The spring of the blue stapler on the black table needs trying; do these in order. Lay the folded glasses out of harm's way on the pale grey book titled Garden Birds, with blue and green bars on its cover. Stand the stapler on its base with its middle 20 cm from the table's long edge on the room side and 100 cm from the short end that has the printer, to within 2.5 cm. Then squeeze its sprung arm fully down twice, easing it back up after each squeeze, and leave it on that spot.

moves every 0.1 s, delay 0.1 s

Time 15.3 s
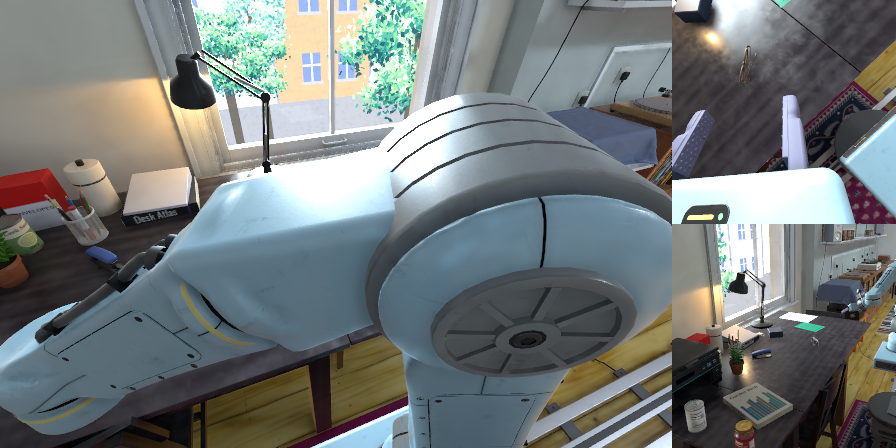C539 R457586320520557580597500475072e518517276 E480539

hold
E509501
E532502
E565504
E598507
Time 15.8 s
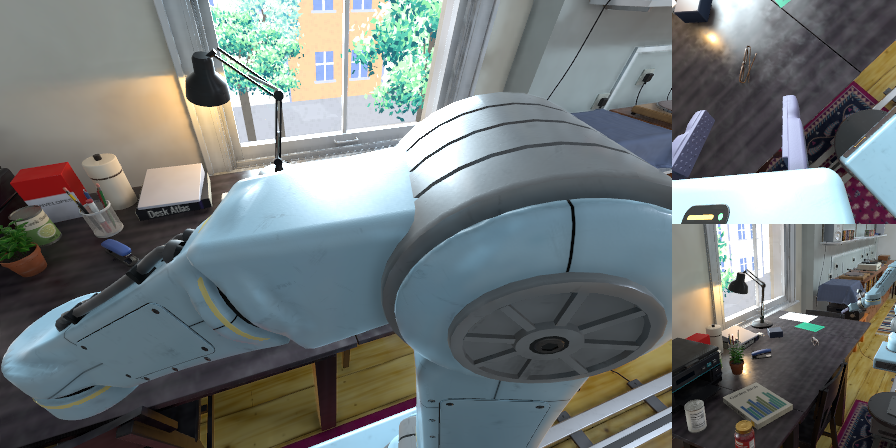C539 R468586325529557577593500465072e523517274 E487540

E622508
E635509
E632509
E616508
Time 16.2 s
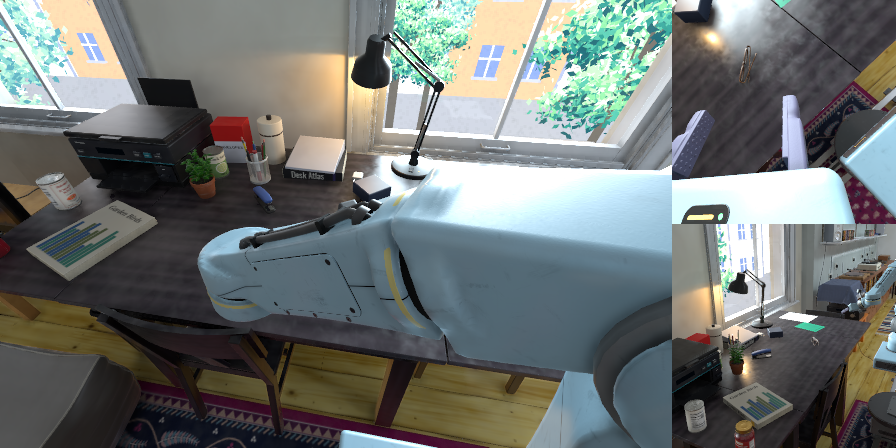C541 R522585330565557550562500421072e543516258 E518542

E587506
E552504
hold
hold
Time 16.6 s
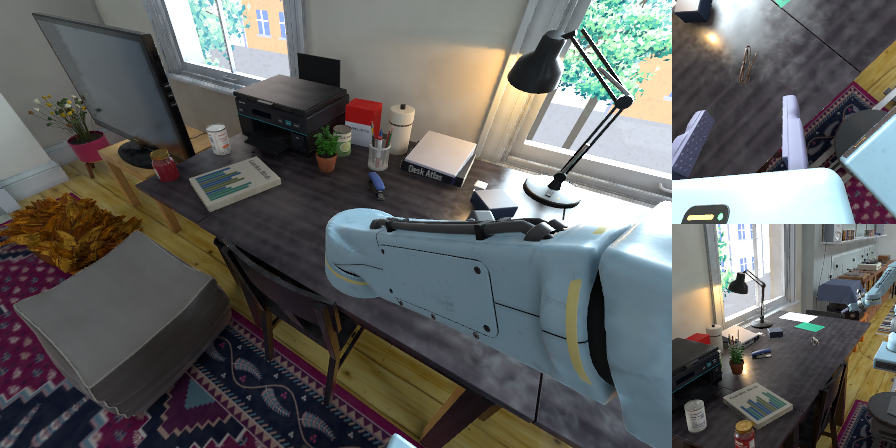C543 R550585320577557529536500407072e549516245 E535543

hold
hold
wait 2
R503503504501501501500
R508508508501501502500
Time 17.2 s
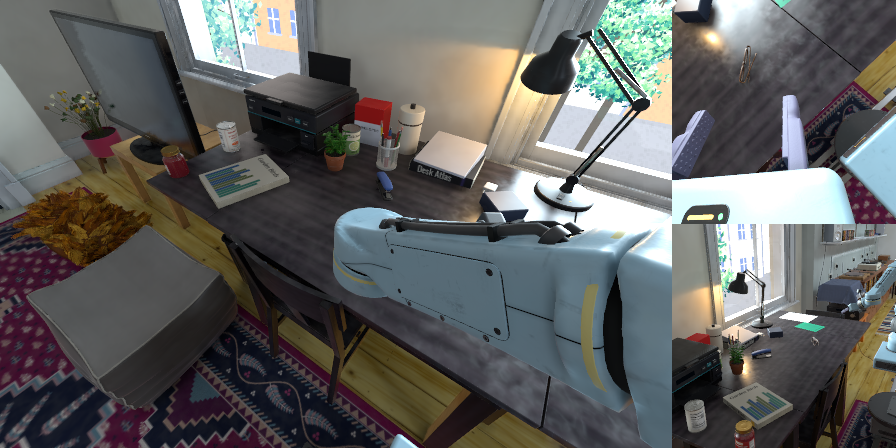C543 R551585320577557528535500406072e549516245 E535543

R515516515502503503500
R521522522504504504484
R525527528505505506500
R527530529506505507500
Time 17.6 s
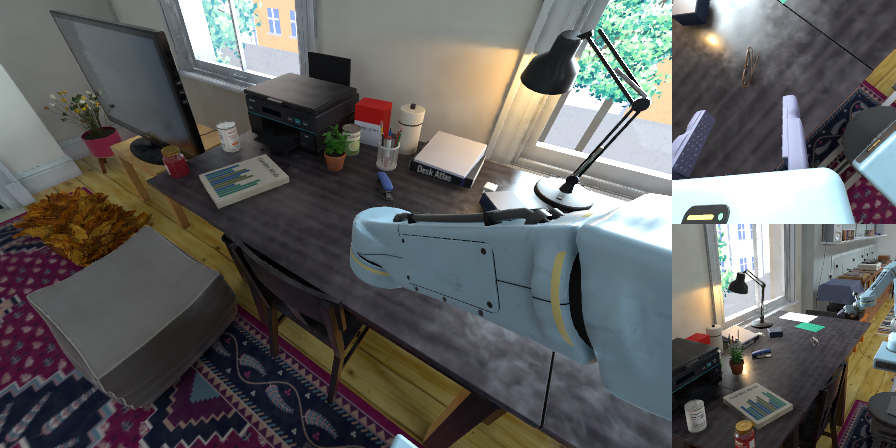C543 R558593328575560527530506405063e549518253 E535543

R527531529506505506500
R527532528505505506500
R527533528505505506500
R526534528506505507500
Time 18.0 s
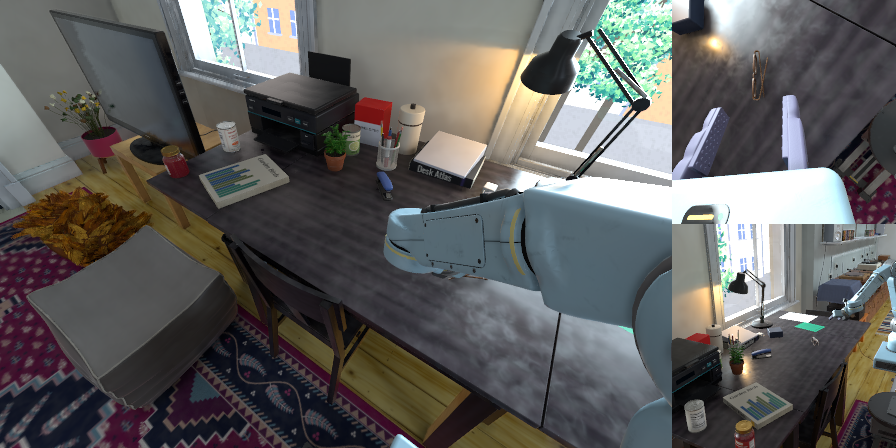C543 R570607340572565526521515403056e549522268 E535543

R524535528506505507500
R524535527505505506500
R522534524505504505500
R519531521505504505500
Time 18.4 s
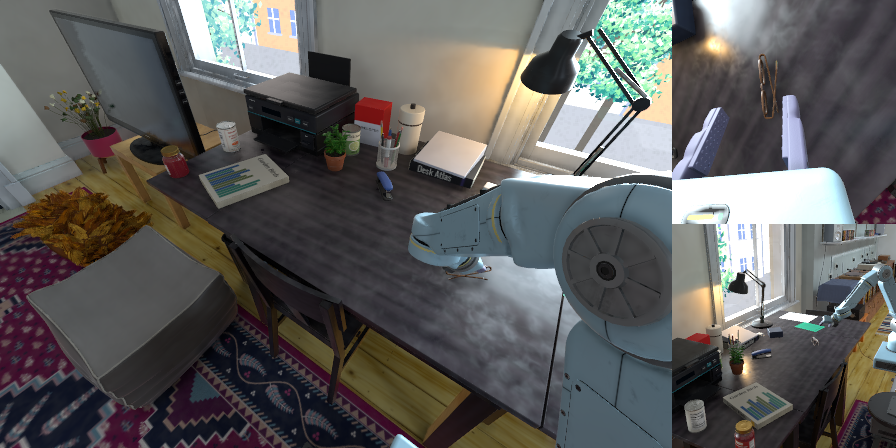C543 R581622352567570525511524404056e552530283 E535543

R513523514503503504500
R508514509502502503500
R503506504
hold
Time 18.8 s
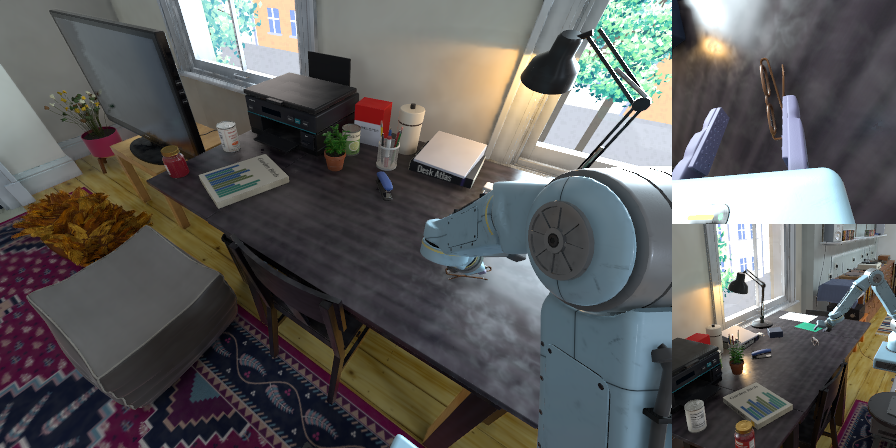C543 R586631358564572525506529404056e555534289 E535543

R500500500
hold
R500501500
R500506500
R501512501
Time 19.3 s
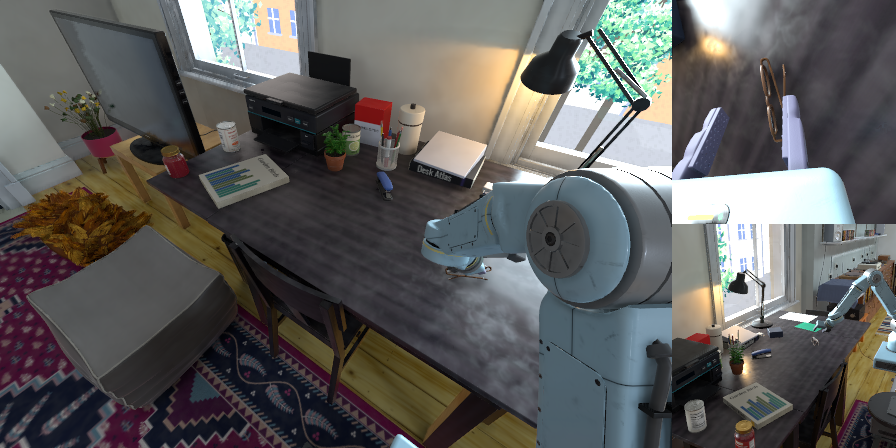C543 R586632358564572526506529404056e554535290 E535543

R502521502
R503529503
R502530505
R501525506
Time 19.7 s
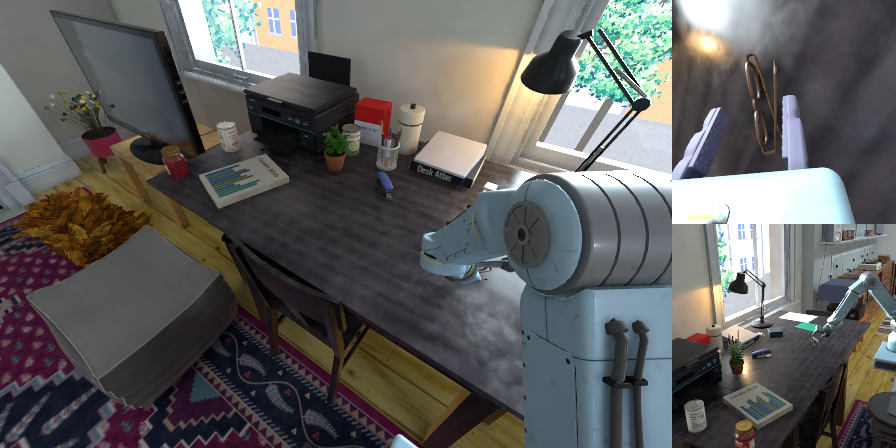C543 R587643359564572526506529404056e554541297 E535543

R500519505
R500513504500500500473
R499506505
R499500506
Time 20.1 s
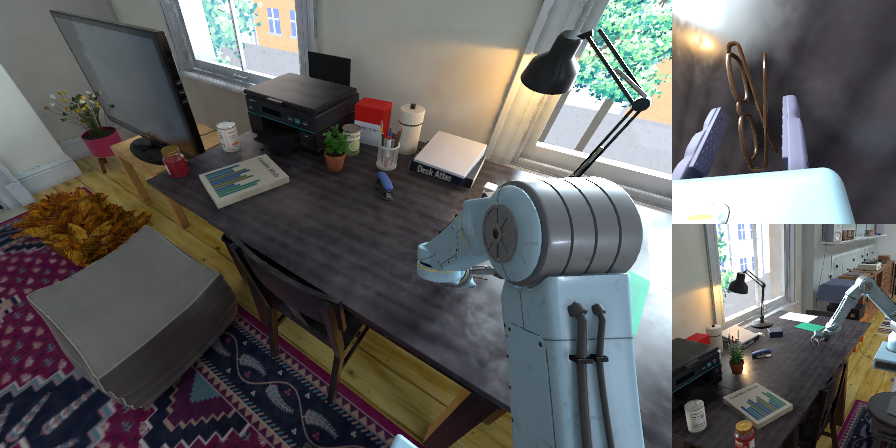C543 R587649362564572526506529404047e553545302 E535543

R500498506
R500498506
hold
hold
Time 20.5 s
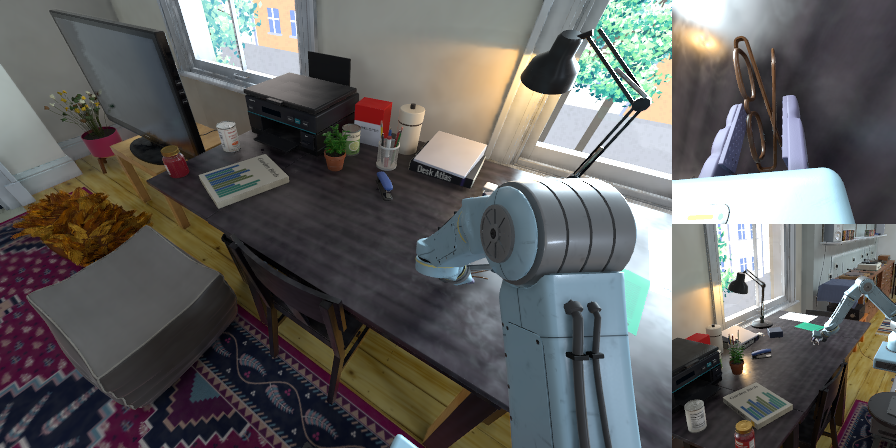C543 R587648364564572525506529404035e553546302 E535543

R500500500500500500490
hold
hold
hold
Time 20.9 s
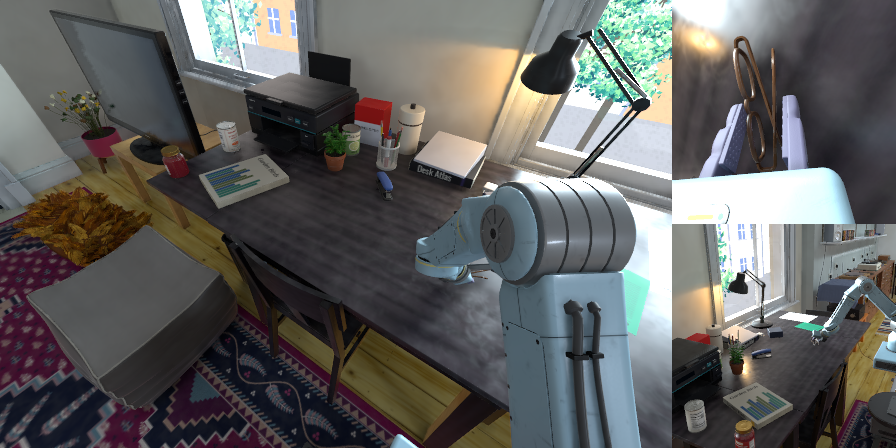C543 R587648364564572525506529404034e553546302 E535543

hold
R500494500
R500487500
R500475500
R500464500
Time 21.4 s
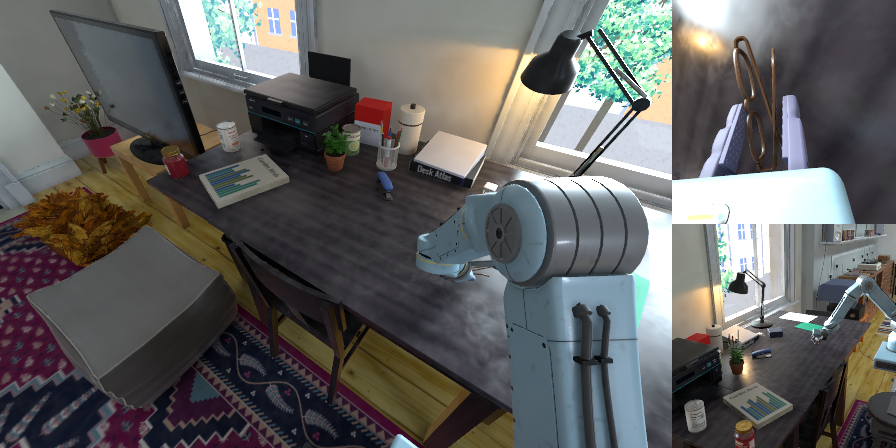C543 R587642364564572526506529404034e554542299 E535543

R499456501
R497454503
R494456504
R491460506
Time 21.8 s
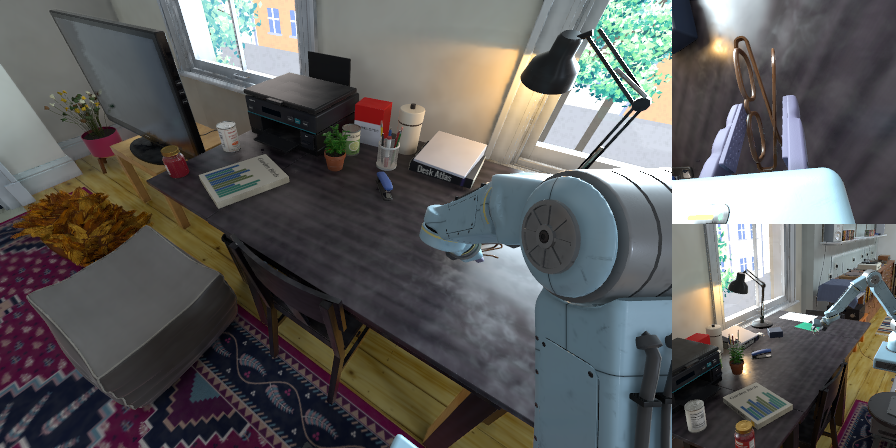C543 R585623365564572526506529404034e555534289 E535543

R493473505
R496484503
R498493502
hold
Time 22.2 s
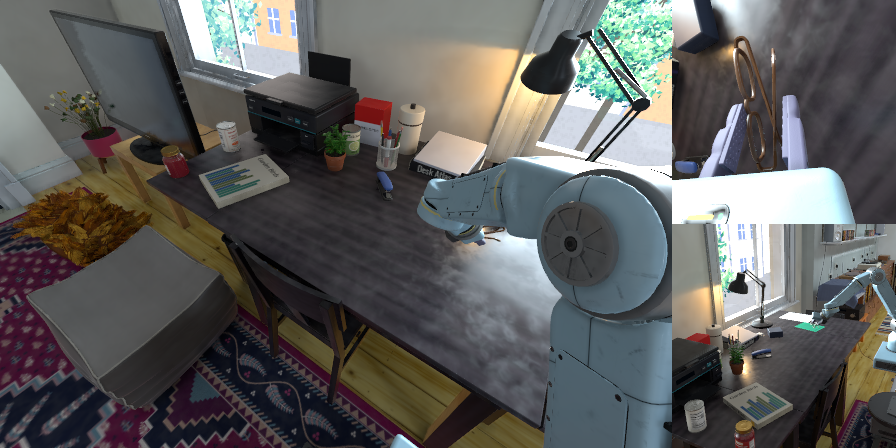C543 R583614366564572526506529404034e555532286 E535543

R500500500
hold
B500501501
B500505507
B500514519
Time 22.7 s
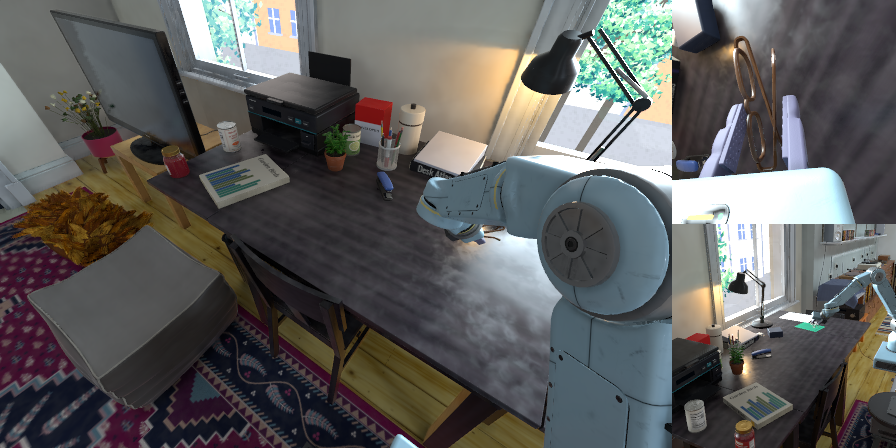C543 R583614366564572526506529404034e554532286 E535543

B500525534
B501536547
B503544558
B505550566
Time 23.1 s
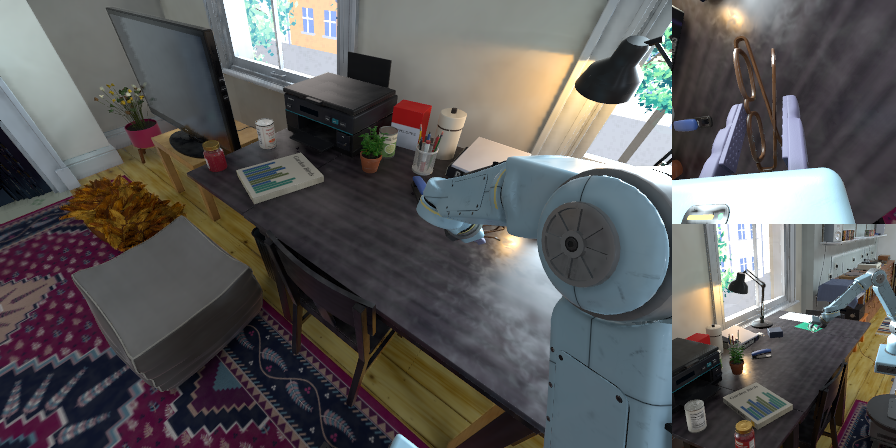C543 R583614366564572526506529404034e555532286 E535543

B507554570
B510555573
B514553572
B516550569
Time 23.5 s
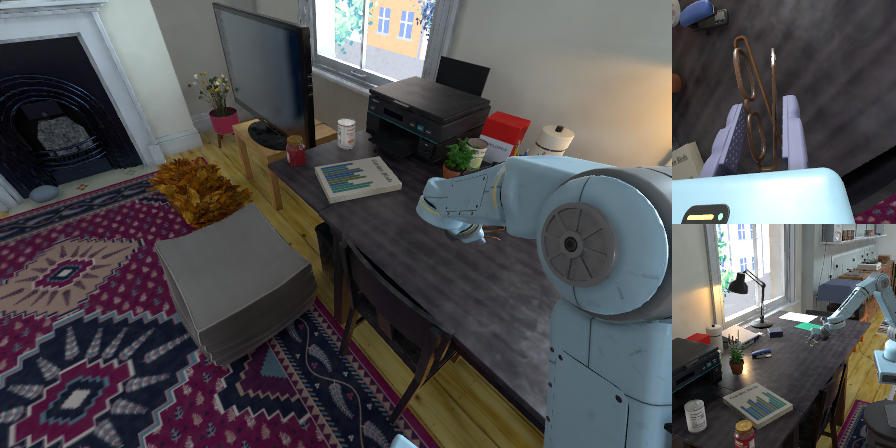C543 R583614366565572525506529404034e555532286 E535543

B517545563
B516537554
B514529543
B511520531
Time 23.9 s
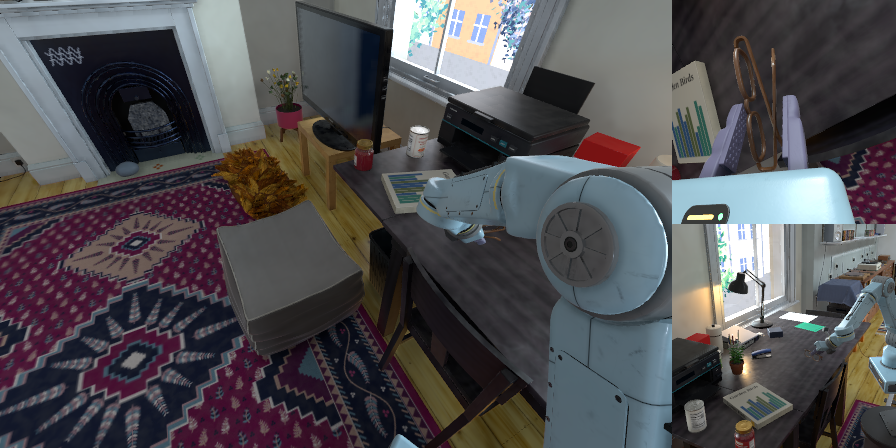C543 R583614366565572525506529404034e555532286 E535543

B506510516
hold
hold
hold
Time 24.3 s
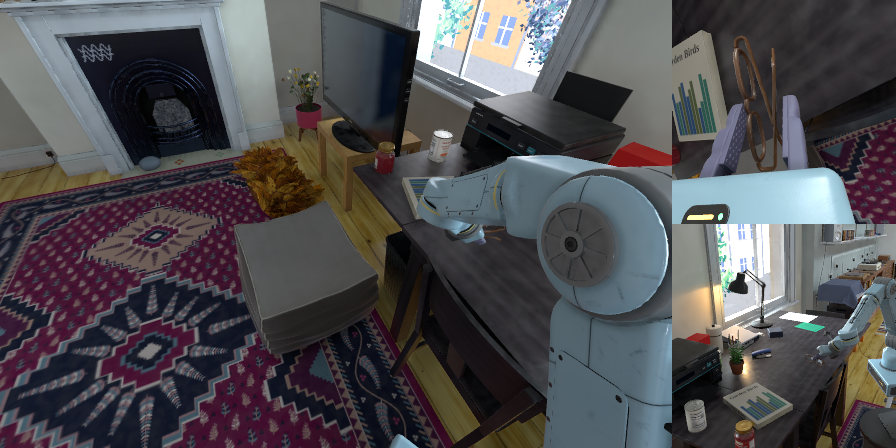C543 R583614366564572525506529404034e555532286 E535543

hold
hold
R500500506500498500500
R501501514500495500500
R502503526500491501500
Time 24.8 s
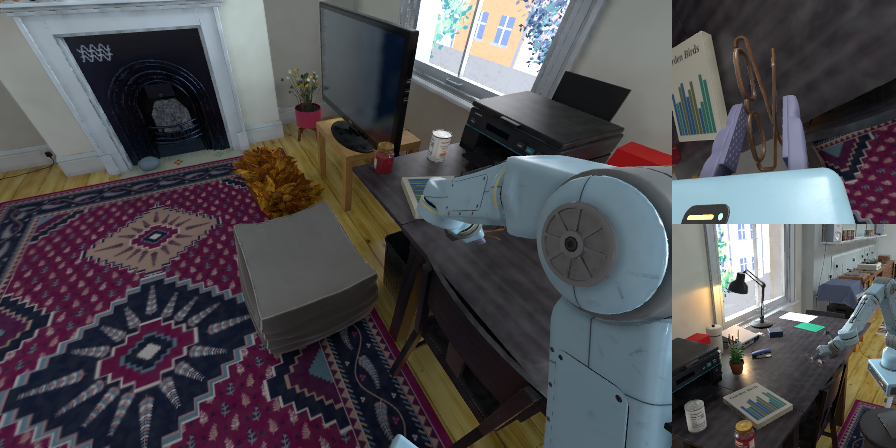C543 R583614368564572527508529405034e555533287 E535543

R502505536499487501500
R502506544499485501500
R502506547500483501500
R502507548500482501500
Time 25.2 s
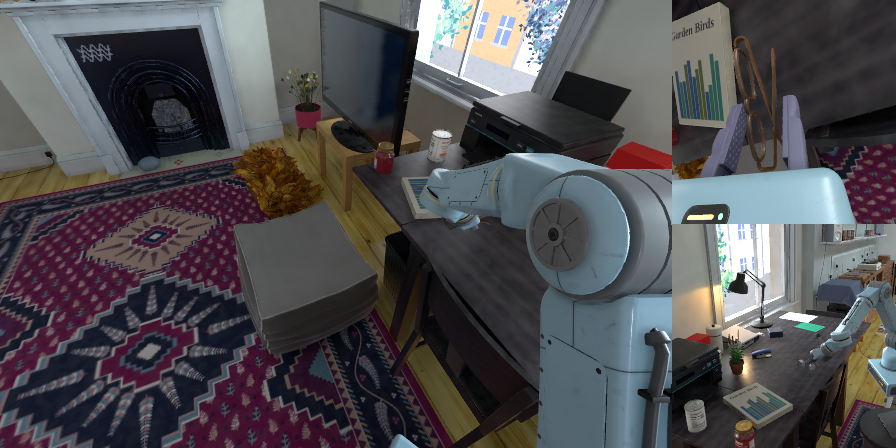C543 R584617384557573537526528407034e559539296 E535543

R502508549500482501500
R502510550501482501500
R502510549501483500500
R502511548501483500500
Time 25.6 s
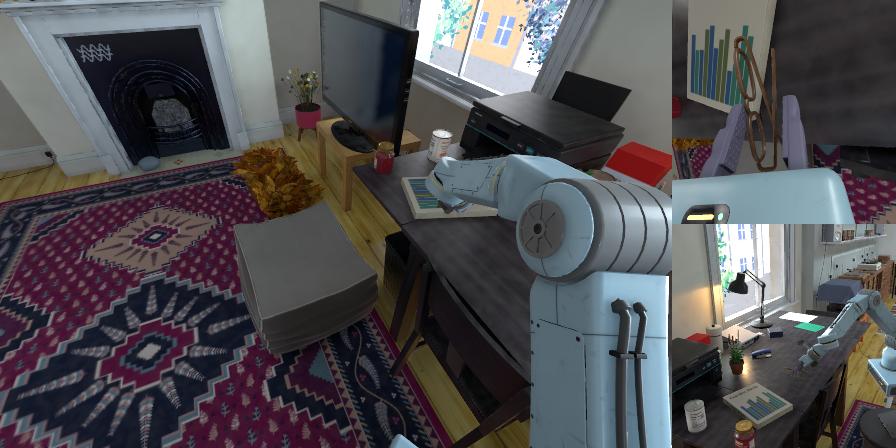C543 R584620406544574551549528417034e567551307 E535543

R501512548501482500500
R501513547502482500500
R501515546502483499500
R502518539502487499500
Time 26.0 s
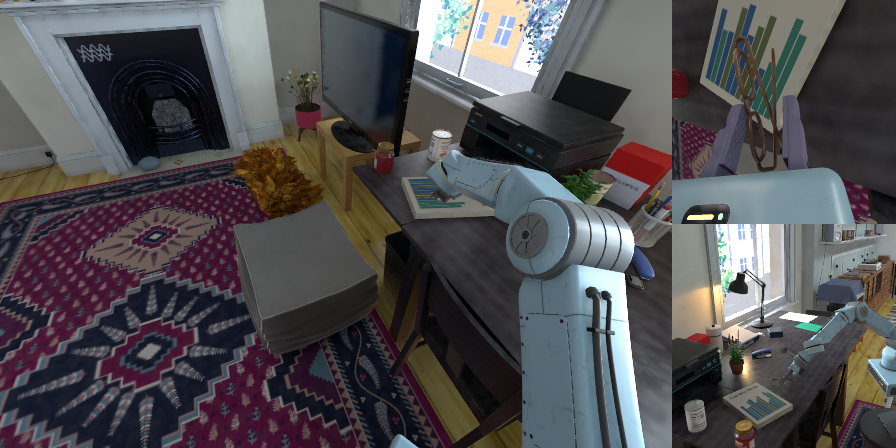C543 R585626426530573561568529433034e575569318 E535543

R502522531501492500500
R501524523501496500500
R500524517
R500519510
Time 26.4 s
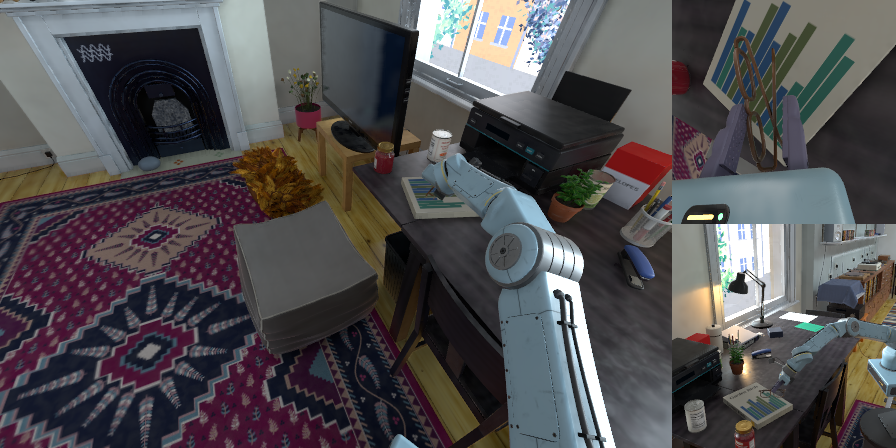C543 R585635438524572565575529440034e575587325 E535543

R500514505500499500500
R500511502
R500509501
hold
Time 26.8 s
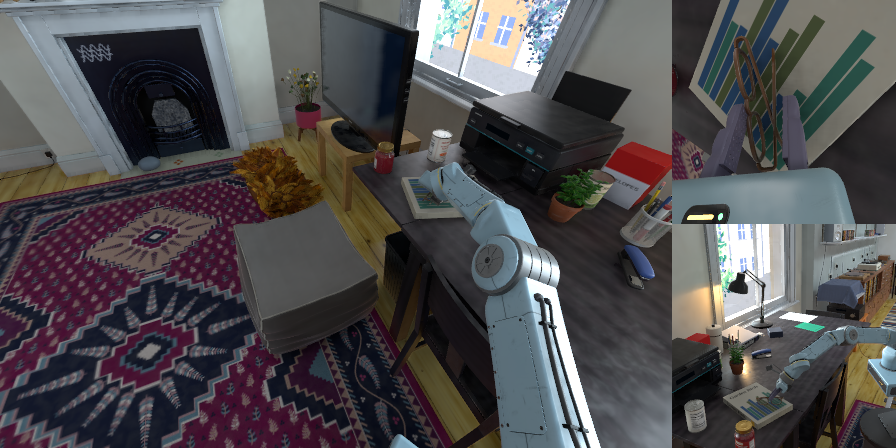C543 R586641441523572565575529441034e575592327 E535543

hold
hold
R500502500499500499521
hold
R500502500500500500500
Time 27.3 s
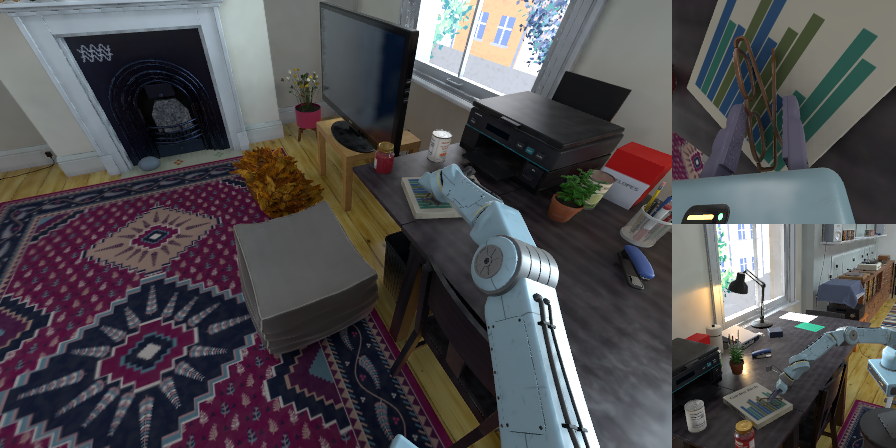C543 R586642441524572565576529441038e574592327 E535543

hold
hold
hold
R500500499
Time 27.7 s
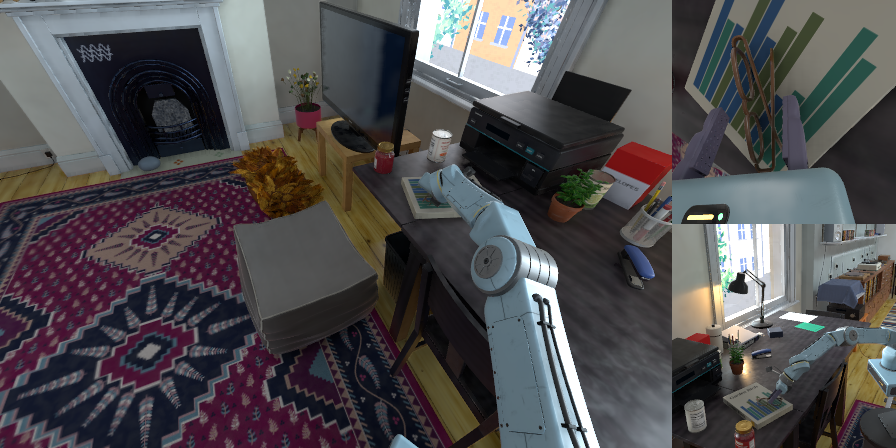C543 R586642441523572565575529441056e575592327 E535543

R502500498
R504498496
R506494495
R507483494
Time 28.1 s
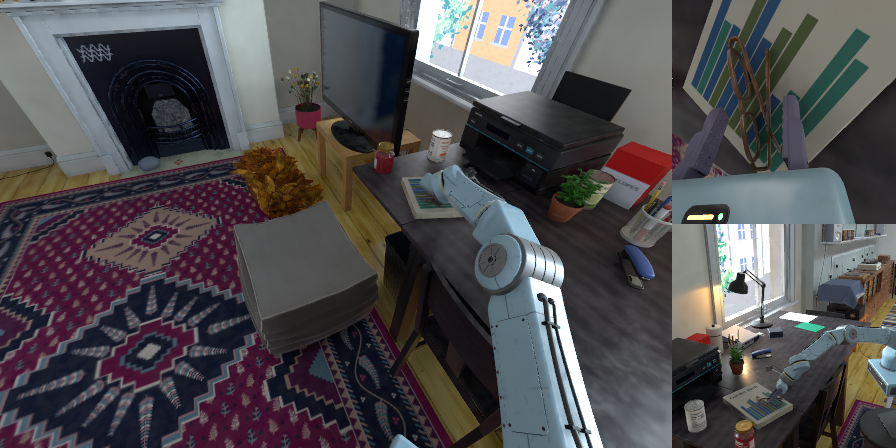C543 R587641439523572565576529441056e576589325 E535543

R507471493
R509468486
R513474474
R518481464
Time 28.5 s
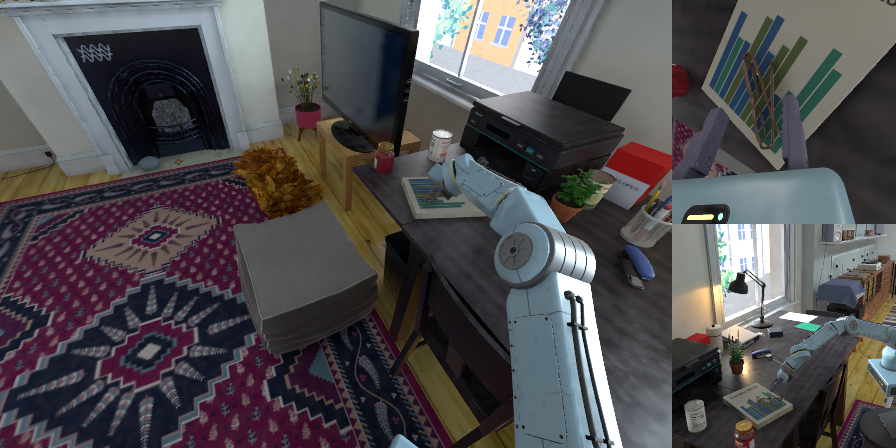C543 R591629432523572566576529441056e581575319 E535543

R520486459
R521490457
R519492460
R515494466
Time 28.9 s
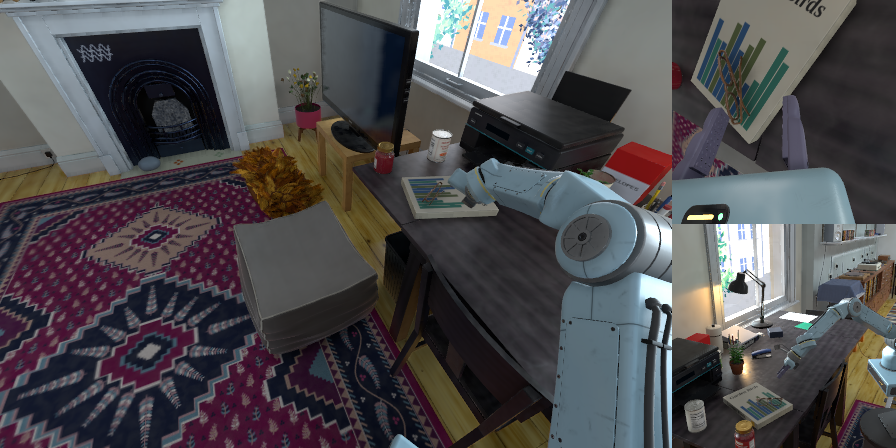C543 R600624415523572566576529442056e586556306 E535543

R511497477
R506498487
hold
hold
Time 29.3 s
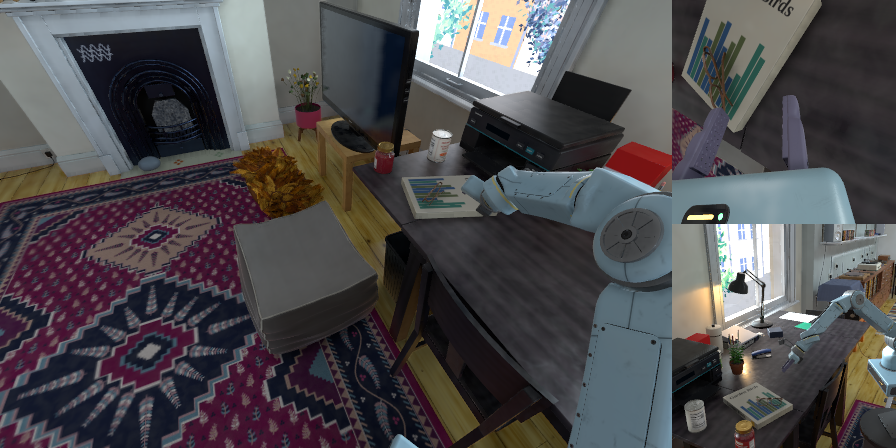C543 R603622408523572566576529441056e587550301 E535543

hold
hold
R500500500 E495500
E475501
E444503
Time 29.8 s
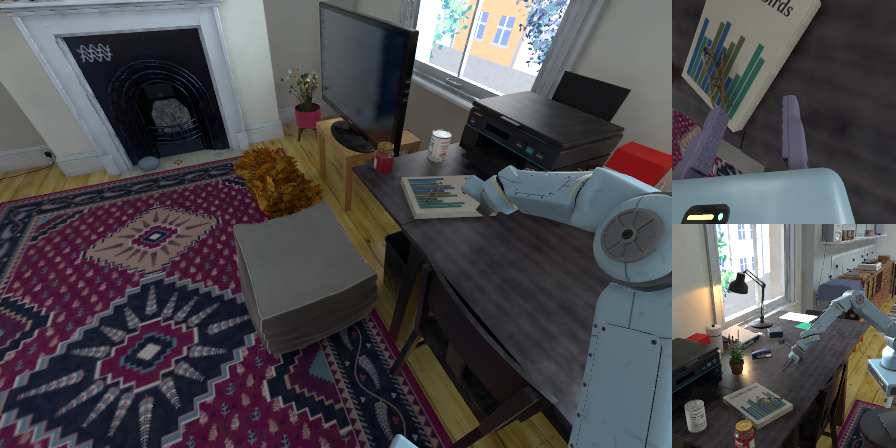C543 R601623409523572566576529442056e587551302 E535543

E410505
E384506
E372507
E374507
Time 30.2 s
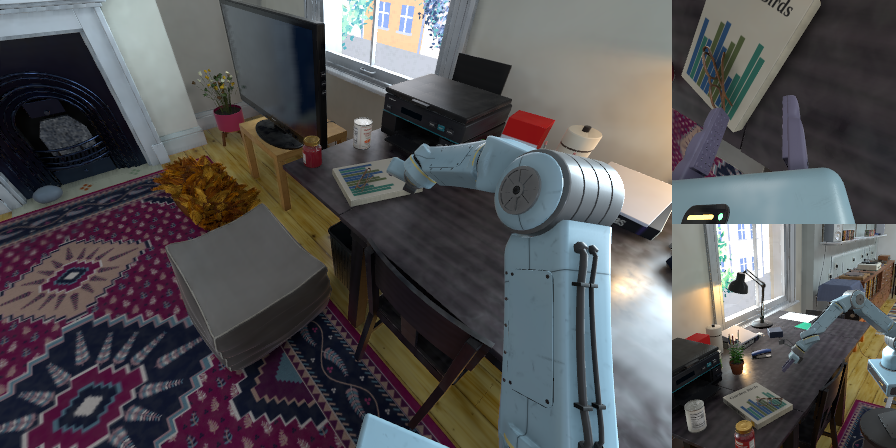C544 R527622433496572569592529475056e554550329 E513544

E393506
E425504
hold
hold
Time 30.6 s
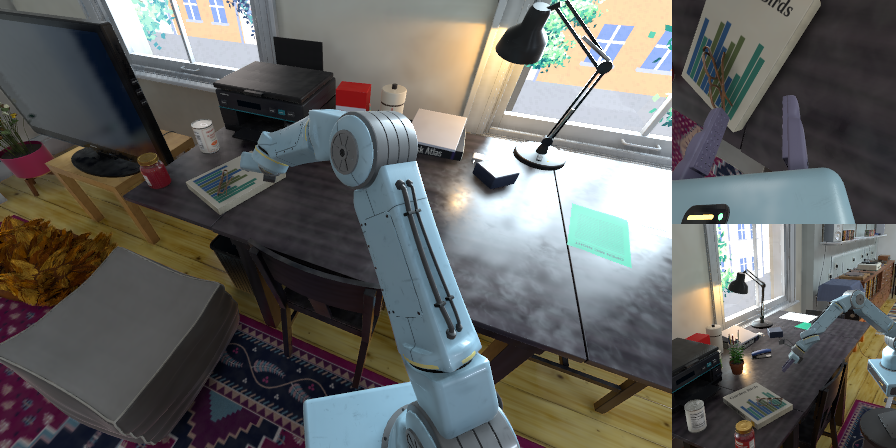C545 R439622425467572561594529517056e508550341 E488546

hold
hold
hold
hold
hold
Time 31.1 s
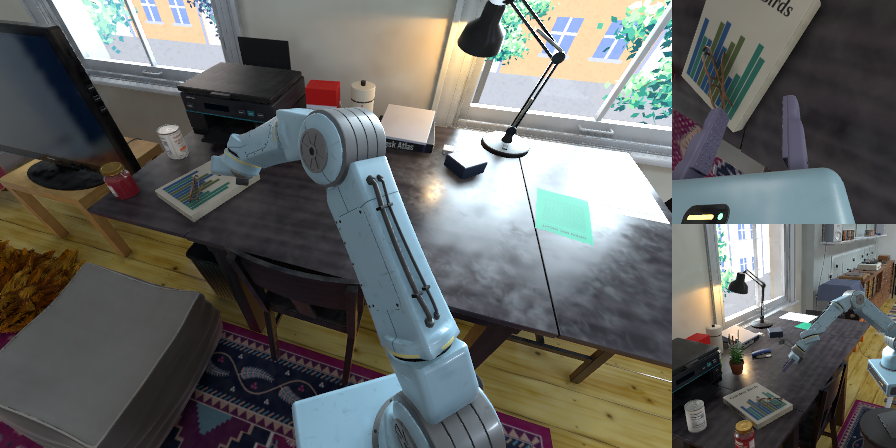C545 R432622423465572560594529520056e504550342 E486546

R501500501e503501502
R503498505501501500500e504502503
R506496513503501501500e504502504
R511493522506500502500e505503505
R517491531508500503500e507504507
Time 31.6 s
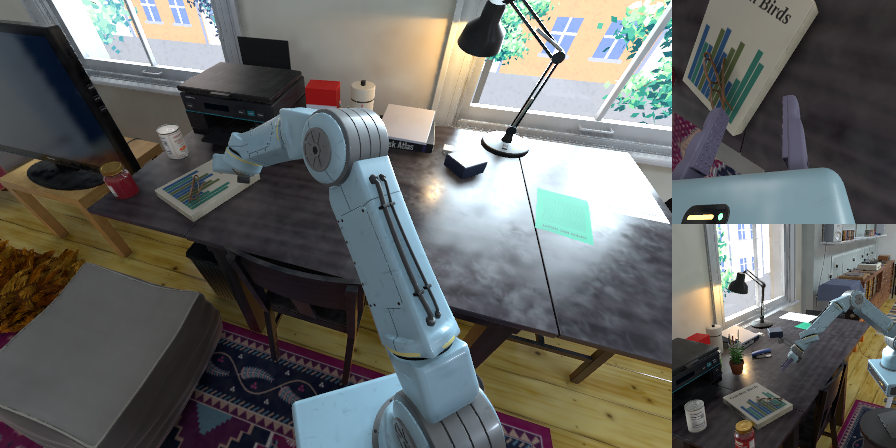C545 R434620427465569563593529520056e506551343 E486546

R521489536510500504500e509505509
R526487541511499504500e511506510
R531487542511497503500e513507511
R536486543512496502500e515508512
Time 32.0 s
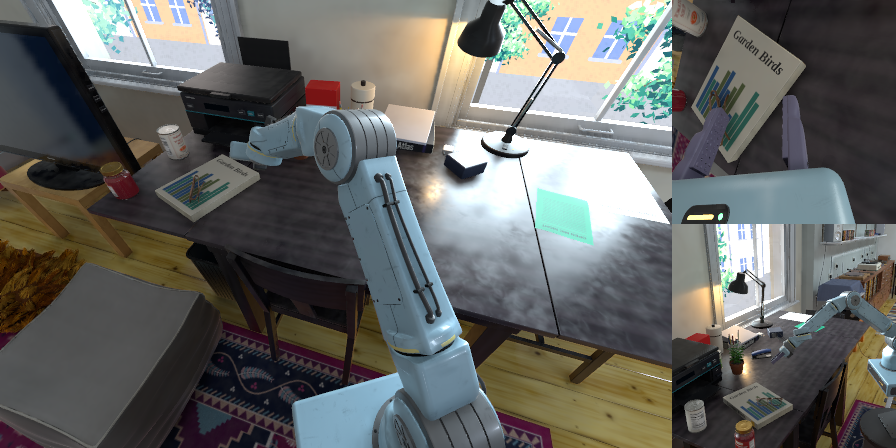C545 R444615443461557572592531526056e511553348 E486546

R539488540510495500500e516509511
R543492537508494498500e517509513
R548494534506493497500e520510513
R552501528503492495500e521511512
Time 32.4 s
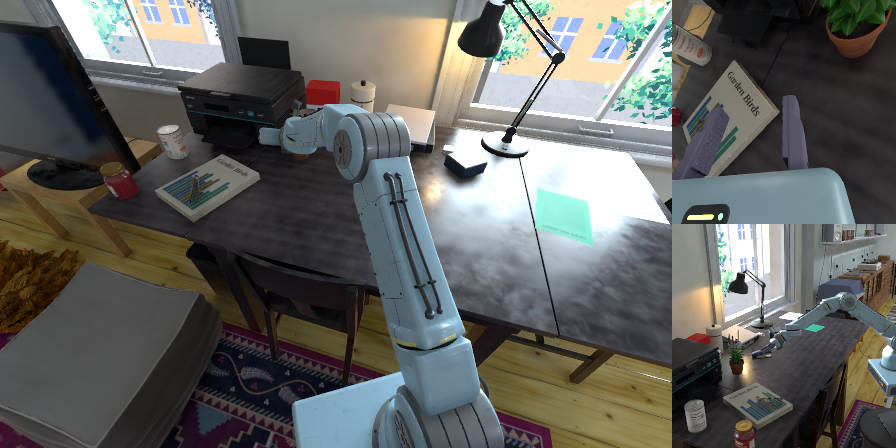C545 R462611460455547576589526537056e518557353 E486546

R555507522500493493500e522511512
R558511516497494491500e522510511
R561516511494495489500e522510510
R562519507492497488500e521509509
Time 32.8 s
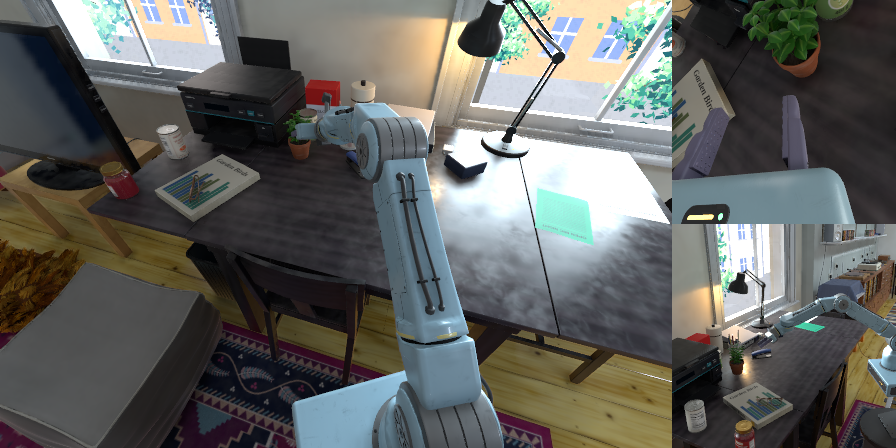C545 R486614469453554570587516546056e528561358 E486546

R562519503491498488500e519508508
R558518500490500489500e517508506
R554516498491501489500e515507505
R547513496492502490500e513506503
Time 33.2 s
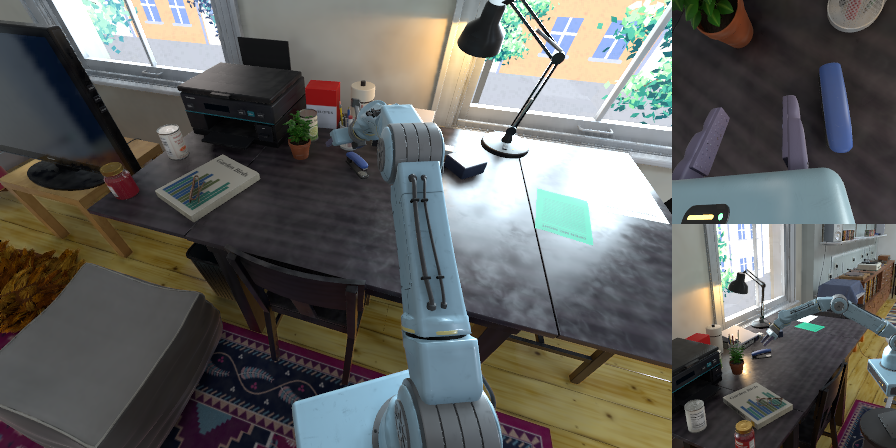C545 R513623470463570561588507546056e536565361 E486546

R539511495493502492500e510505503
R529508496494502494500e507504502
R518504497496501496500
R508502499498501498500
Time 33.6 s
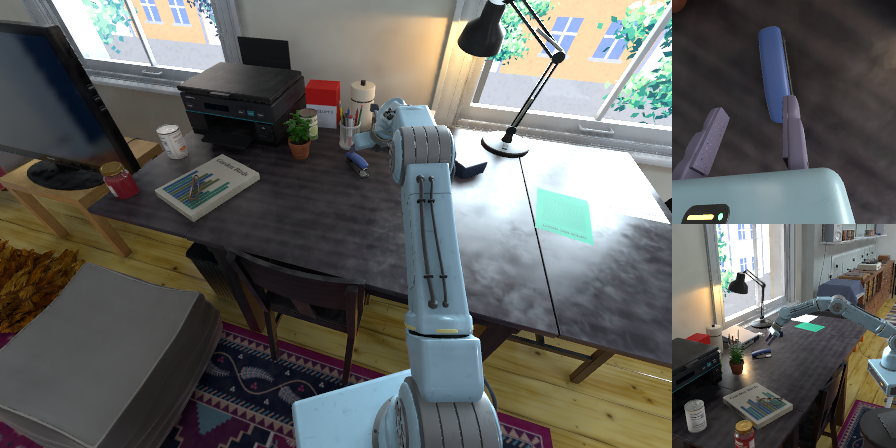C545 R528627469473580554590501544056e540567362 E486546

hold
R499500500
hold
hold
hold
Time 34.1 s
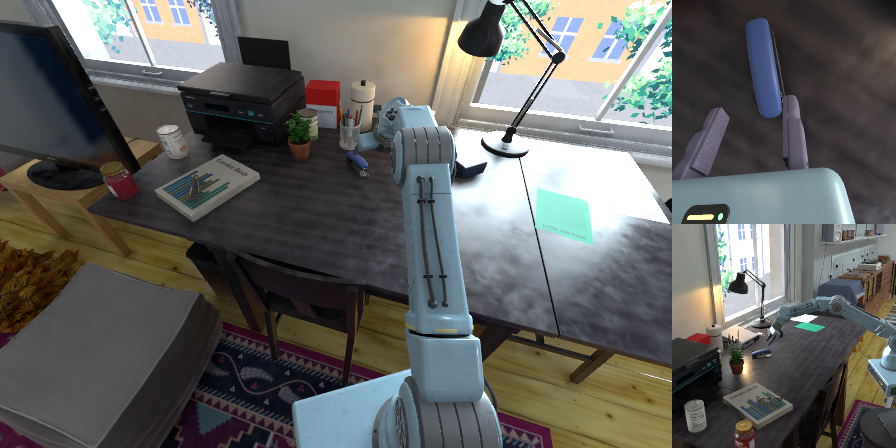C545 R529627469474580554590500543056e539567362 E486546

R498506503
R496513507
R494524512
R493530514
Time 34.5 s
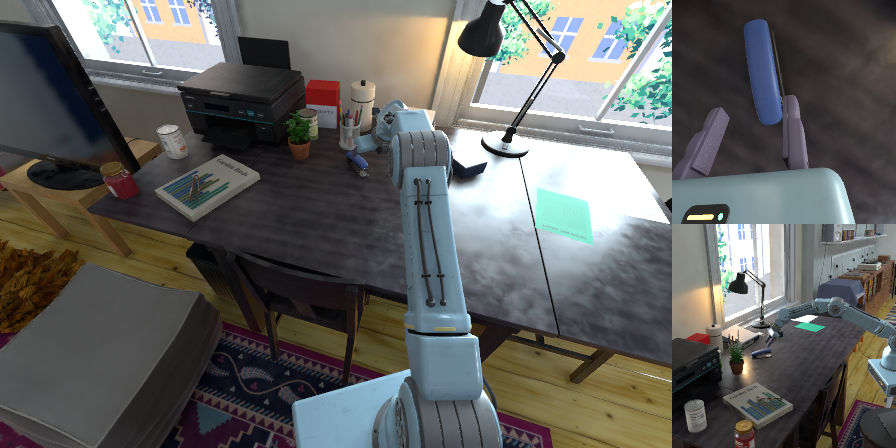C545 R528632471474580554590501543056e538572365 E486546

R494532512
R496527507
R498521503
R499517501501500500467
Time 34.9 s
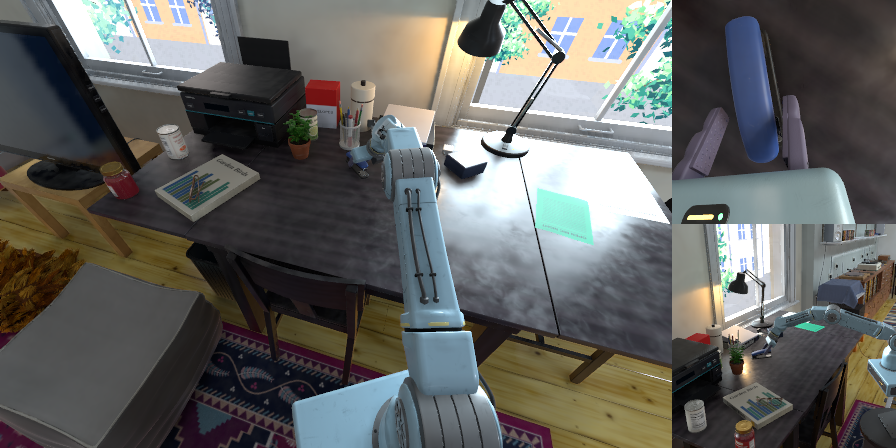C545 R526645475474580554590500543056e537582369 E486546

R498509499
R496503498
R494499497
R495500497
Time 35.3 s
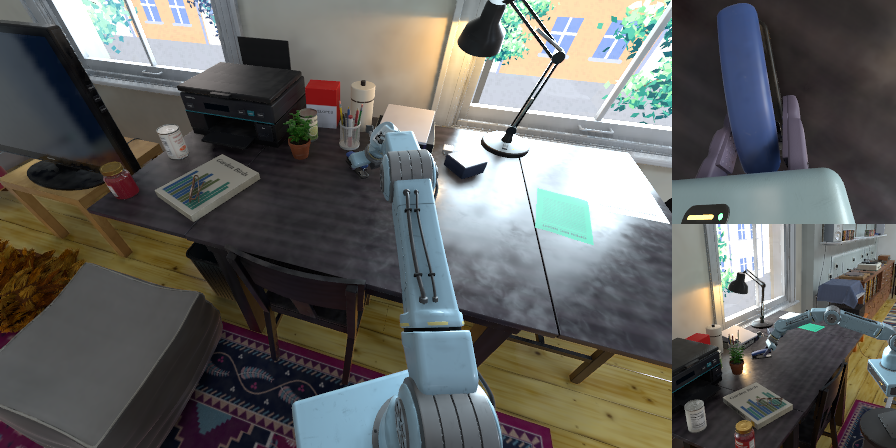C545 R524647474474580554590500543031e536582369 E486546

R497501498
hold
hold
hold
R499494500
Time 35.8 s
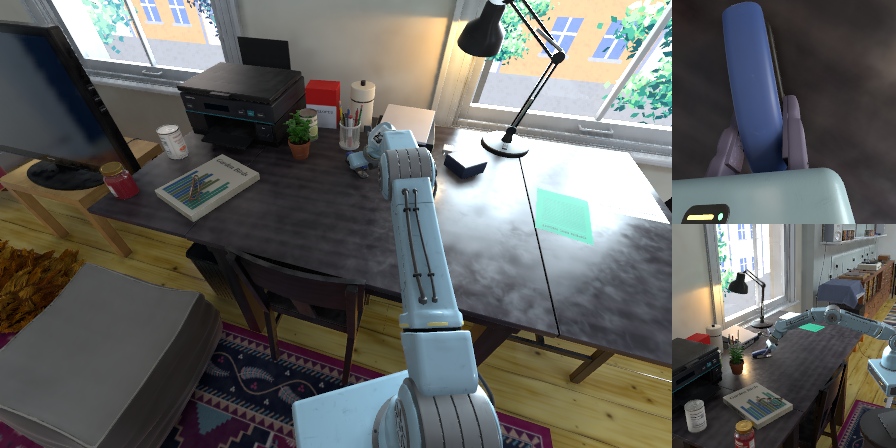C545 R524647474474580554590500543031e536581368 E486546

R499486499
R502474496500500500500
R504468492
R504473490e505476490
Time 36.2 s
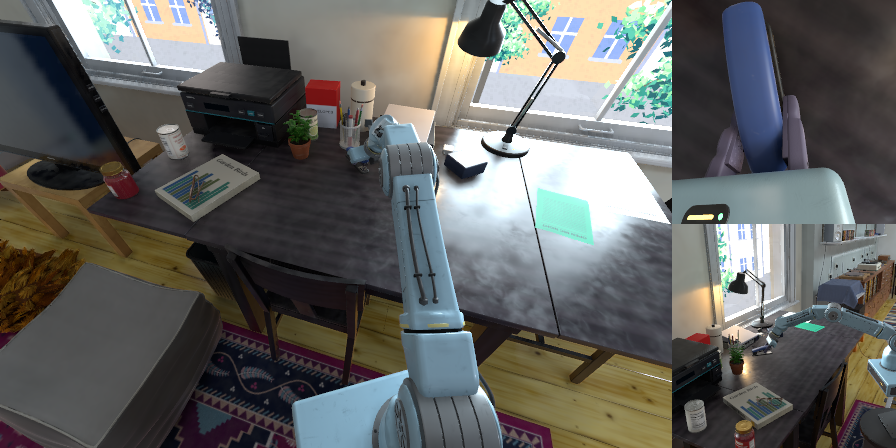C545 R524638472474580554590500543031e536575366 E486546

R503484491
R503493495
hold
hold
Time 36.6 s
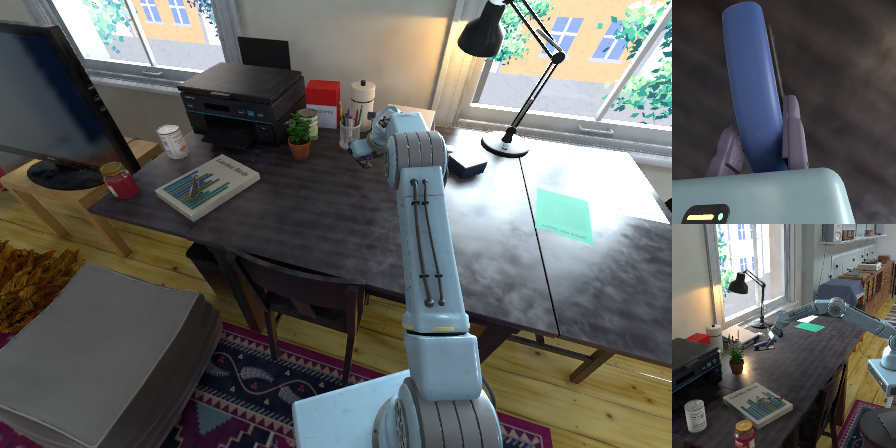C545 R525633469474580554590500543031e537570364 E486546

R502498494500499500500
R506497486500498500500
R513495473500497500500
R518495463500496500500
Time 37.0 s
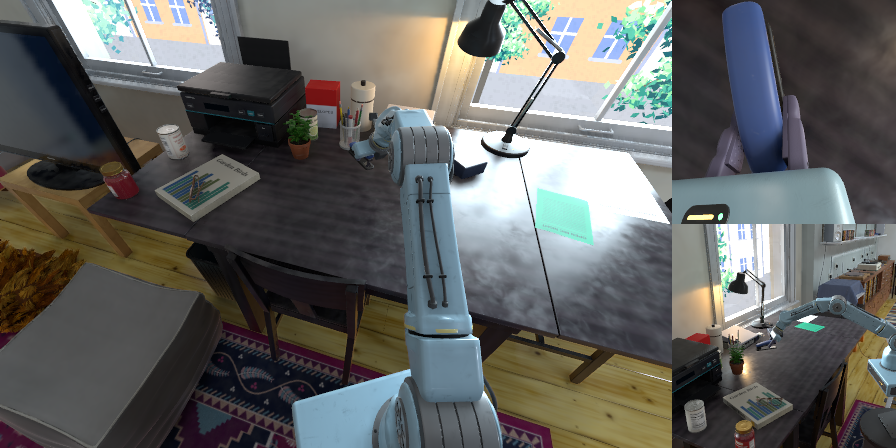C545 R528633463473580553589500546031e540563360 E486546

R521493455500495501500
R522494452499494501500
R523495450499494500500e532468470
R523497450500494500500
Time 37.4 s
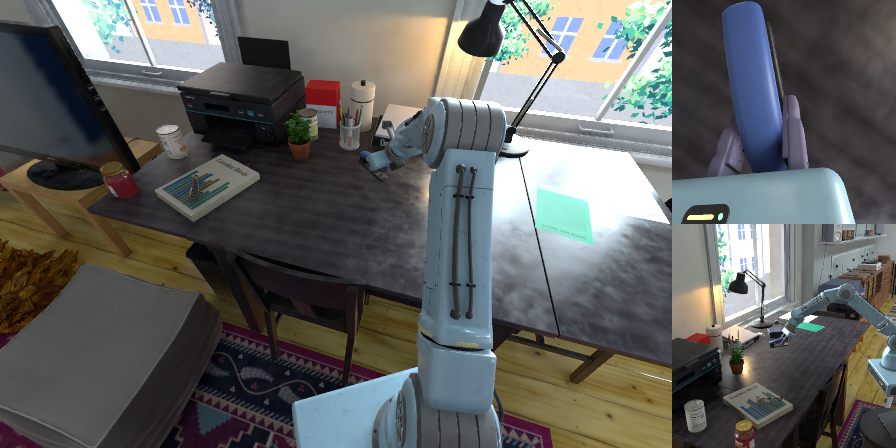C545 R538630443469580551585500553031e552547347 E486546

R524498450500494500500
R524500450499493500500
R523501451499493501500
R523503451500494501500
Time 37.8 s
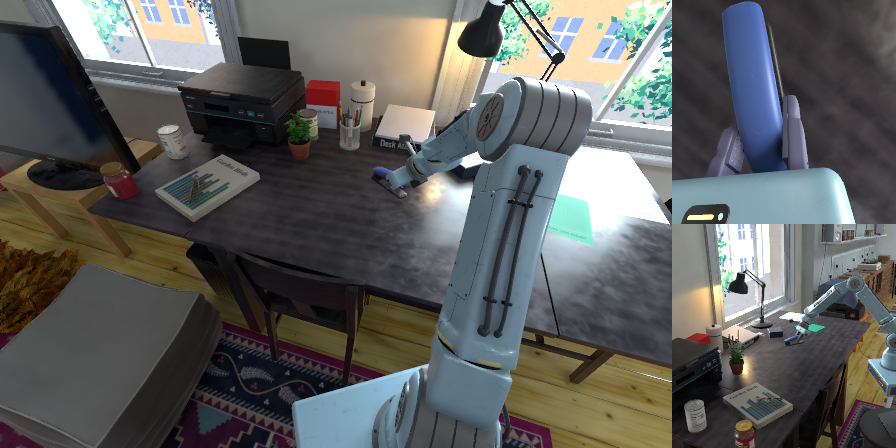C545 R548630422464580547579500561031e565538334 E486546

R523505450500494501500
R523508452500494500500
R520514459500496500500
R516519466500497501500e526503485
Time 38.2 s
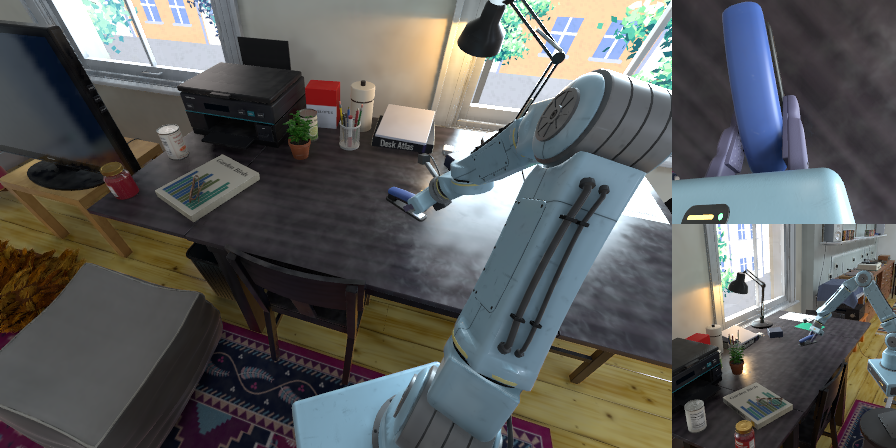C545 R558634402461580545574499567031e575534322 E486546

R512524474499498501500e528509492
R510524481
R506520488
R503515494
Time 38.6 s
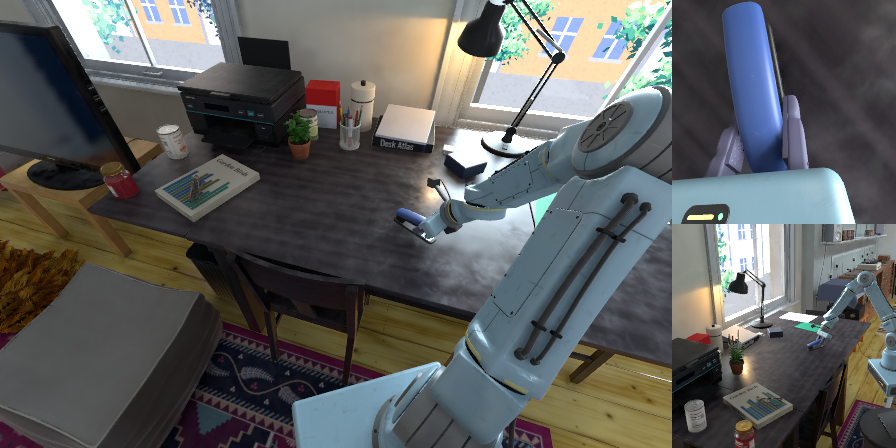C545 R562643393459580544573500568031e586538320 E486546

R501512498
R500510500
R500505500
R500502500500500500500
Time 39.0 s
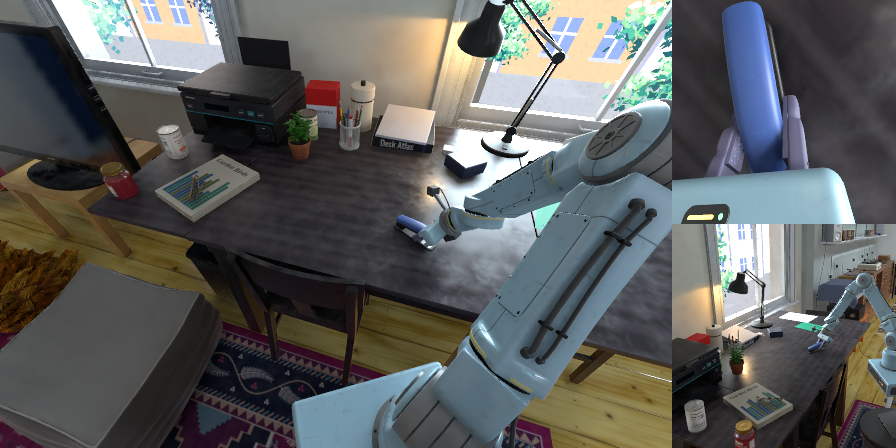C545 R562647393459580544573500568031e589541321 E486546

hold
hold
R500502500500500500524
hold
hold
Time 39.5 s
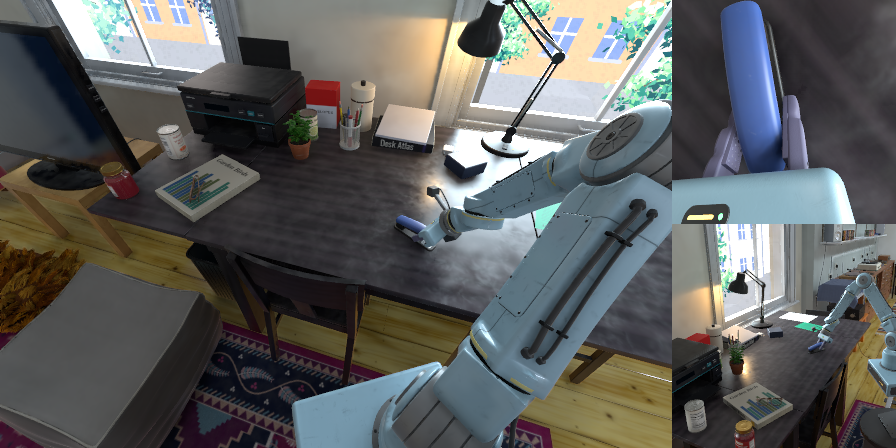C545 R562648392459580544573500568043e590541321 E486546

hold
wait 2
R501500501
R503499502
R504495503
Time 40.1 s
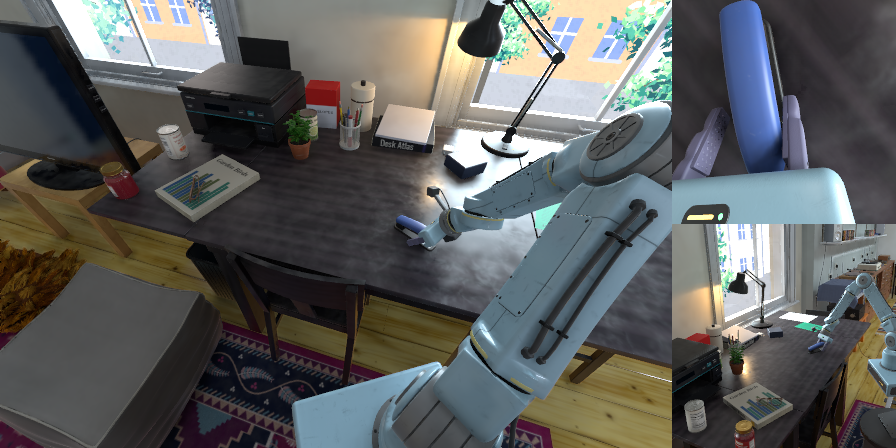C545 R562648393459580544573500568055e589541322 E486546

R504489504
R502480503
R500468502
R499466502
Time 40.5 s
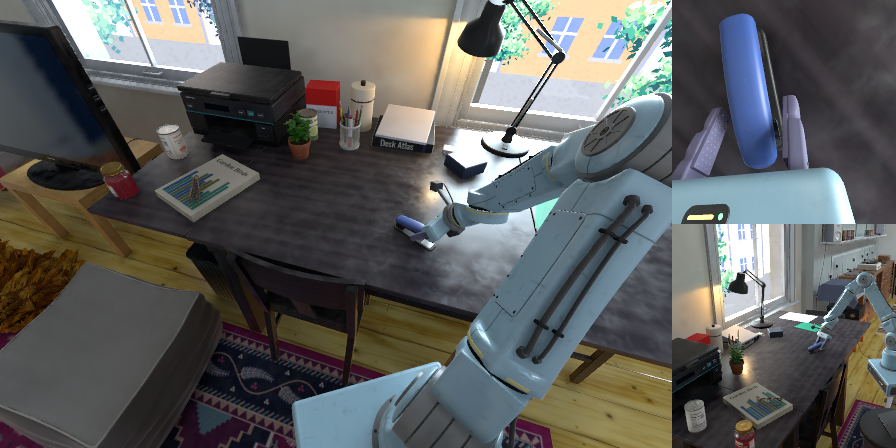C545 R564641394459580544573500568055e582535319 E486546

R498474502
R499486502
R500494501
hold
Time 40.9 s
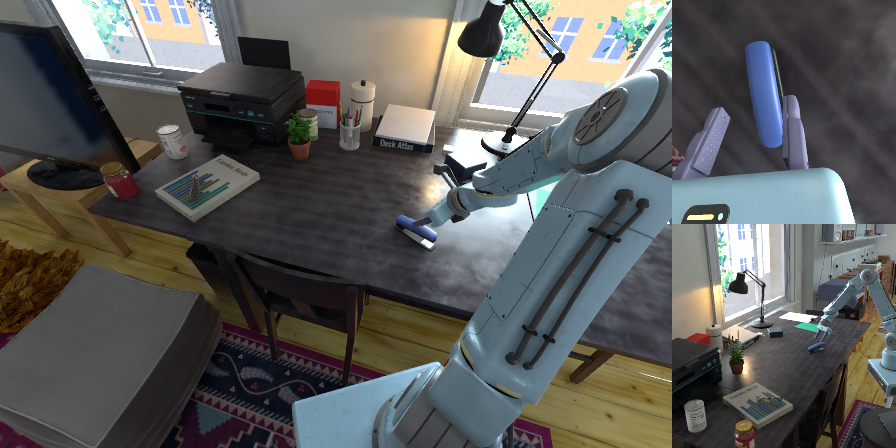C545 R563631395459580544573500568055e577531316 E486546

hold
R500501494499500500460
R501502488499500499460
R501501491500500499460
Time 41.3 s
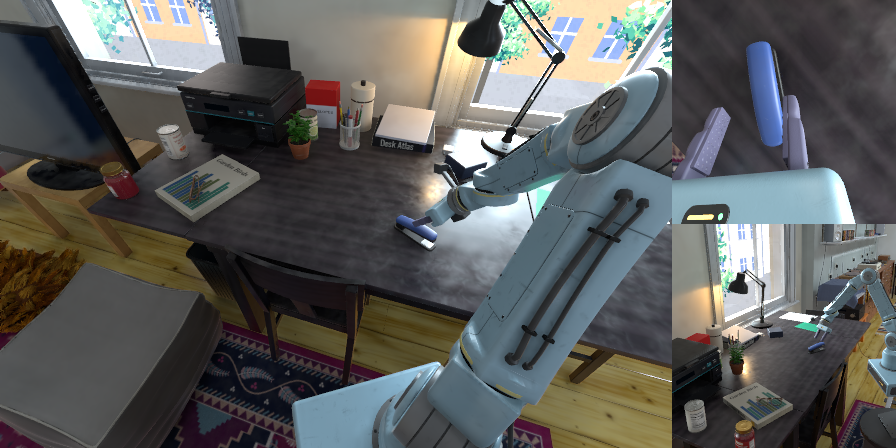C545 R563631393459581543573500568047e577531315 E486546

R501501495500500500460
R502503486499500499472
R503505475498499498500
R502508479
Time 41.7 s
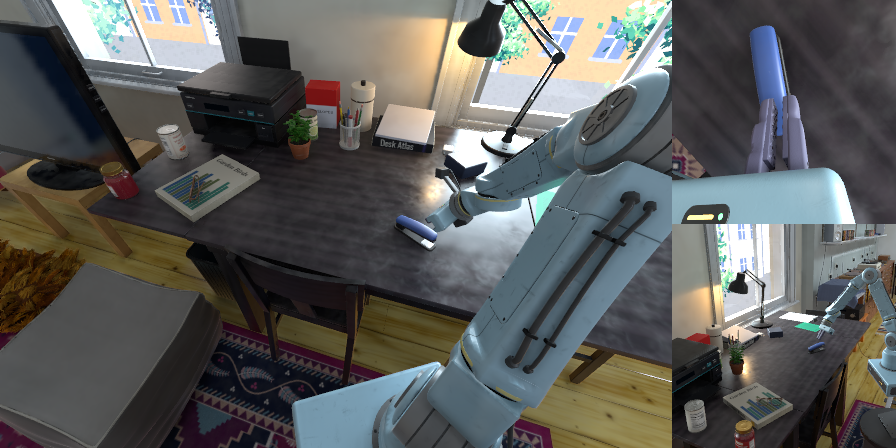C545 R564632387461582542573500568000e577529312 E486546

R501512490
R500513497499500500500
R500511499
R500512500
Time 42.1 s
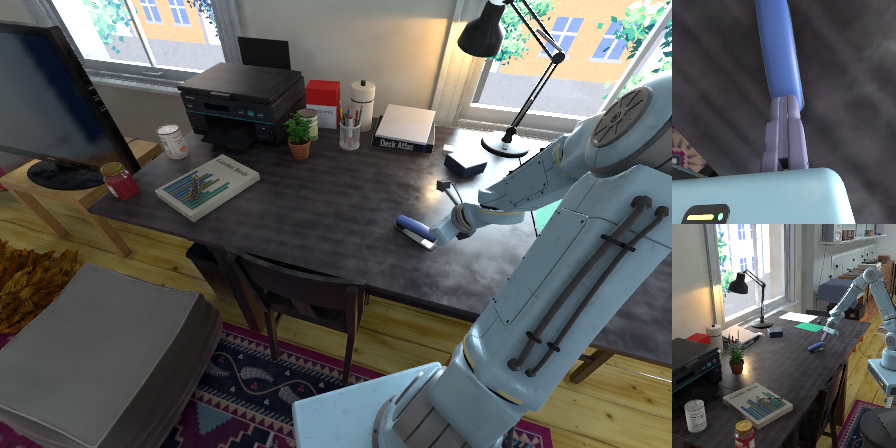C545 R565637383461582541573500569000e579531313 E486546

R499513500
R499518501
R498519501
R498520502e516514508
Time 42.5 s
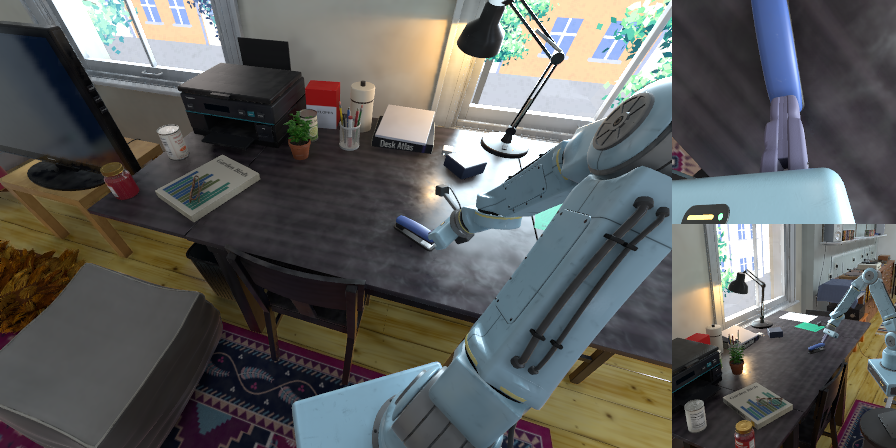C545 R565640383461582542572499569000e583533314 E486546

R497520503
R497520503
R500503501500500500500
hold
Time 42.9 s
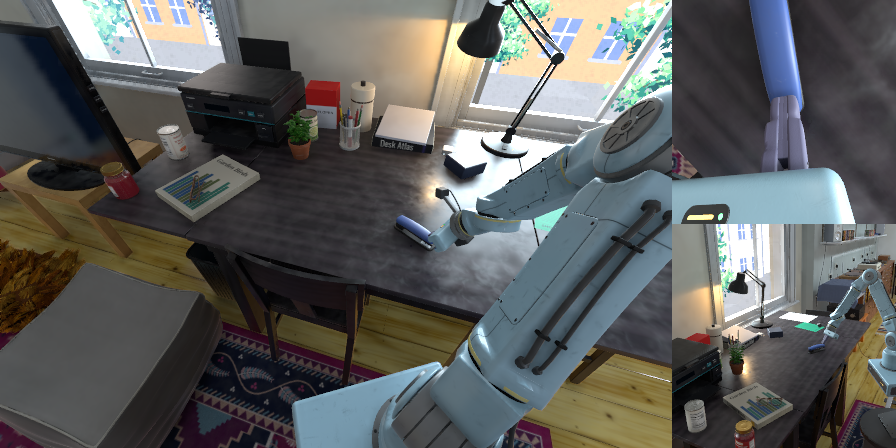C545 R565641383461582542572499569000e584533313 E486546

hold
hold
hold
R500508501
R500507501
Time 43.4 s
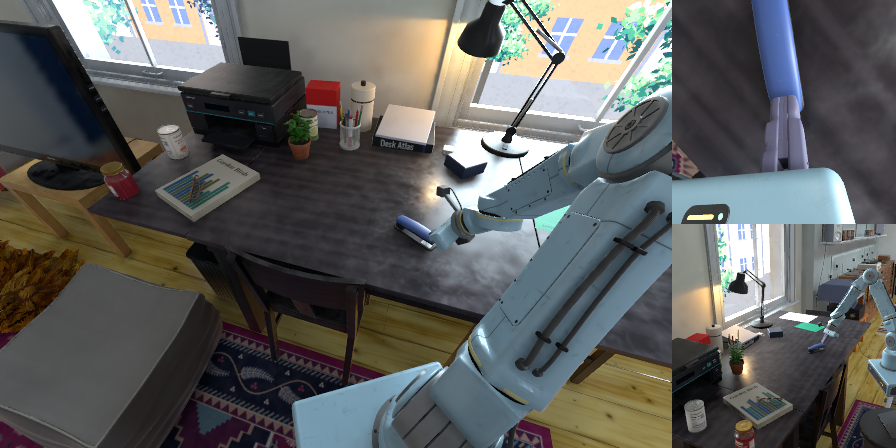C545 R565640383460581543572499569000e584533313 E486546

R500506501
hold
R500506500
R500505500
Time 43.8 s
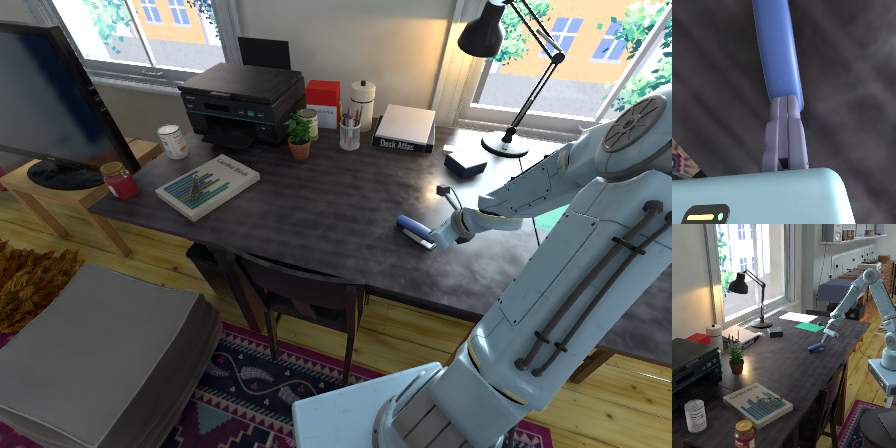C545 R565639383460581543572499569000e583532313 E486546

R500505500
R500505500
R500504500
hold
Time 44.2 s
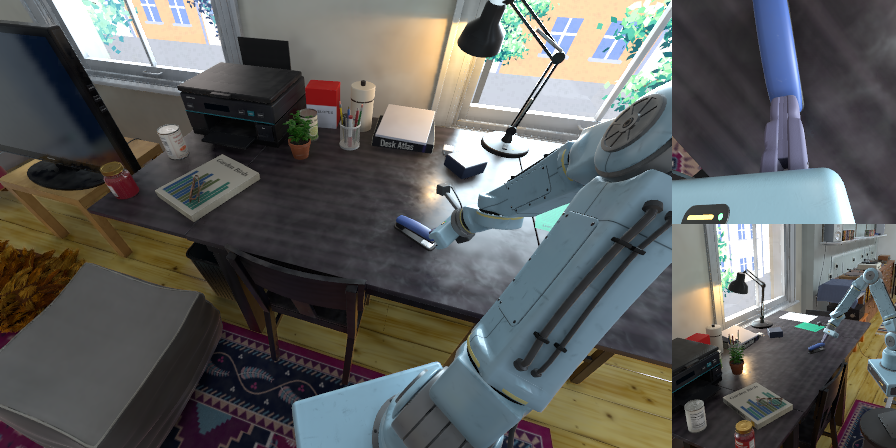C545 R565638383460581543572499569000e582532312 E486546

hold
R500504500
R500501500
R501499500
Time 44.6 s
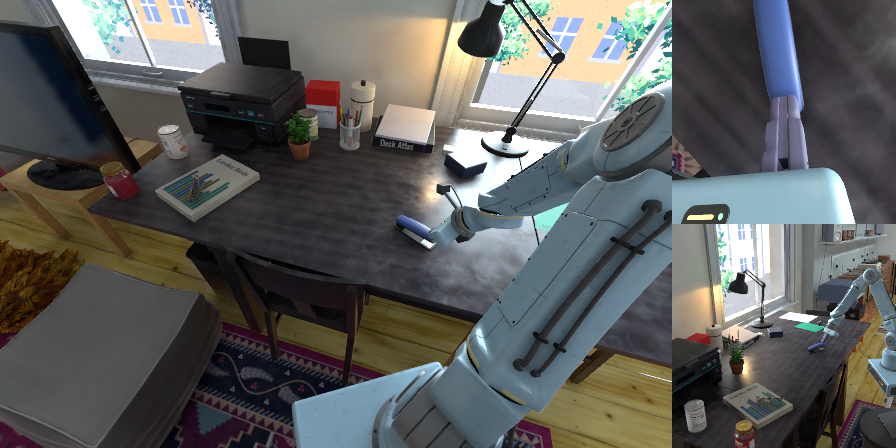C545 R565638383460581542572499569000e581531312 E486546

R501497500
R501494500
R500492500
R500493500
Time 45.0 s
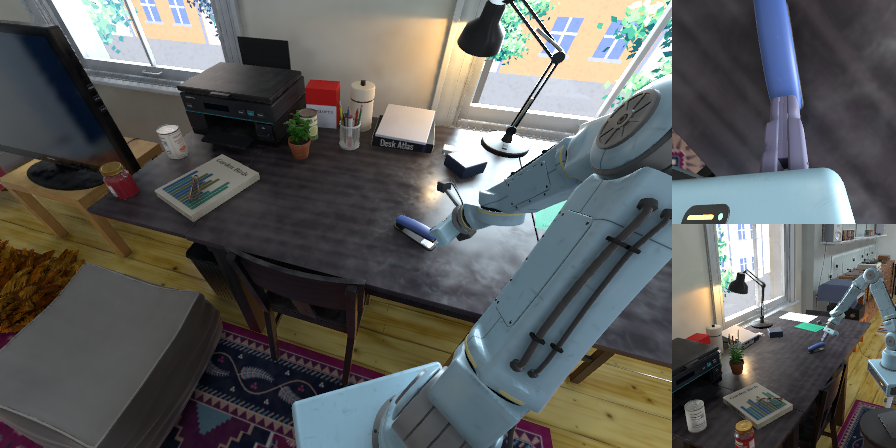C545 R565636383461582542573499569000e579530311 E486546

R500494500
R500496500
R500498500
hold
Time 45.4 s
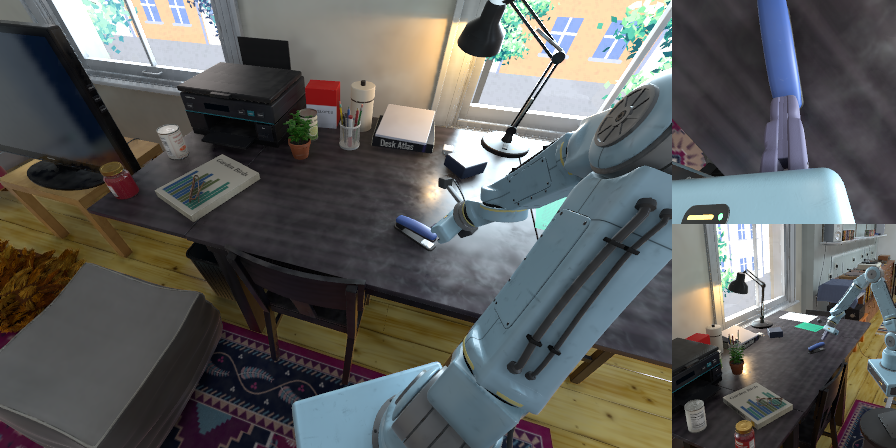C545 R565633383461582542572500569000e578529310 E486546

hold
hold
R499505501499500500500
R499509501
R499512501499501499500
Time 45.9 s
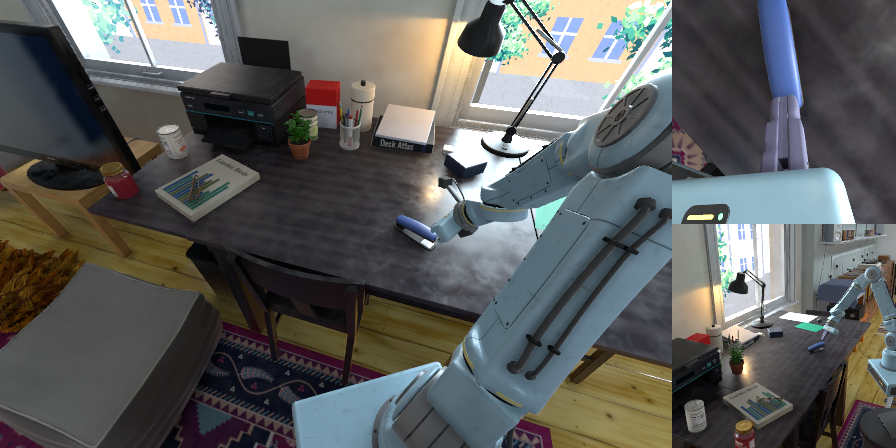C545 R565635383461582541572500569000e578530311 E486546

R500512500
R500512500500500500500
R500513500
R500516501
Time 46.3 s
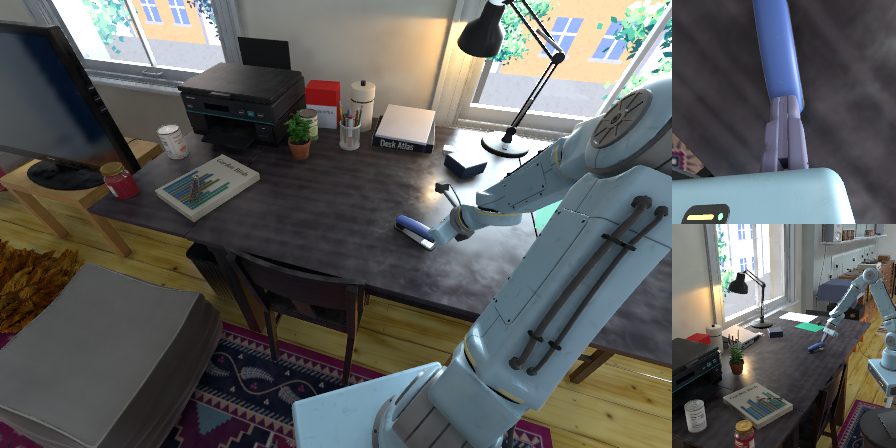C545 R565638384461582542573499569000e581532313 E486546

R499516501
R499516502
R499516502
R498516502
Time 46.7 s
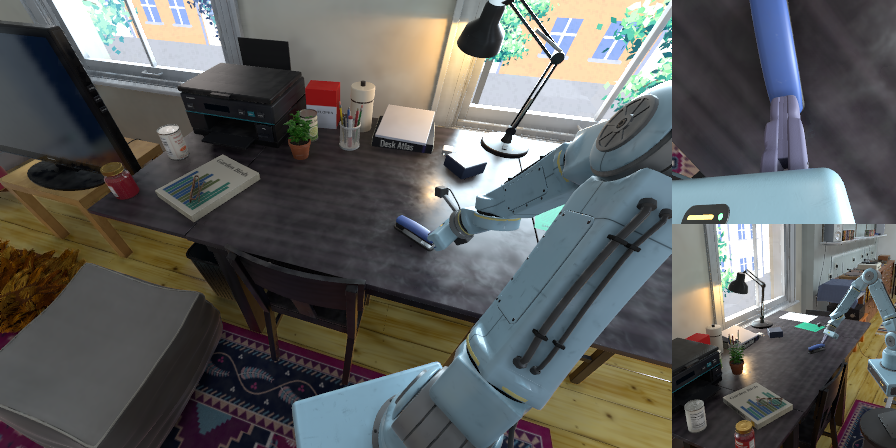C545 R565641384461582542573499568000e583533314 E486546

R498515503
R498514503
R498514503
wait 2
R498515503
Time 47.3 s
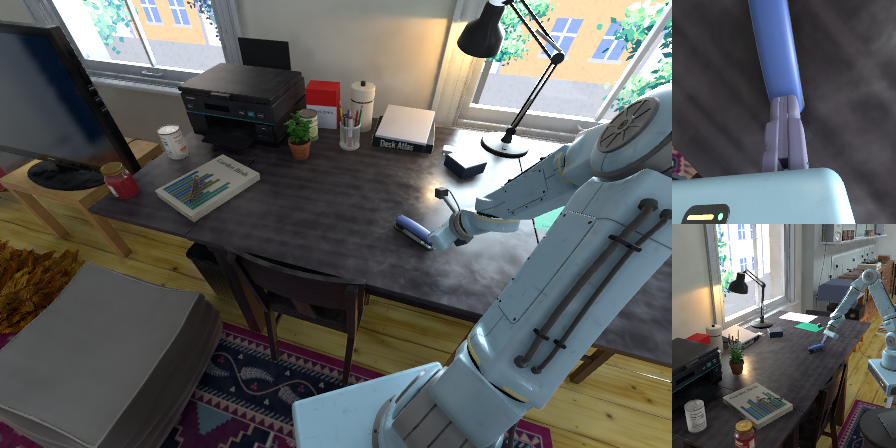C545 R565641384461582542573499569000e584533315 E486546

R498516503
R498517503
hold
R498517503
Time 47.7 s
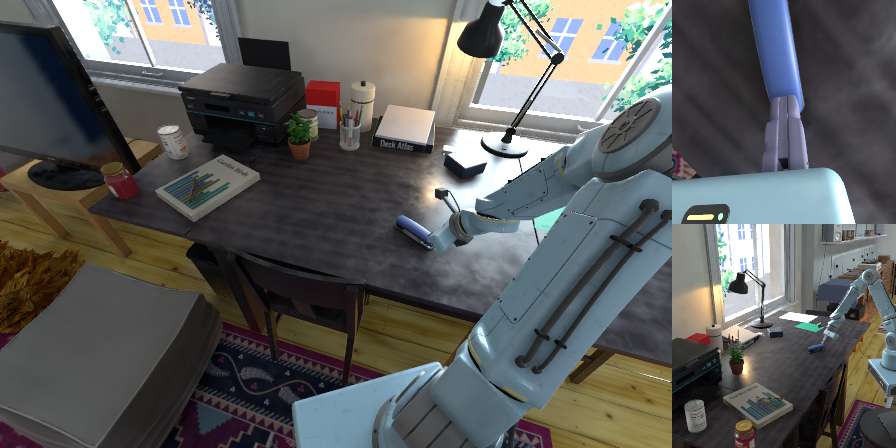C545 R565642384461582542573499569000e584534315 E486546

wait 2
R498514503
R498511503
R498506503
R498503502
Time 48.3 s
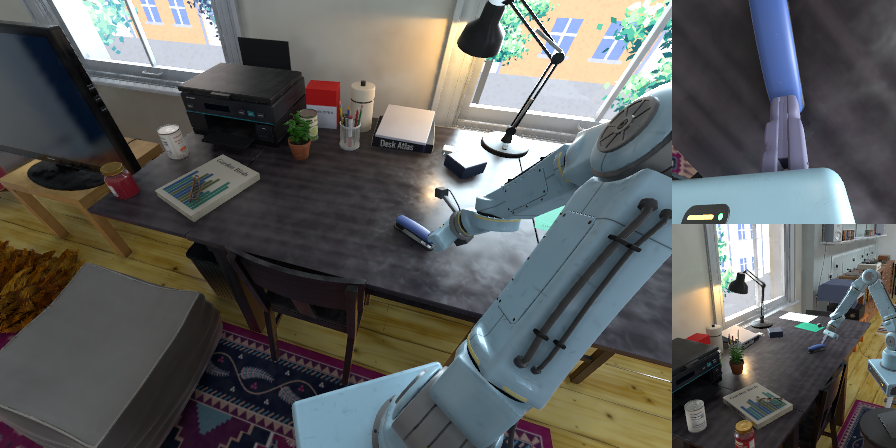C545 R565640383461582542573499569000e583533314 E486546

R499500502
R499498501
R499496501
R500494500
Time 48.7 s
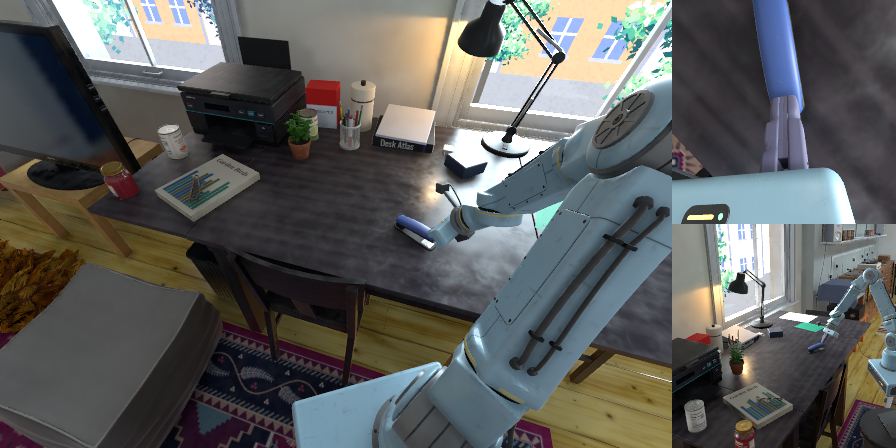C545 R564637383461582541573500569000e579530313 E486546

R500488500
R500481501500500500540
R499476505500500500540
R498472510500500500540
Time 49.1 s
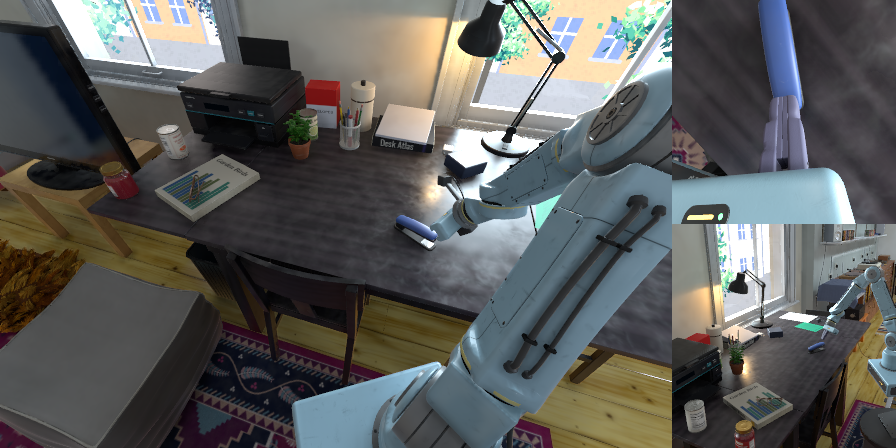C545 R564630384461583541573500568008e574527310 E486546

R497470516500500500540
R496470520500500500540
R496474521500500500537
R496479519
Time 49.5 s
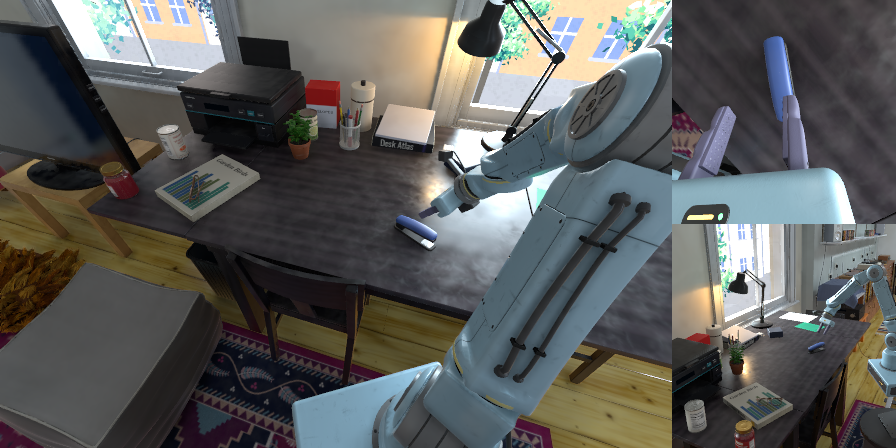C545 R563617392461583541573500568063e567524309 E486546

R497486513
R499492507
hold
R500500501
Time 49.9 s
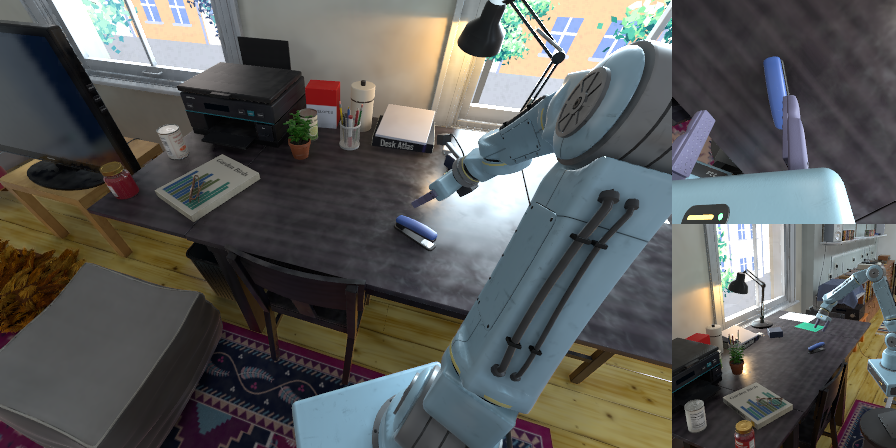C545 R562613396462583541573500568071e565524309 E486546

hold
hold
hold
hold
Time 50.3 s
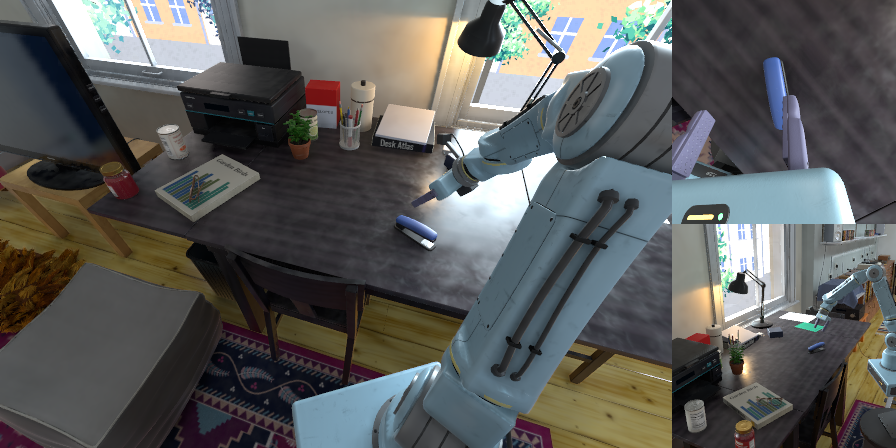C545 R562613396462583541573500568071e566524309 E486546

hold
hold
hold
hold
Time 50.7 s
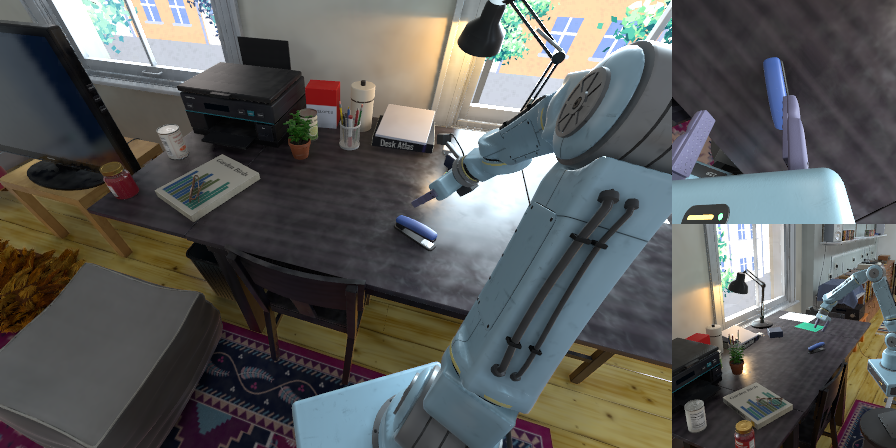C545 R562613396461583541573500568071e566524309 E486546

done
